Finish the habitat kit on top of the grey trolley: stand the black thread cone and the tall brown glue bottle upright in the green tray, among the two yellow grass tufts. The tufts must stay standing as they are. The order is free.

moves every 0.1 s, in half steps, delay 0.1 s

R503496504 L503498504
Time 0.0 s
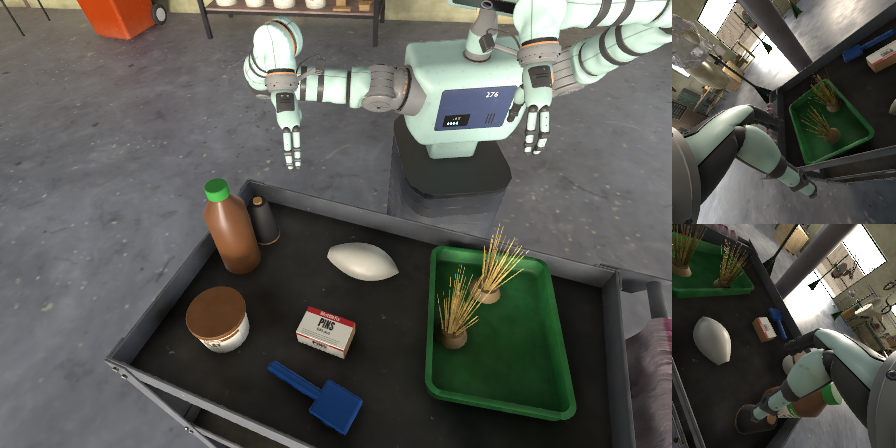C548 R476622410500600500505500400081t513490603i518589604m503590605e451623486 L582608397500600500495500600081t513510603i518411604m503410605e654570434

R493492501498502499500t500501500i500497501m500499500 L512496504
R481484497497504496500t500509503i500494502m500497501 L528496507
R471476495495508488500t500502501i500498501m500497500 L553498515
R463474493493516479500t500508502i500497501m500498500 L580498520
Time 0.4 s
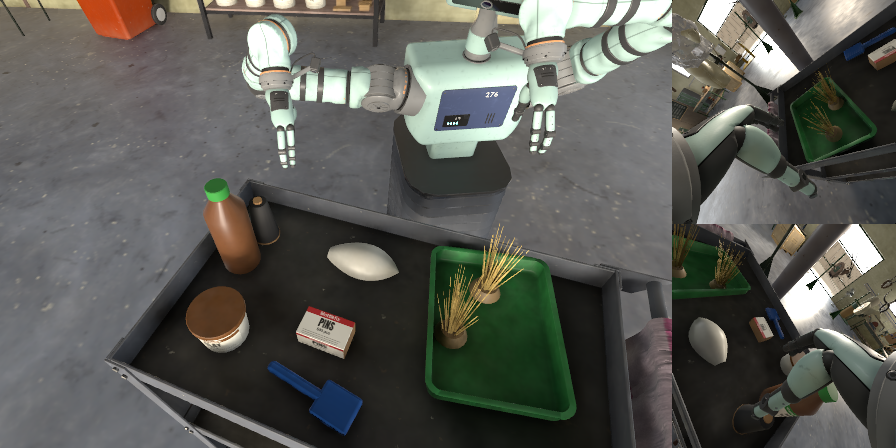C548 R473621409503600499503499400080t513494604i518585606m503588606e451623486 L585608398500600500495500600081t513510603i518411604m503410605e657570435

R461476494490520475500t500516502i500491502m500496500 L597496524
R462478495488520474500t500501500i500501500m500500499 L606496526
R462480495488522474500t500506501i500497501m500497500 L610496526
R461482494488522474500t500490499i500505499m500500499 L610496526
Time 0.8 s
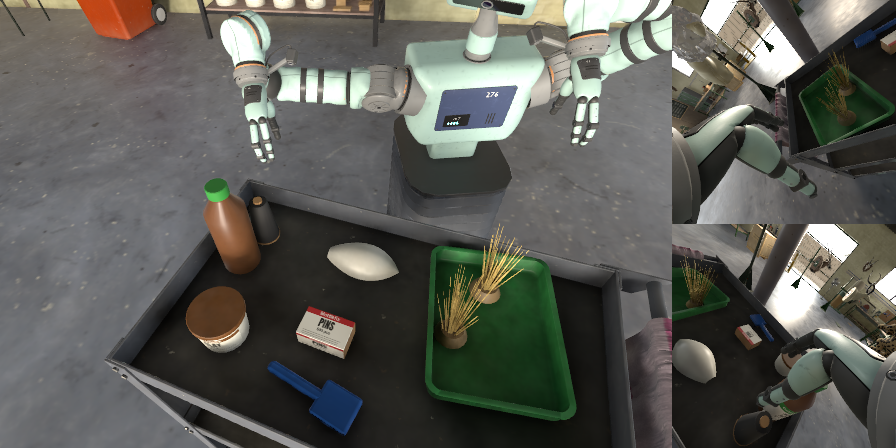C548 R464615406524596489485492401070t513501606i518583606m503585605e450626487 L610607403499600499495501600081t513510603i518411604m503410605e681574445

R461484494489522472500i500502499m500499500 L608498525
R462486492489520472500m500501500 L608498525
R462488492488520474500 L608498525
R461490494488522474500 L602498524
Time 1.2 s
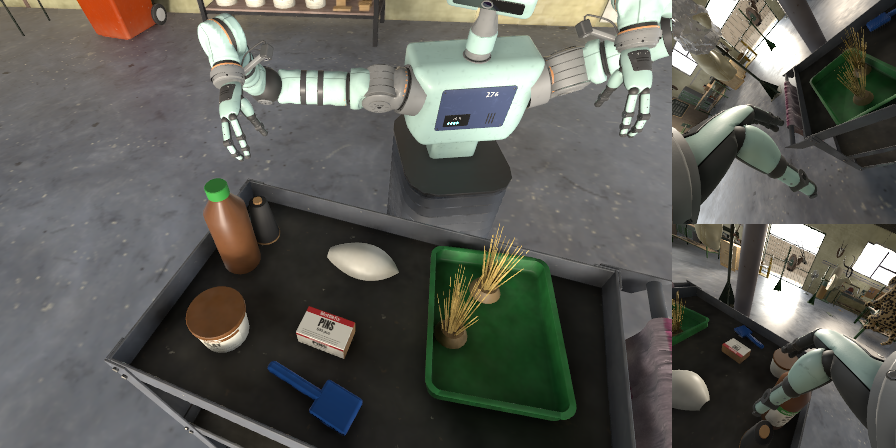C548 R455613404541588476468489406076t513495605i518581607m503585605e450629488 L633608408499600500495500600081t513510603i518411604m503410605e700583458

R461492494488522474500 L584496520
R461494494488522474500 L558496513
R461498494488522474500 L531498509
R459500493488522474500 L512498504
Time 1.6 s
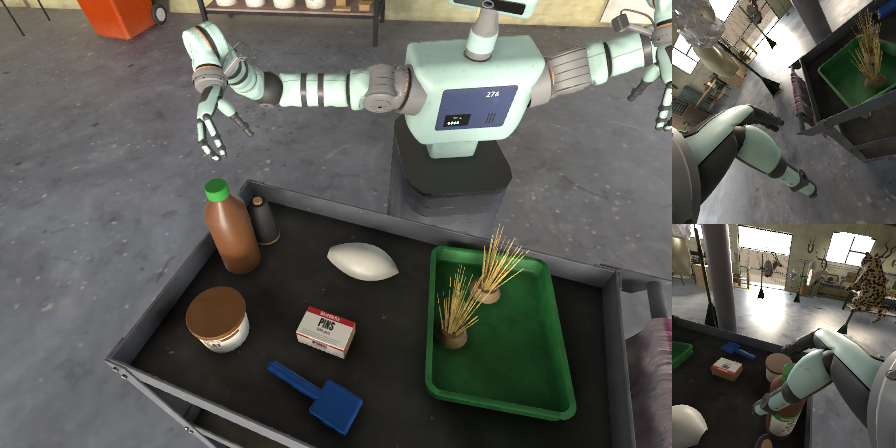C548 R448612402552577463453490413077t513494604i518581607m503585605e450632489 L646608411499600500495500600081t513510603i518411604m503410605e707588467

R459502493489520472500
R461502494489520472500
R461504494488522474500
R459508493488522474500
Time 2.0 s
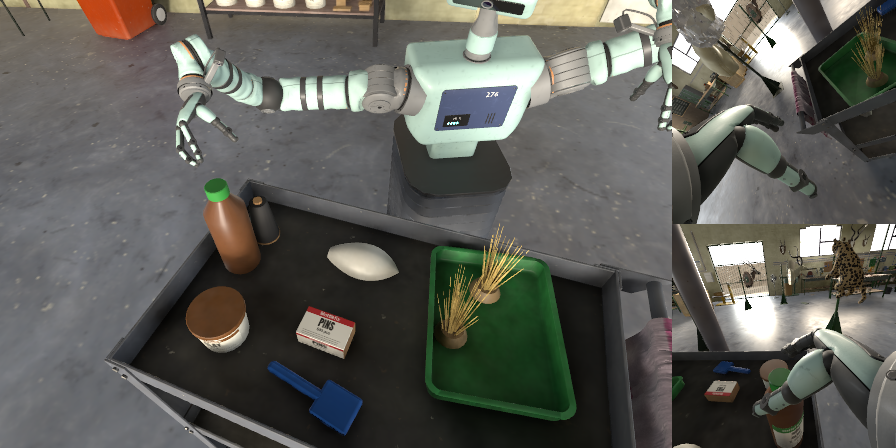C548 R438612399560562449438495422077t513494604i518581607m503585605e450636489 L646608411500600500495500600081t513510603i518411604m503410605e708589468

R465512494490518479500
R473518495495510488500
R486516497498504495500
R496504500
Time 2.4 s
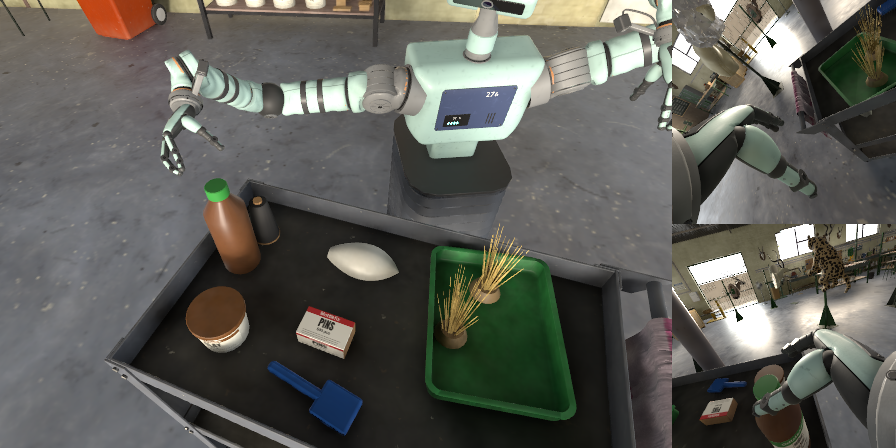C548 R431616397561550439430500429077t513494604i518581607m503585605e451640490 L646608411500600500495500600081t513510603i518411604m503410605e707589468

hold
hold
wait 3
R504494504 L503496504
L504494504
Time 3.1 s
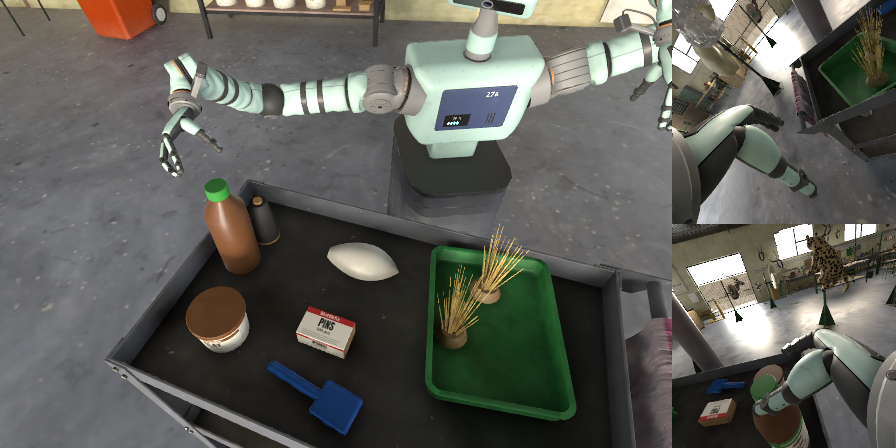C548 R431616396561550439429500429077t513494604i518581607m503585605e451641490 L646608411500600500495500600081t513510603i518411604m503410605e707589468

R504494504 L504496504
R503494504
hold
Rt500503500i500505498m500498500
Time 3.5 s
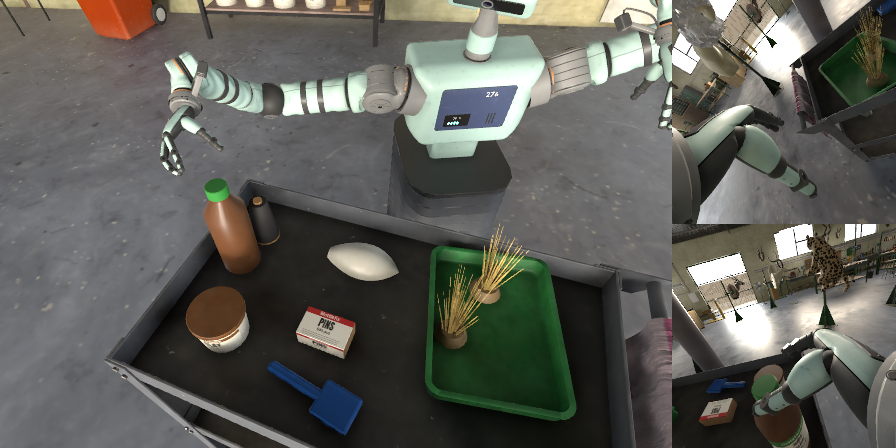C548 R431616397561550439429500429077t513494604i518581607m503585605e451641490 L646607412500600500495500600081t513510603i518411604m503410605e708589468

R505504498t500506500i500502499m500495500
R511514492t500506500i500501499m500495500
R516526486t500506500i500501499m500495500
R521536481498500499500t500506500i500502498m500495500
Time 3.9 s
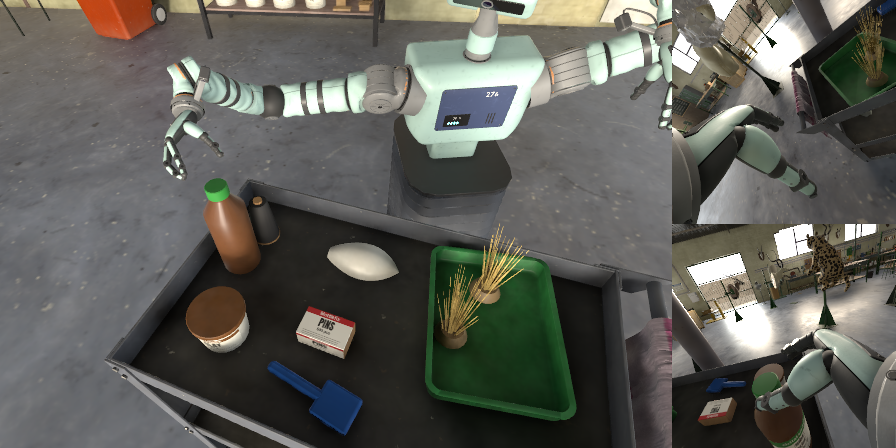C548 R432619395561550439429500429068t513500604i518580607m503581605e451642490 L646607412500600500495500600081t513510603i518411604m503410605e708589468

R521538479t500506500i500503498m500495500
R521532481t500506500i500508498m500495500
R518524487t500506500m500495500
R513516493t500505500m500495500
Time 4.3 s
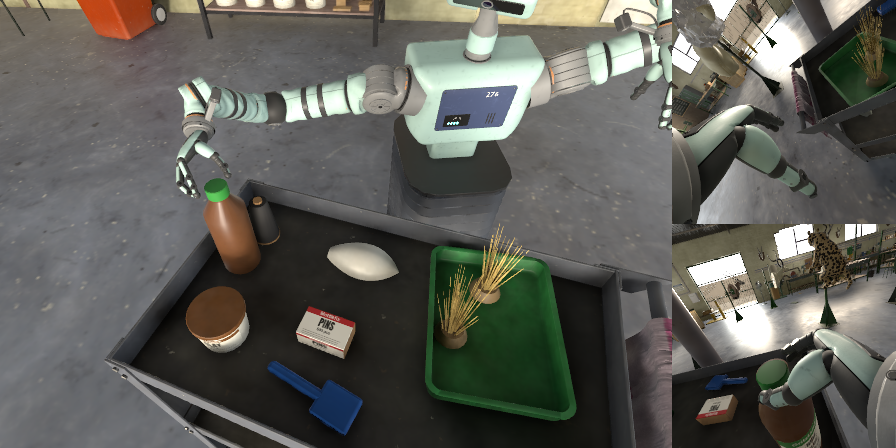C548 R436627390561550439429500429060t513506604i517582606m504575605e452647490 L646607412500600500495500600081t513510603i518411604m503410605e708589468

R508508497t500505500m500495500
Rt500504500m500495500
Rt500504500m500495500
Rt500503500m500495500
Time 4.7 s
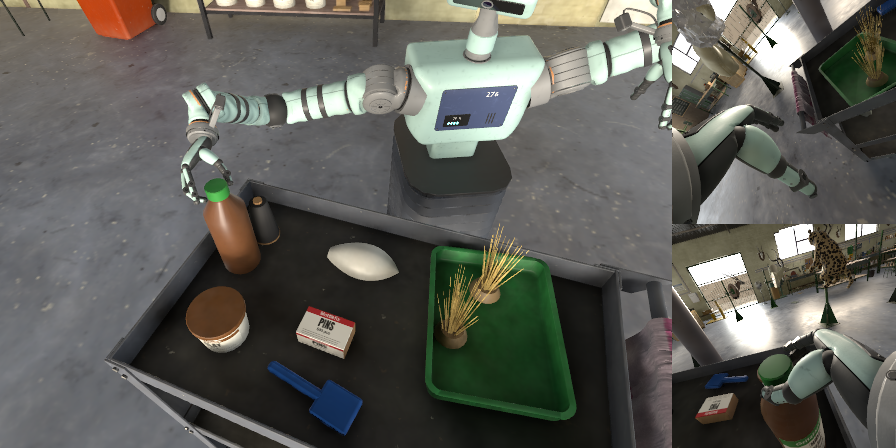C548 R437629389561550439429500429053t513512604i518587605m504568605e452649490 L646607412500600500495500600081t513510603i518411604m503410605e708589468

Rt500503500m500495500
Ri500498501m500499500
Rt501514498i500490503m500496499
Rt502526494i500482503m500492498
Rt502529491i500480502m500489497
Rt502526492i499485501m500484496
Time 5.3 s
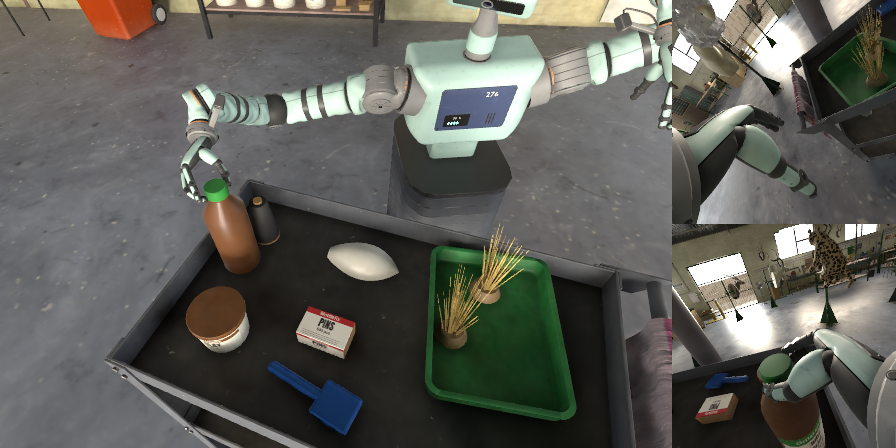C548 R437629390561550439429500429041t514519604i517574608m503570605e452648490 L646607412500600500495500600081t513510603i518411604m503410605e708589468

Ri499489499m500480495
Rt501524492
Ri500490499
hold
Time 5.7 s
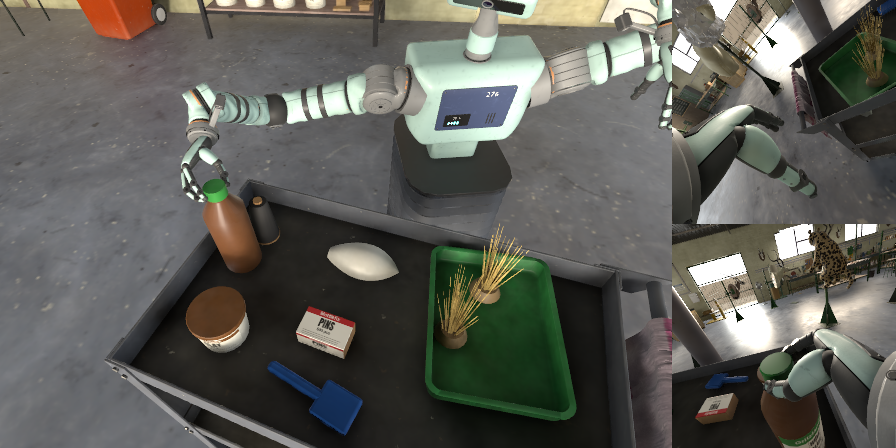C548 R437629390561550438429500429038t514519604i517570607m503569605e452649490 L646607412500600500495500600081t513510603i518411604m503410605e708589468

hold
Re502510492
Re506532474
Re511546456
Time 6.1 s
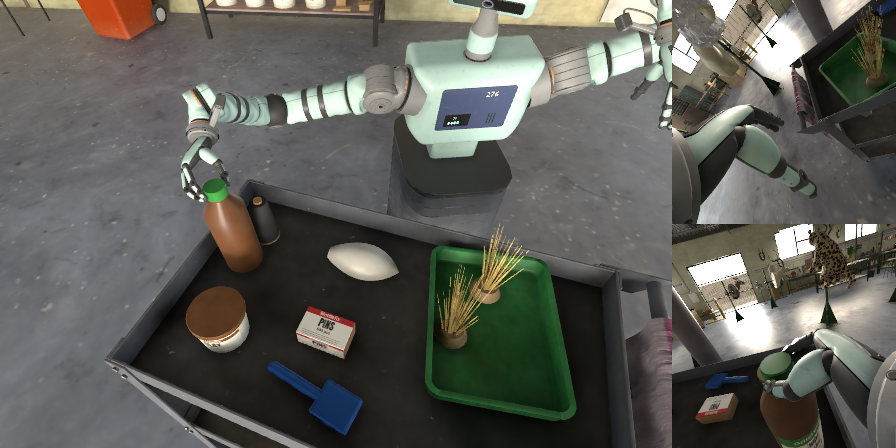C548 R438629390561550438429500429038t514519604i517570607m502569605e452649489 L646607412500600500495500600081t513510603i518411604m503410605e708589468

Rt499526491i500492500e513548446
Re517546444
Re519540440
R501494503e517528444
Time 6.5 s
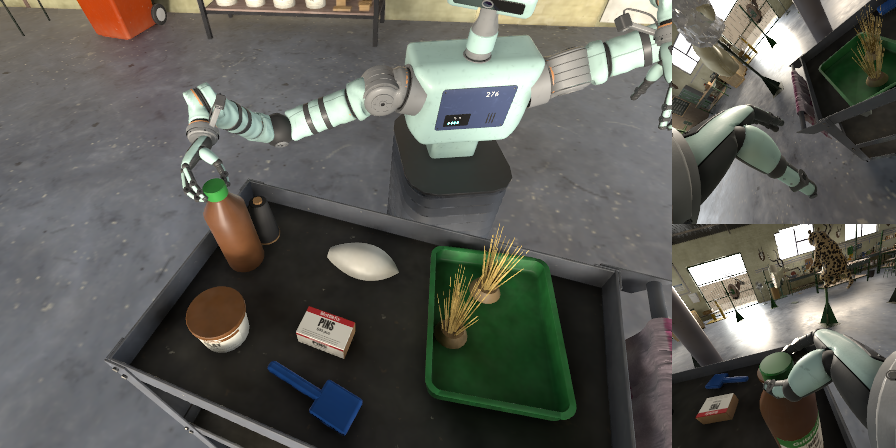C548 R438629390561550438429500429038t515519604i517570607m502569605e456661475 L647607412500600500495500600081t513510603i518411604m503410605e708589468

R501482503e506504465
R502464501e493478487
R506436501e483454494
R512420499e481442488
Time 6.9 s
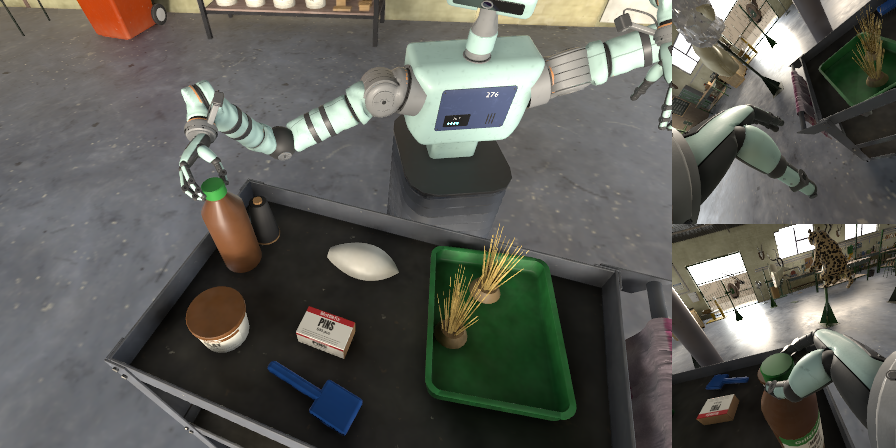C548 R437625389561550439429500429038t511519604i517570607m502569605e455658470 L646607411500600500495500600081t513510603i518411604m503410605e708589468

R522414491
R532420480
R544434471
R553446462498498499500
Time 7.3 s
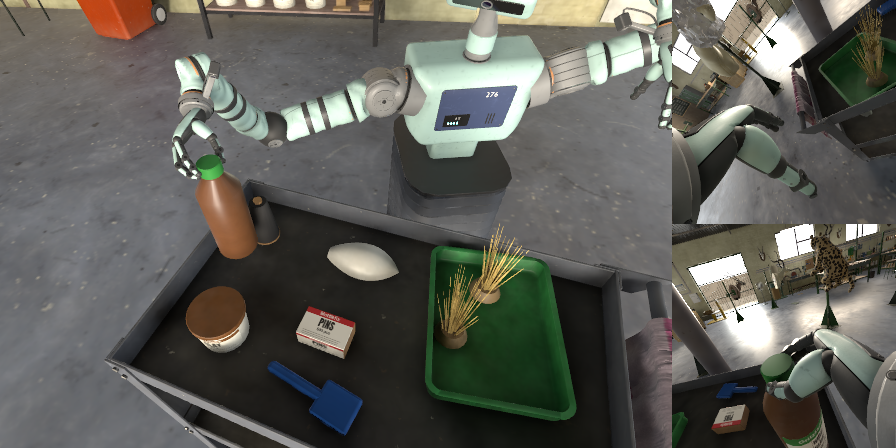C548 R442608385561550439429500429038t511519604i517570607m502569605e453645468 L646607412500600500495500600081t513510603i518411604m503410605e708589468

R563460451
R572472446
R579482441499498502500e505476471
R582488438
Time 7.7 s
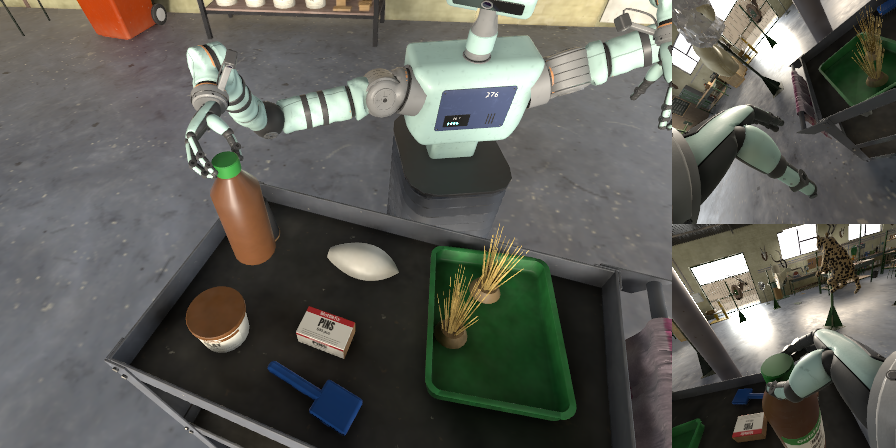C548 R456602373562550440430500428038t511519604i517570607m502569606e453637462 L646607411500600500495500600081t513510603i518411604m503410605e708589468

R583492437498498499500
R584496435498498499500
R586498436498496499500e516478450
R583500437
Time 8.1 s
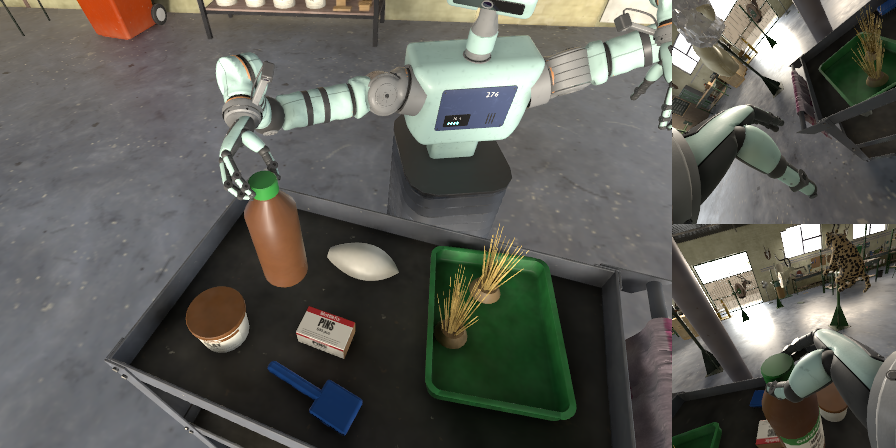C548 R475601358563551441431500427038t511519604i517570607m502569606e455630454 L646607412500600500495500600081t513510603i518411604m503410605e708589468

R584502435498498499500
R586502436
R586502436498498499500
R588500437498496499500
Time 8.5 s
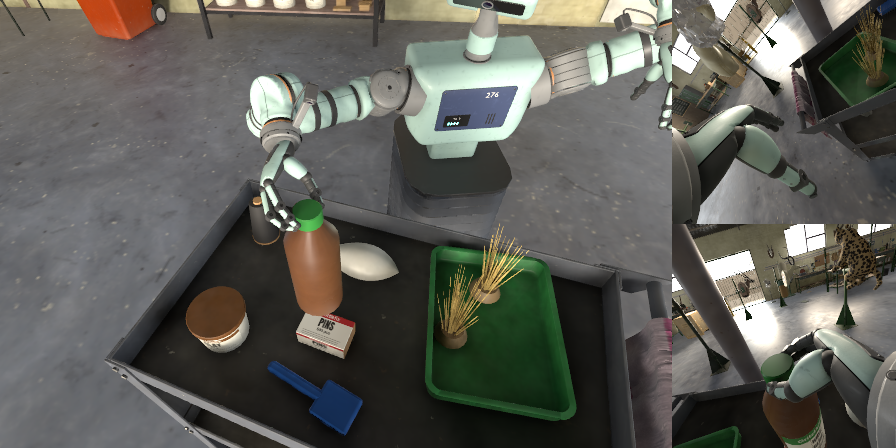C548 R492603343564550441432501427038t511519604i517570607m502569606e462629439 L646607411500600500495500600081t513510603i518411604m503410605e708589468

R589500435t504525492m502481495
R589502435497498501500
R590502437497498501500
R590502440499496502500
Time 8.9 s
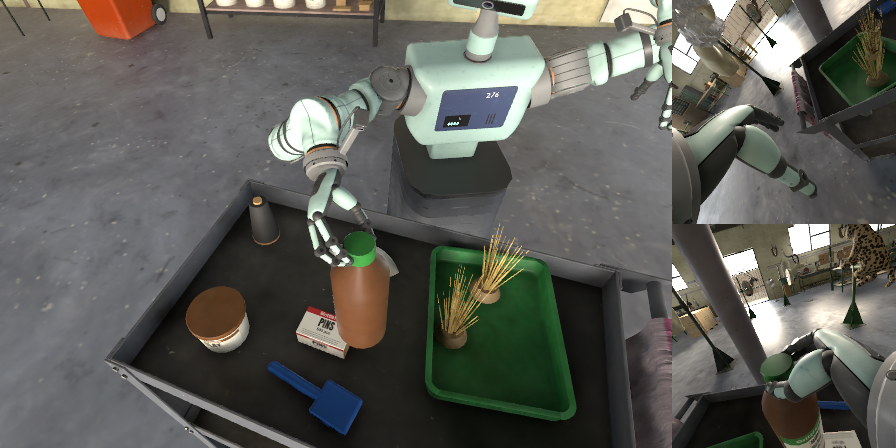C548 R508605330565550443433501425038t511519604i517570608m502569606e472630426 L646607411500600500495500600081t513510603i518411604m503410605e708589468

R592502441
R593502444498498499500
R596502452498498499500
R600502461
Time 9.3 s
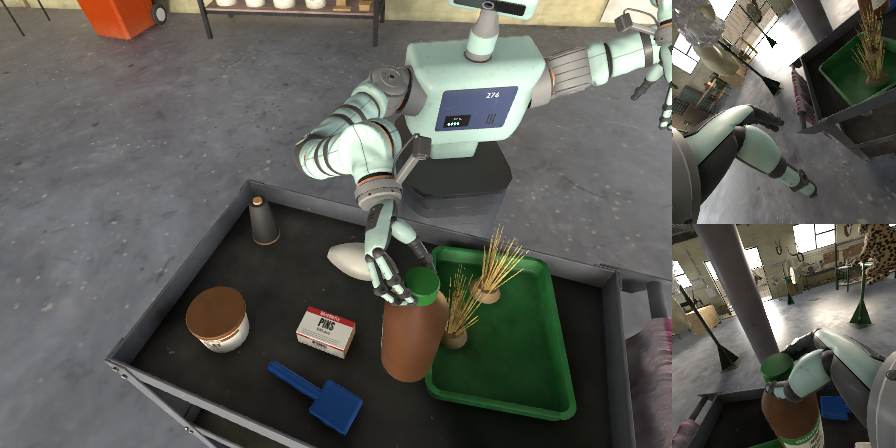C548 R527606316566550444435501424038t512519604i517570608m502569606e488629413 L646607411500600500495500600081t513510603i518411604m503410605e708589468

R602502475498498499500
R601504490
R600504505
R596504519499498502500
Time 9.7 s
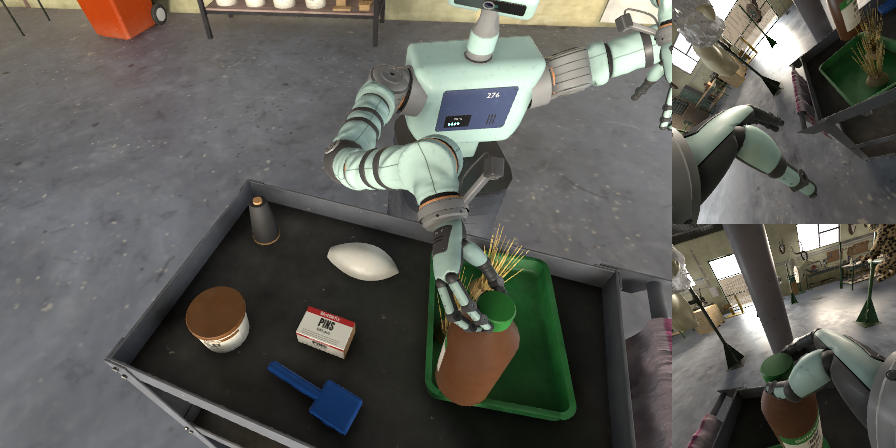C548 R552609310567550445436501423038t512519604i517570608m502569606e506628405 L647607411500600500495500600081t513510603i518411604m503410605e708589468

R582504528
R569504532500498500500
R553504529
R537506525
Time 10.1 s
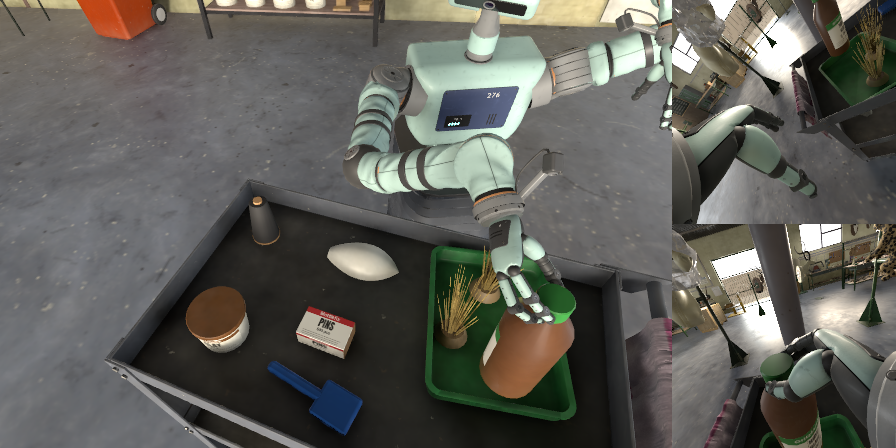C548 R569611315567550445437500423038t512519604i517570608m502569606e513630404 L647607412500600500495500600081t513510603i518411604m503410605e708589468

R521506520
R511504514
hold
hold
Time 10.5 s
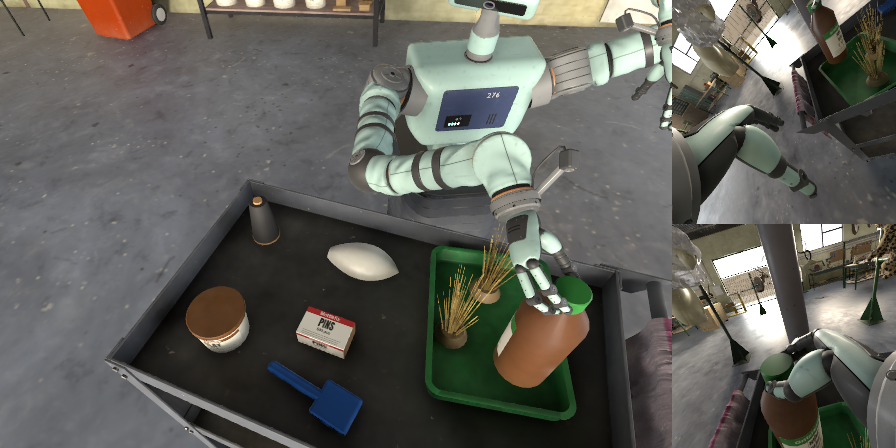C548 R574613318567550445437500423038t512519604i517570608m502569606e514631403 L647607411500600500495500600081t513510603i518411604m503410605e708589468

hold
hold
hold
R497494505
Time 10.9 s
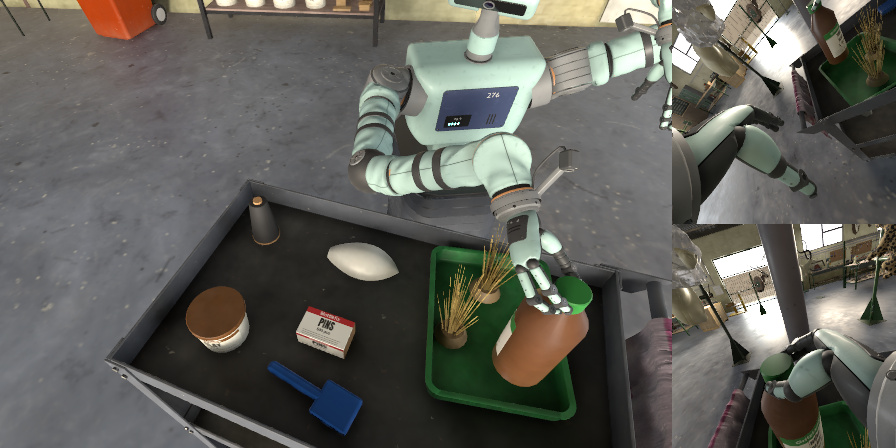C548 R574613318567550445437500423038t512519604i517570608m502569606e514632403 L647607411500600500495500600081t513510603i518411604m503410605e708589468

R496494504
R496494504
hold
hold
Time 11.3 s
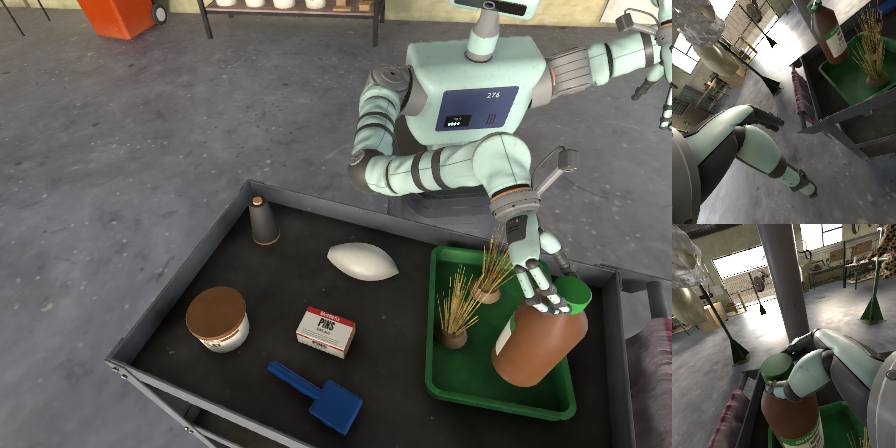C548 R574613318567550445437500423038t512519604i517570608m502569606e514632403 L647607411500600500495500600081t513510603i518411604m503410605e708589468

R499506506497500501500
R499522506
R497540505497500501500i499491499m502481494
R497552505
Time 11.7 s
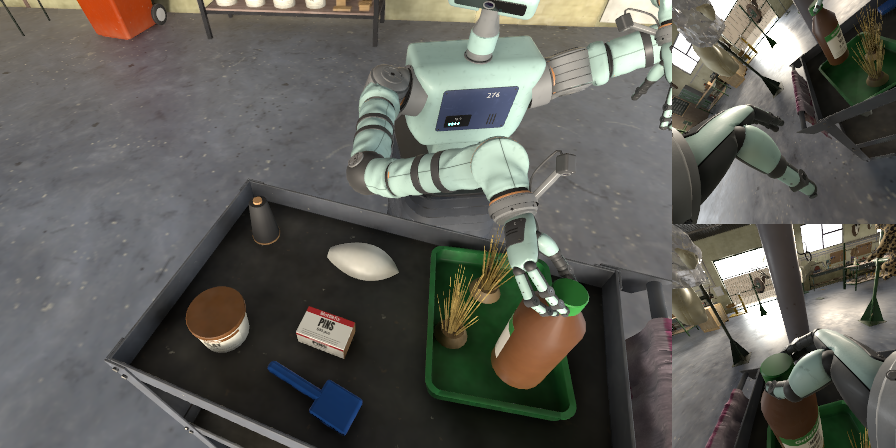C548 R574617318567550445437499423038t512519604i517570608m502569606e512636404 L647607412500600500495500600081t513510603i518411604m503410605e708589468

R498542504e490524506
R500524504
R499514506
R497508505
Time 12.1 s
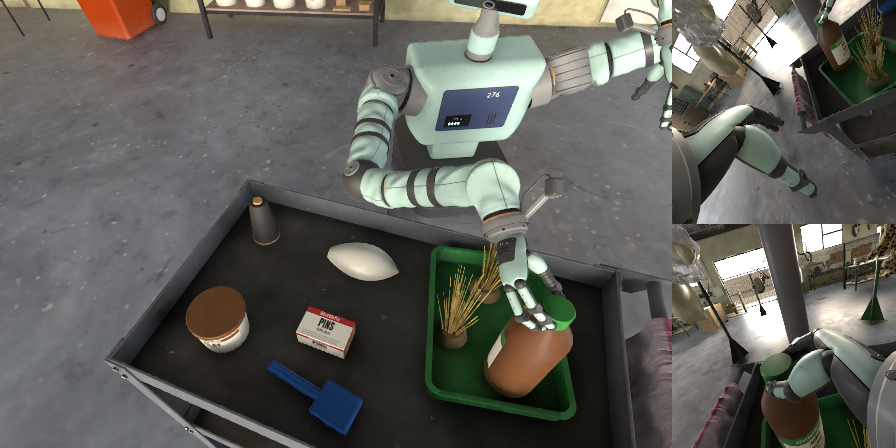C548 R574626318567550445437498423038t512518604i517570607m503569605e511640405 L647607411500600500495500600081t513510603i518411604m503410605e708589468

R498502504
hold
hold
hold
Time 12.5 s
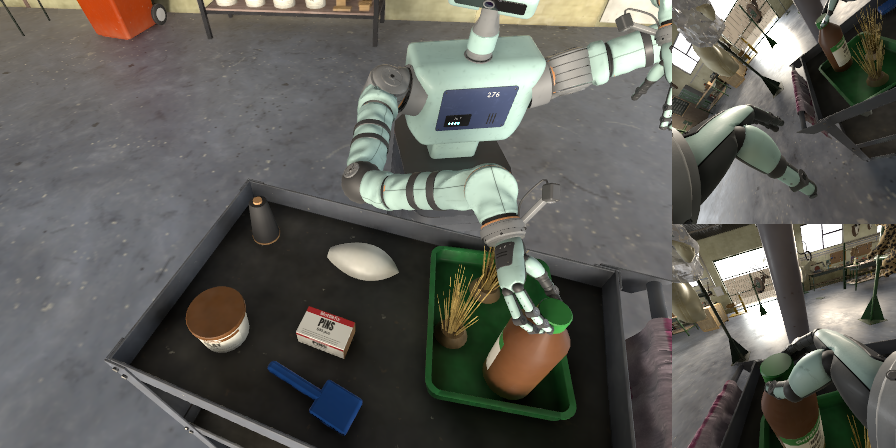C548 R574628318567550445437498423038t512518604i517570607m503569605e510641405 L647607411500600500495500600081t513510603i518411604m503410605e708589468

R498494504t501514497i500496500m501490498
Rt501500500i500499500m500499500
Rt500499500i500501500m500501500
Rt500499500i500502500m500502500
Rt500499500i500503501m500502500
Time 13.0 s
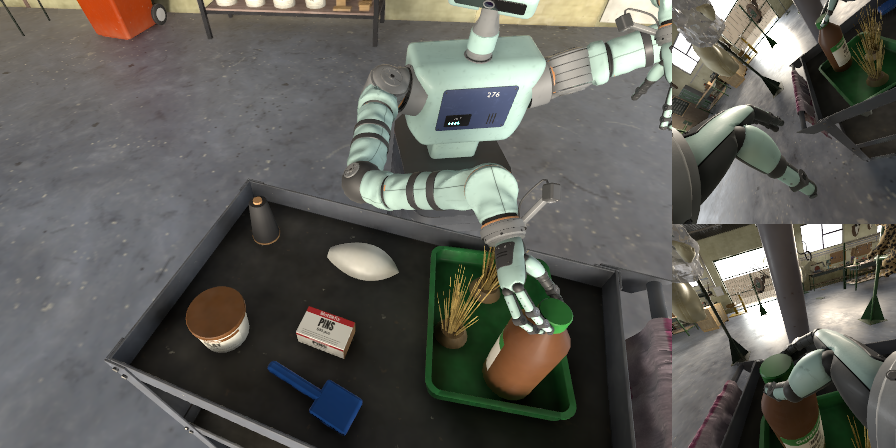C548 R574628318567550445437498423042t512516605i517570607m503570606e510641405 L647607412500600500495500600081t513510603i518411604m503410605e708589468

Rt500498500i500503501m500503500
Rt501491500i500508500m500505500
Rt501489500i501508499m500503500
Ri501507498m500501500
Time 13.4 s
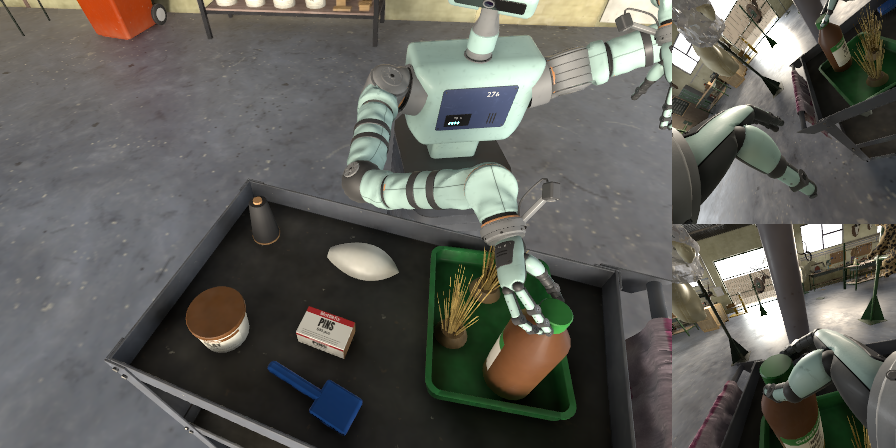C548 R574627318567550445437498423052t512511605i517577608m503574606e510641405 L647607412500600500495500600081t513510603i518411604m503410605e708589468

Ri501504498
Ri500501499
Ri500499499
Ri500497500
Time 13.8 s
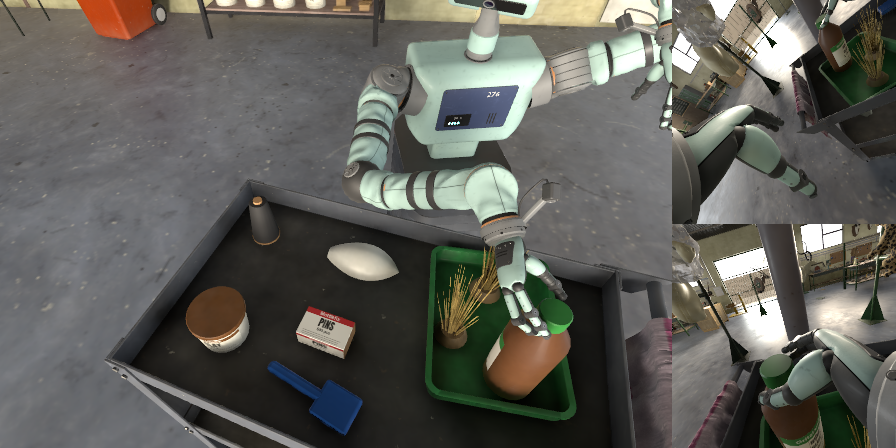C548 R574628318567550445437498423061t513505605i518580606m503575606e510641405 L647607412500600500495500600081t513510603i518411604m503410605e708589468

Ri500497500
Ri500496500
Ri500496500
R498494504t500495500i500501500m500504500
R498482504t500490500i500508500m500510500
R496468504t500488500i500510500m500512500
R487448512499500502500i500507499
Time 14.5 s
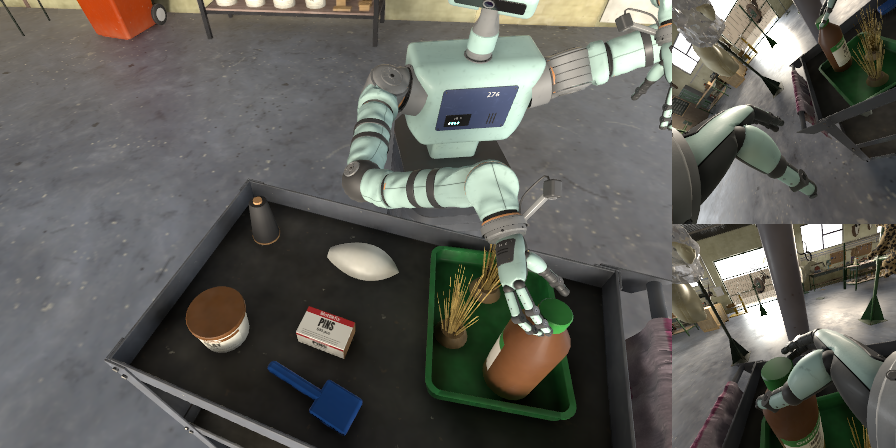C548 R574625318567550445437498423071t513498605i518582606m503581606e511640405 L647607412500600500495500600081t513510603i518411604m503410605e708589468

R474432521499498502500
R448440541502496505500
R426460559504494511500e429484520
R413476566505490516500e415486531
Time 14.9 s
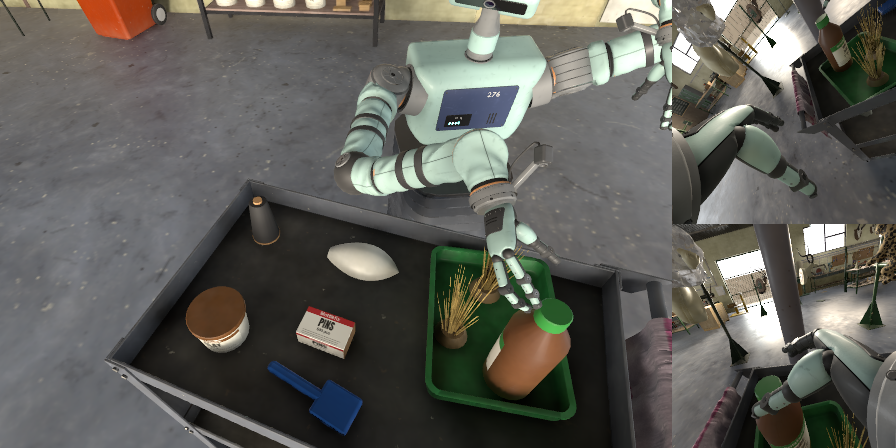C548 R566614325566553446438497421080t513492604i517583606m503587606e506635406 L647607412500600500495500600081t513510603i518411604m503410605e708589468

R410486567505488521500
R410490567506486523500
R412494568510484525500
R412494568509484527500
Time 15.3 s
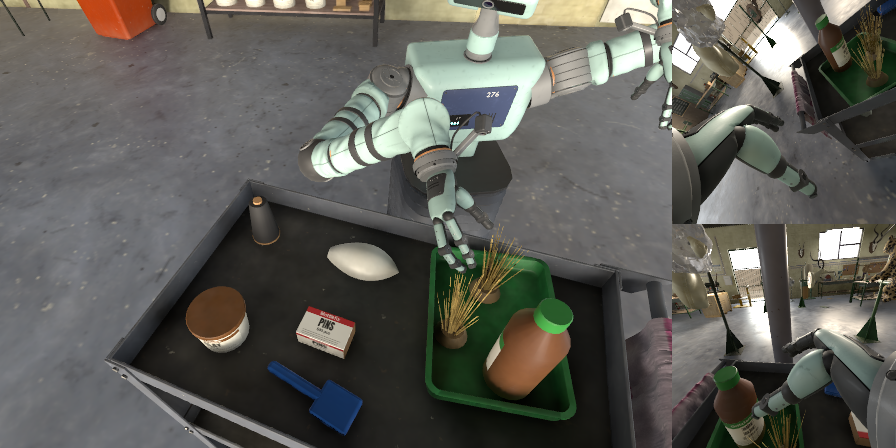C548 R546612339561564454447491416080t513492604i517583606m503587606e487632414 L647607412500600500495500600081t513510603i518411604m503410605e708589468

R412494568509484527500
R413496566510484525500
R413496566510484525500
R412496568507484526500
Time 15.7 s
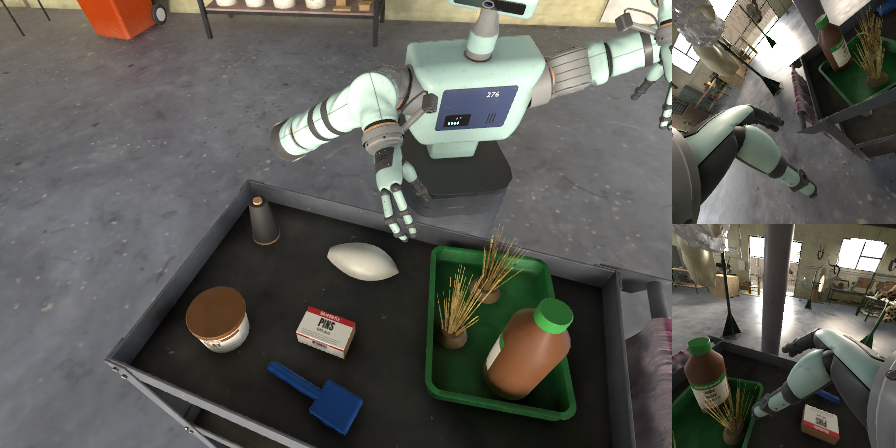C548 R527611353552578465459487410081t513492604i517583606m503587606e471628427 L647607412500600500495500600081t513510603i518411604m503410605e708589468

R414496569507486526500e453482571
R412496568509486527500e459482573
R413496566510484525500e462480575
R415498567510484525500e469486576
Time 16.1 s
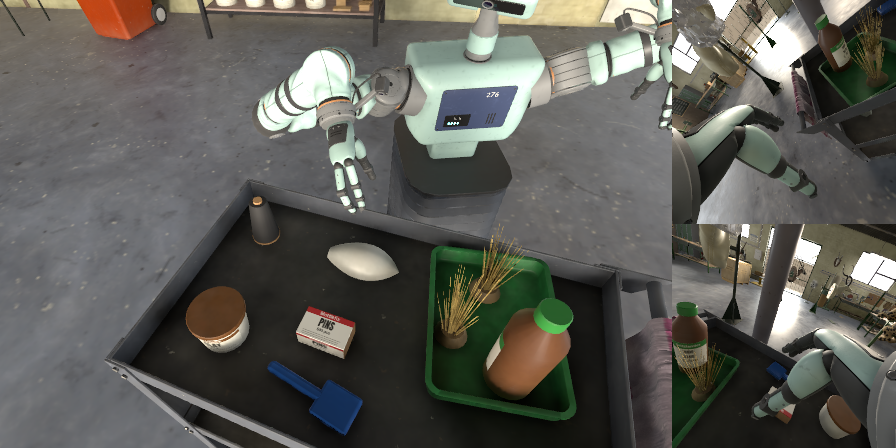C548 R507611368539588474473484405081t513492604i517583606m503587606e460624444 L646607412500600500495500600081t513510603i518411604m503410605e708589468

R415498567509486527500e477488569
R415496567509486527500e482506554
R417498568509484527500e487516538
R415500567509484527500e490526529
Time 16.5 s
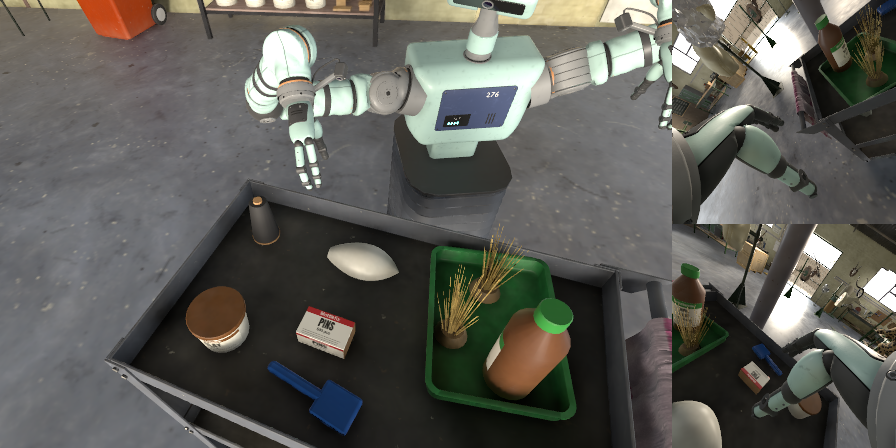C548 R488611383524596483487486402081t513492604i517583606m503587606e454623458 L646607412500600500495500600081t513510603i518411604m503410605e708589468

R415502567509486527500
R417512568509486527500
R420526565509486527500
R427546560509486527500
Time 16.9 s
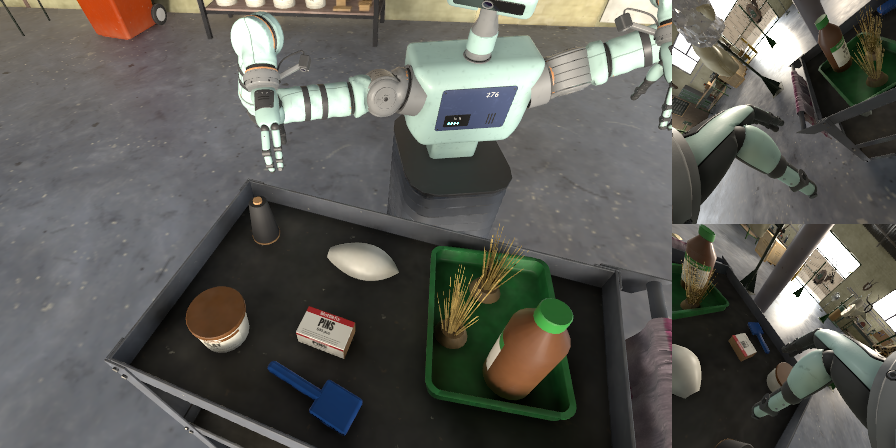C548 R467615399504599490502490401081t513492604i517583606m503587606e452633466 L646607412500600500495500600081t513510603i518411604m503410605e708589468

R436564551512486526500
R451582540511488523500e502566532
R462594530507490521500e507576539
R476598521505492516500
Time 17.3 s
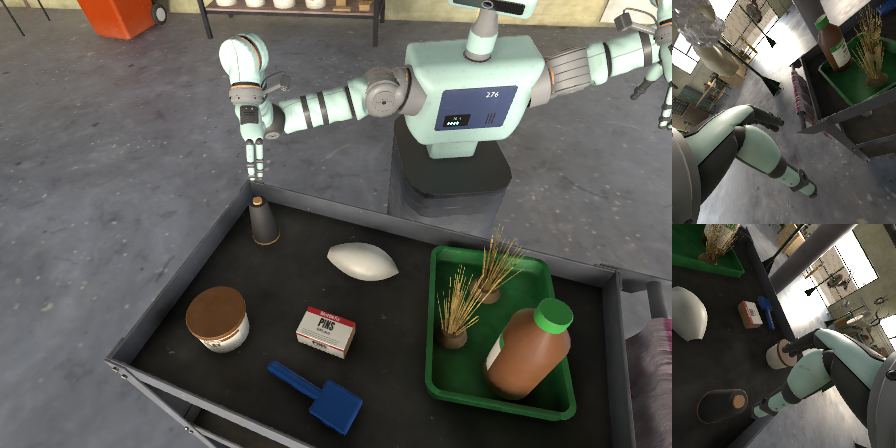C548 R456630407489599495512496401081t513492604i517583606m503587606e452644471 L646607412500600500495500600081t513510603i518411604m503410605e708589468

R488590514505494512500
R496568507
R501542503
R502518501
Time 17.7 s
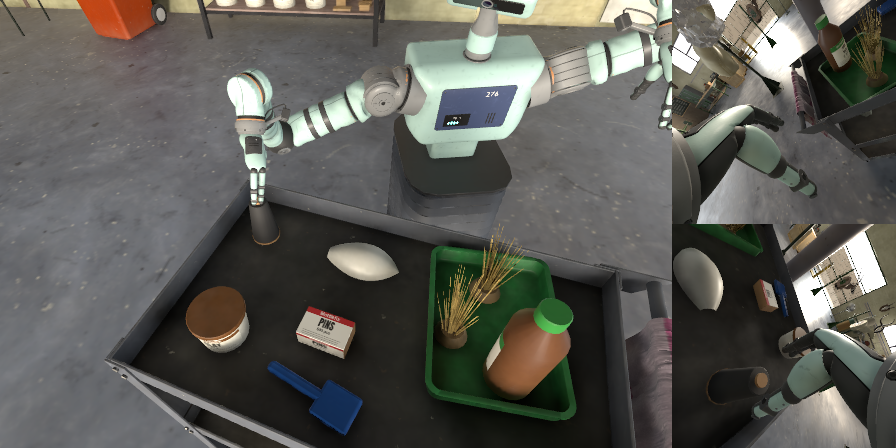C548 R453647409483598497516499401081t513492604i517583606m503587606e456661476 L646607412500600500495500600081t513510603i518411604m503410605e708589468

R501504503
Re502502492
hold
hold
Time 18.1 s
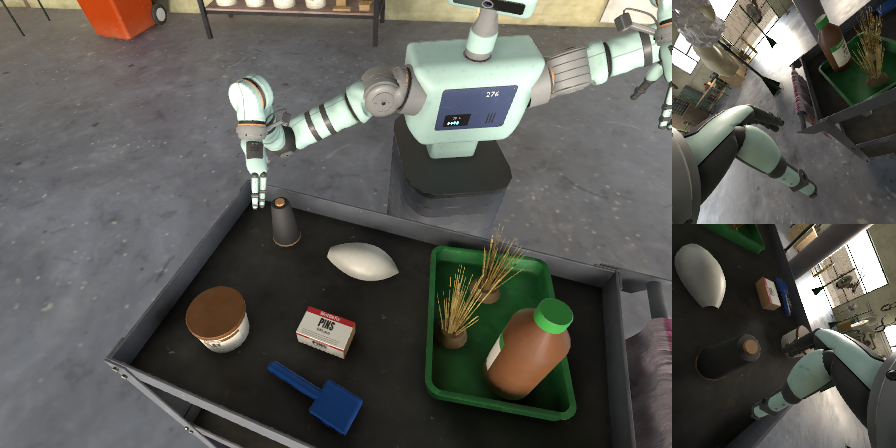C548 R452649409483598497516500401081t513492604i517583606m503587606e457664475 L646607412500600500495500600081t513510603i518411604m503410605e708589468

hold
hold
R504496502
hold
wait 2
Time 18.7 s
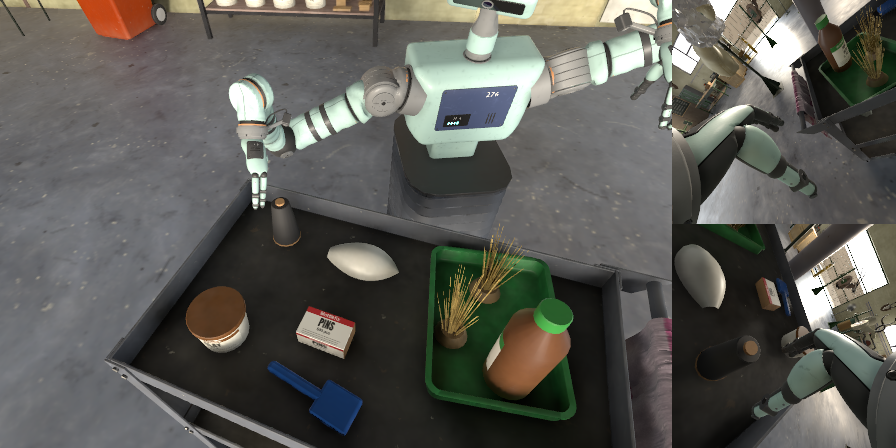C548 R453649409483598497516500401081t513492604i517583606m503587606e457664475 L646607412500600500495500600081t513510603i518411604m503410605e708589468

R513498500t500507501i500500499m501496500
R528500498i500500499
R545504496t500507500i500500499m500496500
R556510495i500502499m500496500e504506497
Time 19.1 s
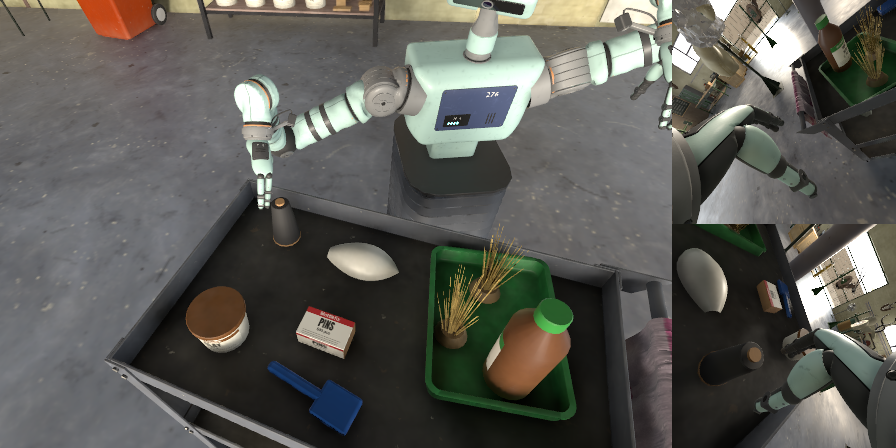C548 R457650408483598497516500401072t513498605i517580607m504584606e457664475 L646607412500600500495500600081t513510603i518411604m503410605e708589468

R547528496m500496500e513528496
R526546497i500505498m500496500e526548497
R508550497t500508501i500502500m500498500e530552499
R497542501t500500501i501506498e528546498
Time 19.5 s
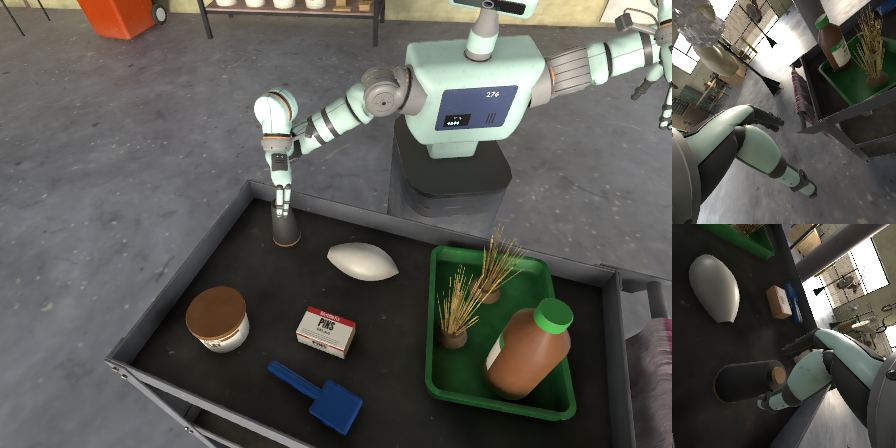C548 R465659407482598497516500401066t513501604i517580607m504579606e462672475 L647607412500600500495500600081t513510603i518411604m503410605e708589468

R496530503t500499500i501503498e521534497
R497518501i500501499m500499500e515522496
R499508502i500497500e510512498
Rt500503500i500498500
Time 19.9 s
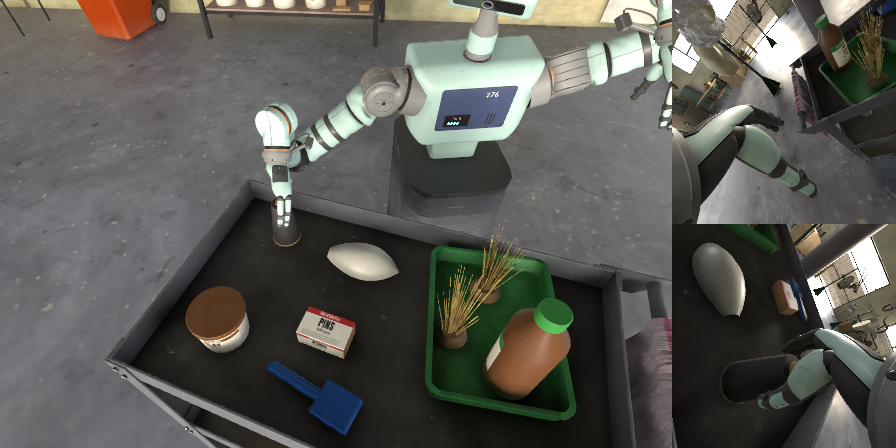C548 R464664407483598497516500401067t513501605i518582605m504579606e465677475 L646607412500600500495500600081t513510603i518411604m503410605e708589468

Rt500513501i500492501m500496500
Rt500499500i500498500m500500499
Rt500501500m500498500
Rt500500499i500499499m500495500
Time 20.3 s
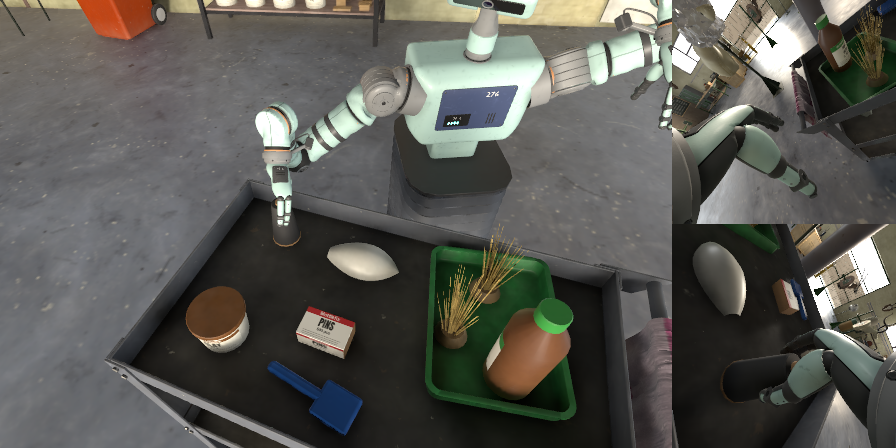C548 R464664407483598497516500401059t513506605i518577606m504577605e465678475 L646607412500600500495500600081t513510603i518411604m503410605e708589468

Rt500502499m500495500
Rt500503500i500497500m500495500
Rt500505500i500495500m500495500
Rt500505500i500495500m500495500
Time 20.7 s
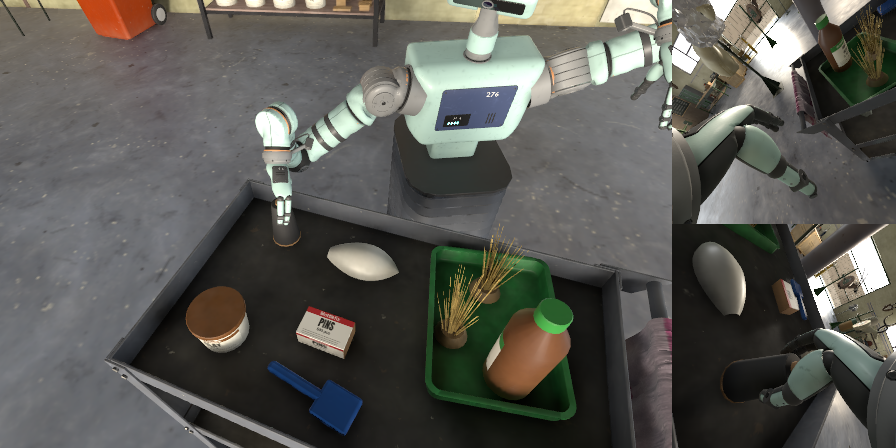C548 R464664407483598497516500401052t513508605i518574605m504571605e465678475 L646607412500600500495500600081t513510603i518411604m503410605e708589468

Ri500496500m500495500
Rt500498500i500495500m500495500
Ri500495500m499500500
Ri500495500m500501500
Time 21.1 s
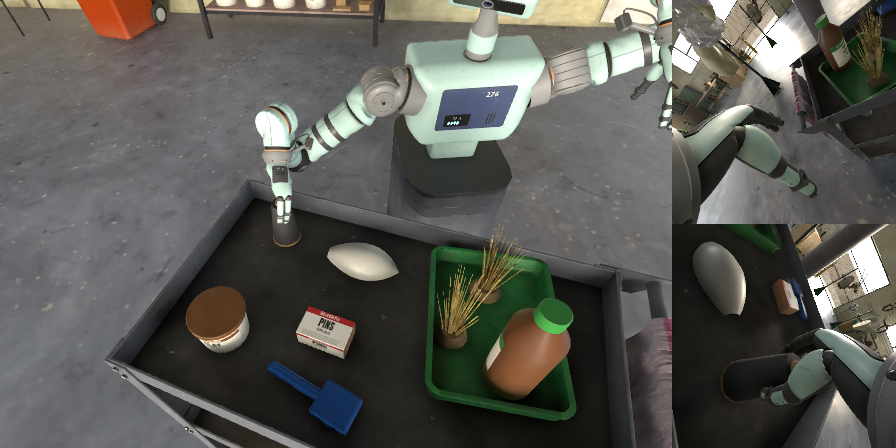C548 R464664407483598497516500401047t513508604i518569605m504567605e465678475 L646607412500600500495500600081t513510603i518411604m503410605e708589468

Ri500495500
Rt500504500i500498500m500498500
Rt500511499i500495499m500495499
Rt501517499i500492499m500494499
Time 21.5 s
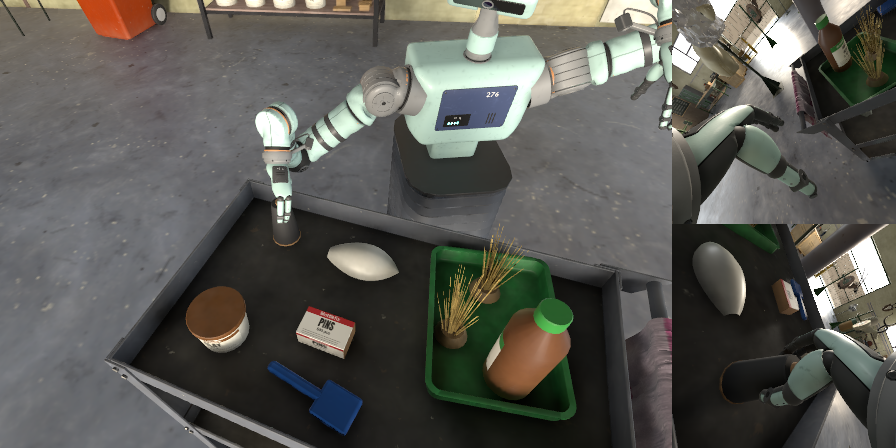C548 R464664407483598497516500401045t513508604i518566605m503566605e465678475 L646607412500600500495500600081t513510603i518411604m503410605e708589468

Rt501517498i500490499m500495499
Rt501518498i499488498m500493499
hold
hold
R501484503
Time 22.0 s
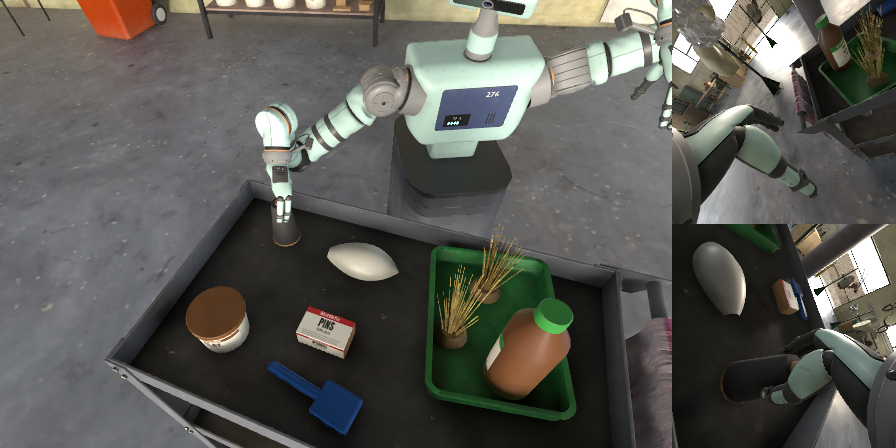C548 R464664407483598497516500401043t513510605i518566605m503565605e465678475 L646607412500600500495500600081t513510603i518411604m503410605e708589468

R501468503
R506446501
R515426501e461428494
R541420498e461416489
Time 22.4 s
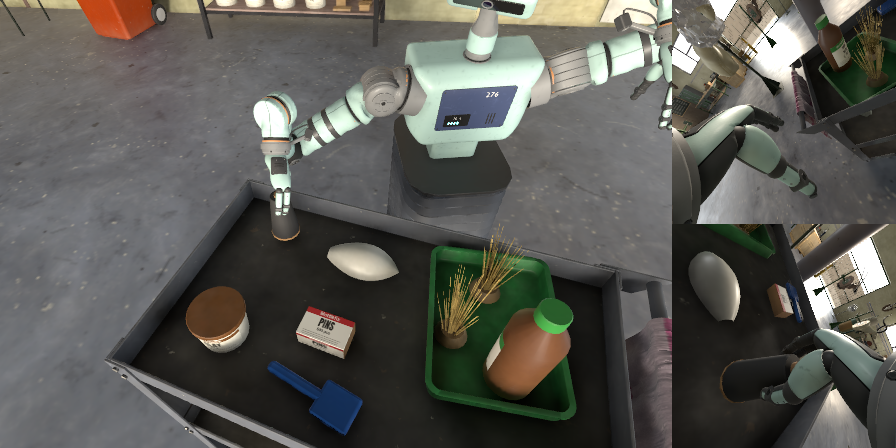C548 R465654407483598497516500401043t513510605i518565605m503565605e458666475 L646607412500600500495500600081t513510603i518411604m503410605e708589468

R568424494e464408487
R589442491500502500500e472412479
R601464490
R608480489498502499500
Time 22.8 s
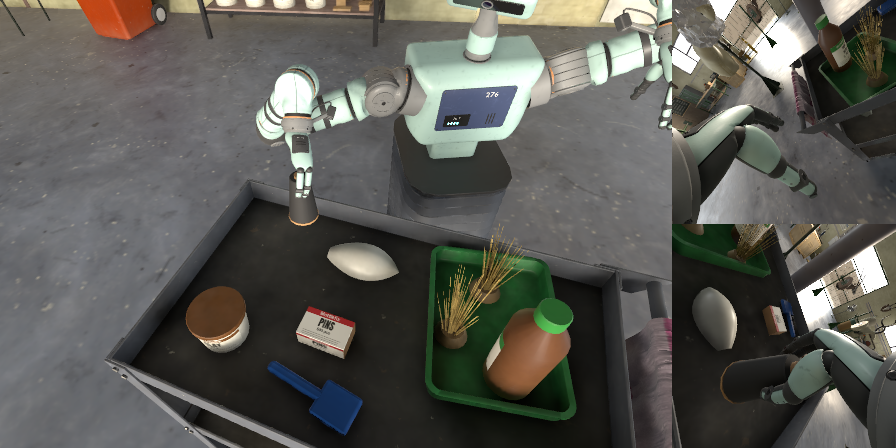C548 R483642404482598498514501401043t513510605i518565605m503565605e452647471 L646607412500600500495500600081t513510603i518411604m503410605e708589468

R611488488e496414467
R612496491499500497500e503402463
R607498491499500497500e515382465
R587498492499502497500e519388476
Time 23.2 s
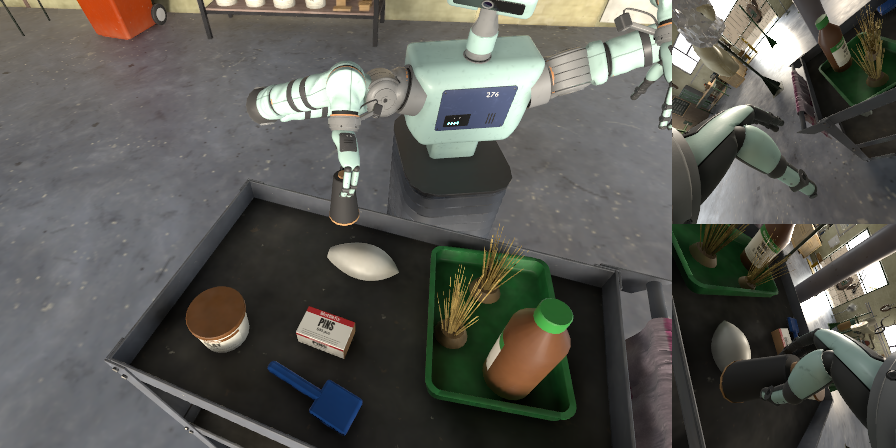C548 R504642402481598498513501401043t513510605i518565605m503565605e452630466 L646607412500600500495500600081t513510603i518411604m503410605e708589468

R561494495e520434470
R551496496e514494445
R552496495499500497500e520518420
R569496492499502497500e537520395
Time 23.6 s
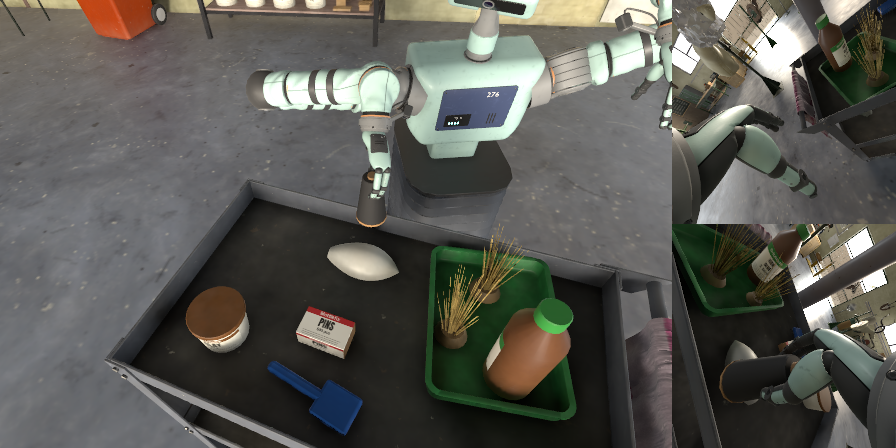C548 R518642401482598498512500401043t513510605i517565605m503565605e456615457 L647607412500600500495500600081t513510603i518411604m503410605e708589468

R594496491
R610494490
R613492489498502499500
R610494490
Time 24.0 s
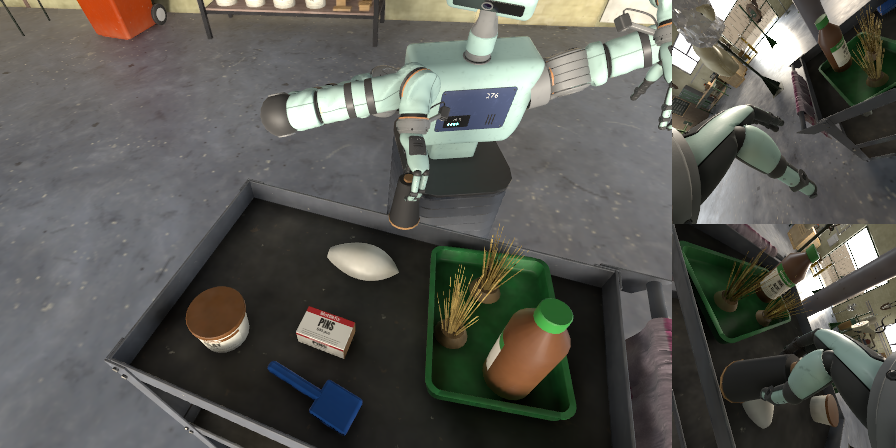C548 R541641398482598498510500400043t513510605i517565605m503565605e473613427 L647607411500600500495500600081t513510603i518411604m503410605e707589468

R608496489
R607496487499502497500
R606496484e609484443
R605496479501502498500e606498450
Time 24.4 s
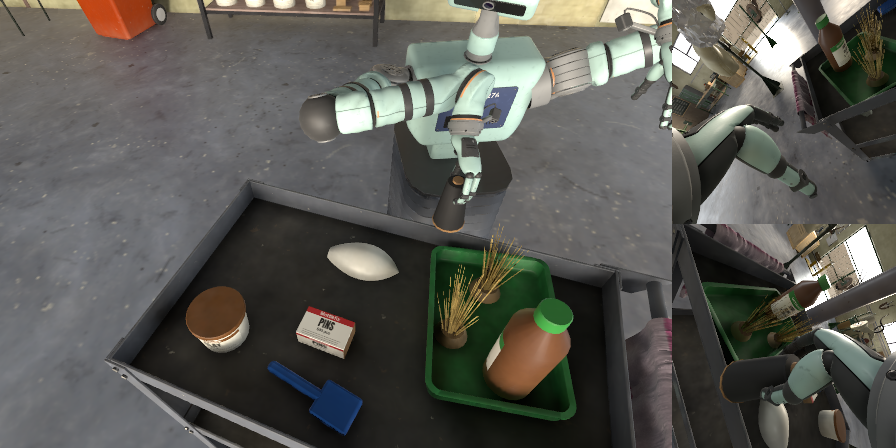C548 R565641394482598498508500400043t513510605i517565605m503565605e497606412 L647607412500600500495500600081t513510603i518411604m503410605e708589468

R605498474
R602500466499502497500
R597500459e595522476
R584502444499502497500e587544479
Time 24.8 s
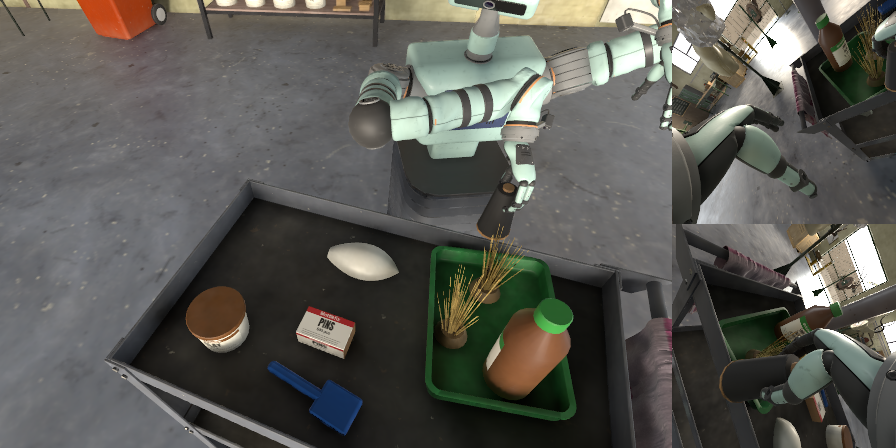C548 R588642387481598499507500400043t513510605i517565605m503565605e520607406 L647607412500600500495500600081t513510603i518411604m503410605e708589468

R568508427
R537518418
R503524419498500495500t500518497
R482522437
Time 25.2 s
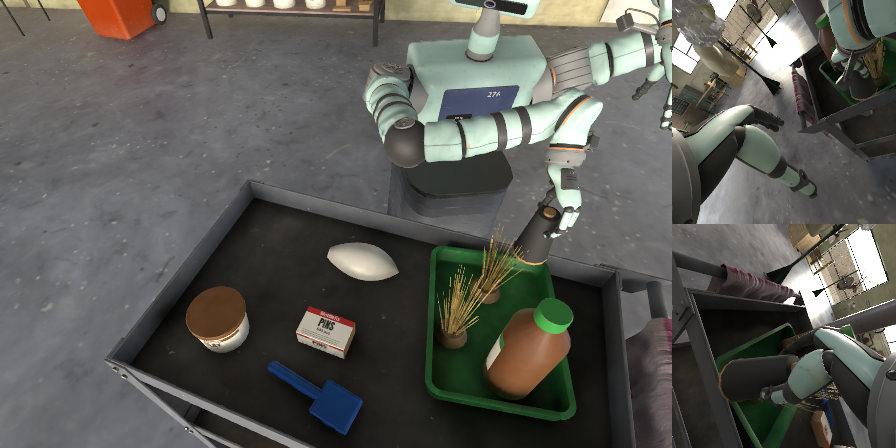C548 R598645372481598500506501400043t513510605i517565605m503565605e531615403 L647607412500600500495500600081t513510603i518411604m503410605e708589468

R478514460499502497500
R484506479
hold
hold
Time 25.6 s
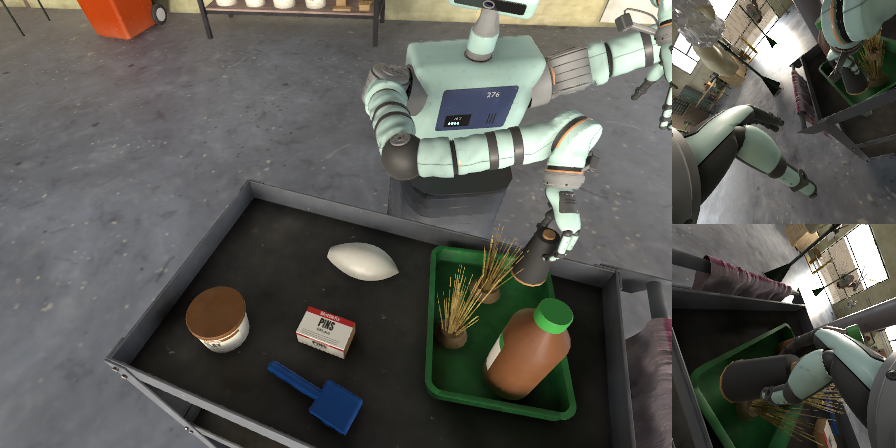C548 R596648364483598499505500400043t512510605i518565605m503565605e531623402 L647607412500600500495500600081t513510603i518411604m503410605e708589468

hold
hold
hold
hold
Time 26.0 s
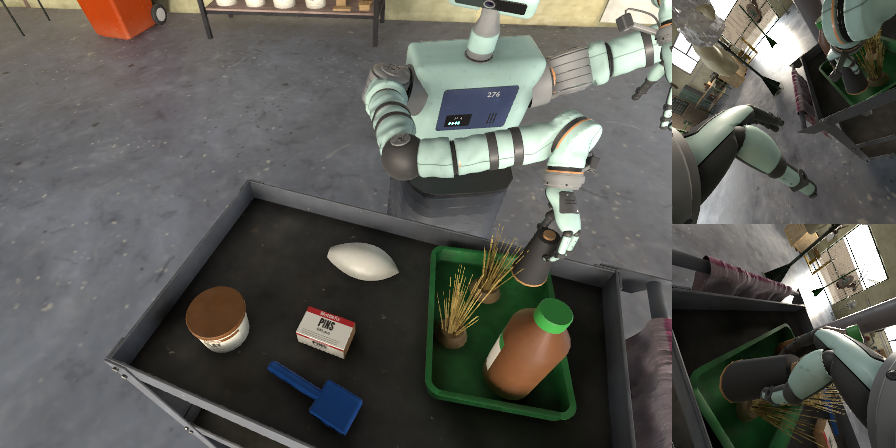C548 R596648364483598499505500400043t512510605i518565605m503565605e530623402 L647607412500600500495500600081t513510603i518411604m503410605e708589468

R494496504
hold
R495496502
hold
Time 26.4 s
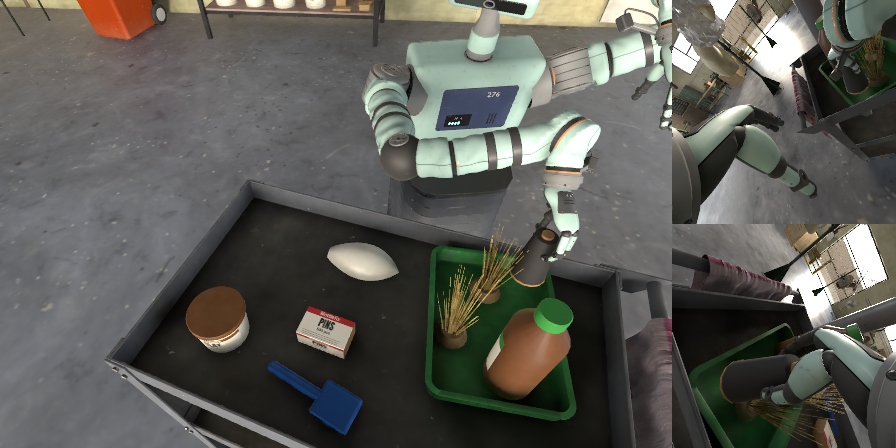C548 R595648364483598499505500400043t512510605i518565605m503565605e530623402 L647607412500600500495500600081t513510603i518411604m503410605e708589468

hold
R500510504e505518498
R502524505
R502542505
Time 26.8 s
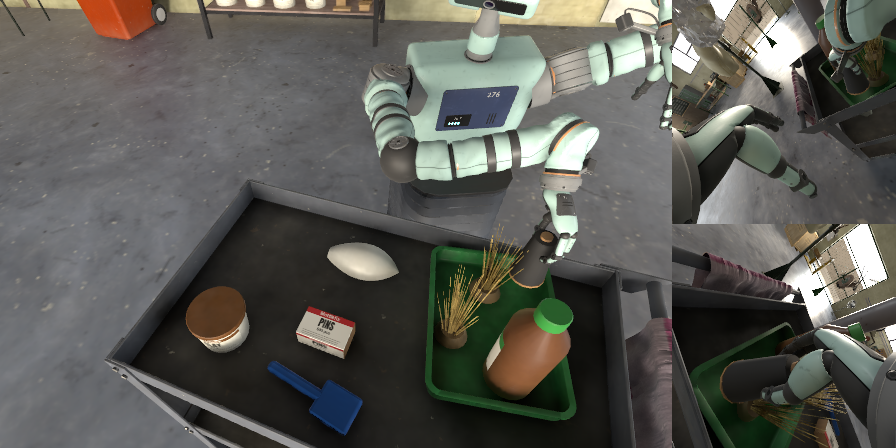C548 R595651364483598500505500400043t512510605i518565605m503565605e530624402 L647607412500600500495500600081t513510603i518411604m503410605e708589468

R500554504
R500544504
R498528504
R498518504
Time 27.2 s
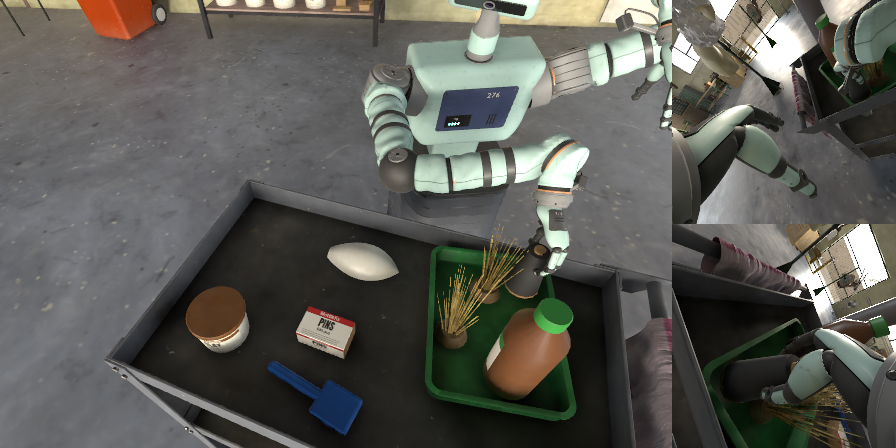C548 R596662364483598499505500400043t512510605i518565605m503565605e529632402 L647607412500600500495500600081t513510603i518411604m503410605e708589468

R498510504
hold
R497498501
R497498501
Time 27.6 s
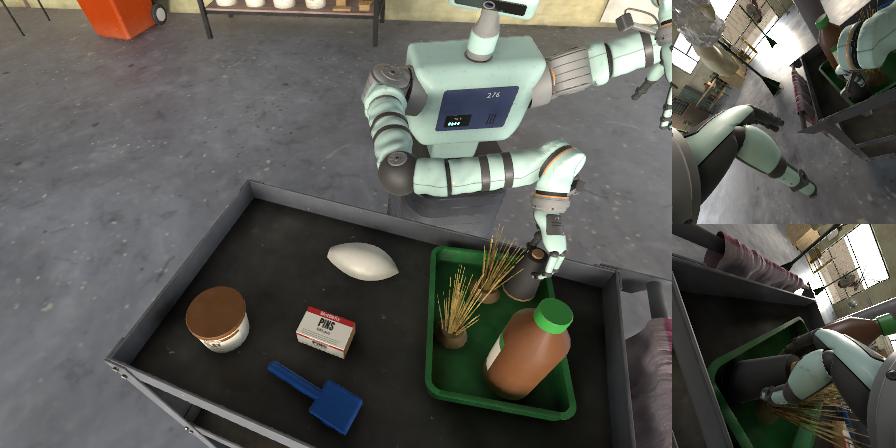C548 R596663364483598499505500400043t512510605i517565605m503565605e529633402 L647607412500600500495500600081t513510603i518411604m503410605e708589468

hold
Rt500513499i500492499m501495499
Rt500505500i500497500m500498500
Rt500499500i500501500m500501500
Rt500499500m500502500
Rt500499500i500502500m500502500
Rt500498500i500502500m500503500
Rt500495500i500507500m500507500
Rt500496500i500506500
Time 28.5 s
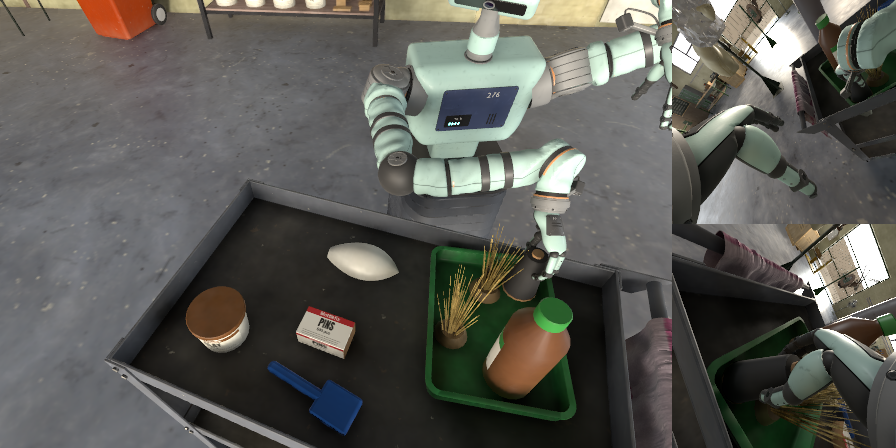C548 R596664364483598499505500400049t512507605i518568605m503568606e529633402 L647607412500600500495500600081t513510603i518411604m503410605e708589468

Rt500499500i500504500
hold
hold
Rm501500500
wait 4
R498498504
hold
hold
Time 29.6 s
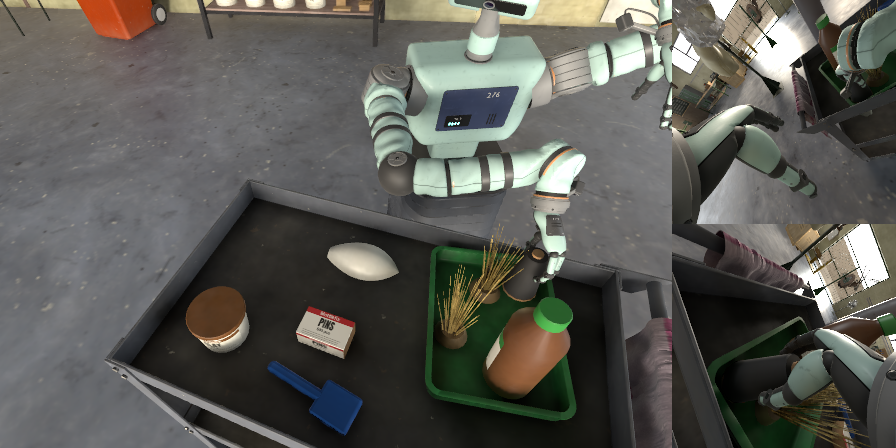C548 R596664364483598499505500400056t512505605i518573605m504574606e529633402 L647607412500600500495500600081t513510603i518411604m503410605e708589468

R499496502
hold
R498494504t500497500i500504500m500503500
R496484503t500491500i500509500m500509500
R496468503
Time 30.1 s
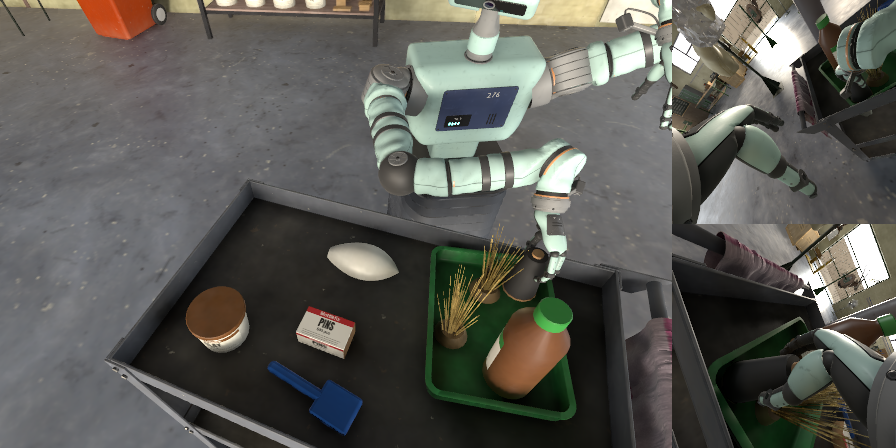C548 R596662364483599499505500400063t512502605i518577606m504577606e529633402 L647607412500600500495500600081t513510603i518411604m503410605e708589468

R498446504
R500426509e509458500
R504416524
R509416545
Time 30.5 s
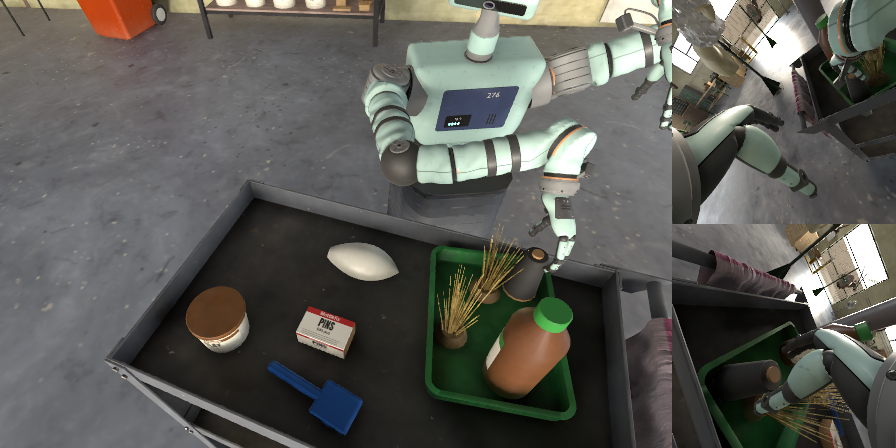C548 R596651366483599499505500400074t512496605i518582605m504582606e530626402 L647607412500600500495500600081t513510603i518411604m503410605e708589468

R514436565
R516460575
R513480563
R509490540
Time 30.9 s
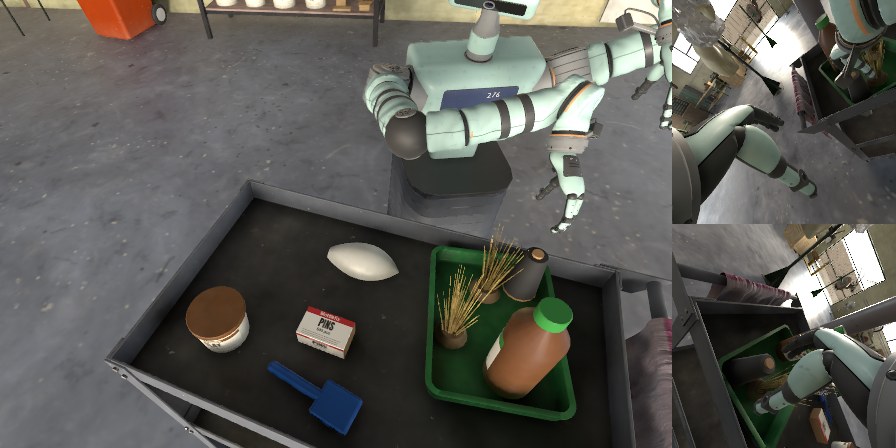C548 R600639380483598499505500400074t512496605i518582605m504583606e532608405 L647607412500600500495500600081t513510603i518411604m503410605e708589468

R504496520
hold
hold
hold
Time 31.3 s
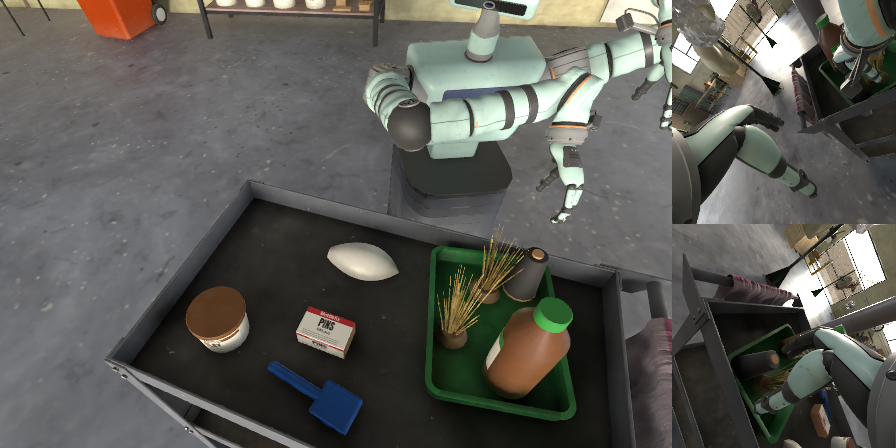C548 R601639382483598499505500400074t512496605i518582605m504583606e533606405 L647607411500600500495500600081t513510603i518411604m503410605e708589468

hold
hold
hold
hold
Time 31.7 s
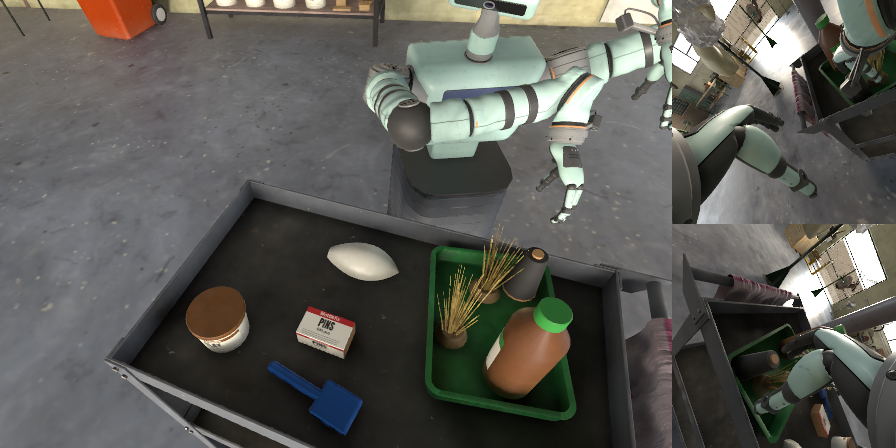C548 R601639383483598499505500400074t512496605i518582605m504583606e533606405 L647607412500600500495500600081t513510603i518411604m503410605e708589468

hold
hold
hold
hold
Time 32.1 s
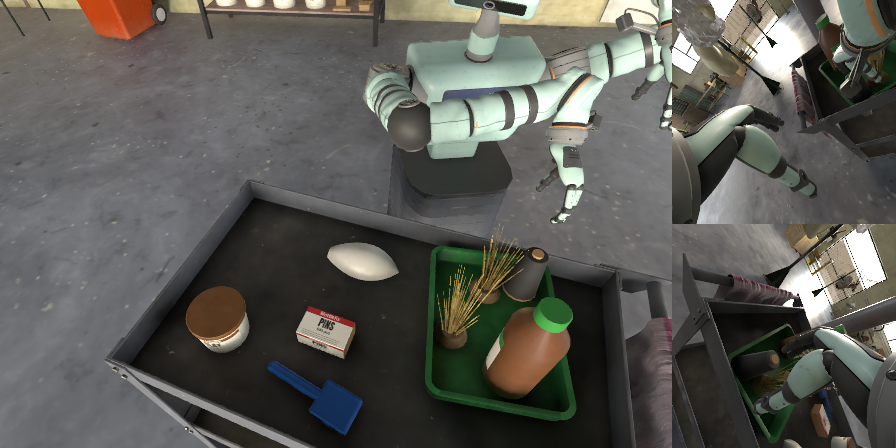C548 R601639382483598499505500400074t512496605i518582605m504583606e533607405 L647607412500600500495500600081t513510603i518411604m503410605e708589468

hold
hold
hold
hold
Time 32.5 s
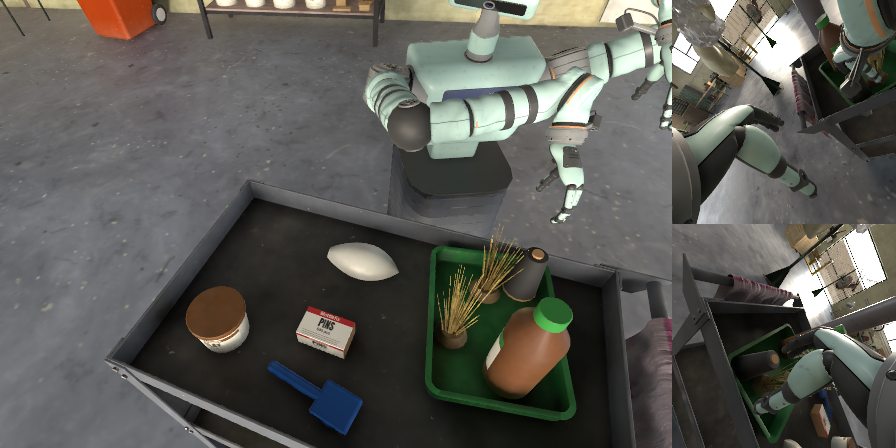C548 R601639382483598499505500400074t512496605i518582605m504583606e533607405 L647607412500600500495500600081t513510603i518411604m503410605e708589468

done
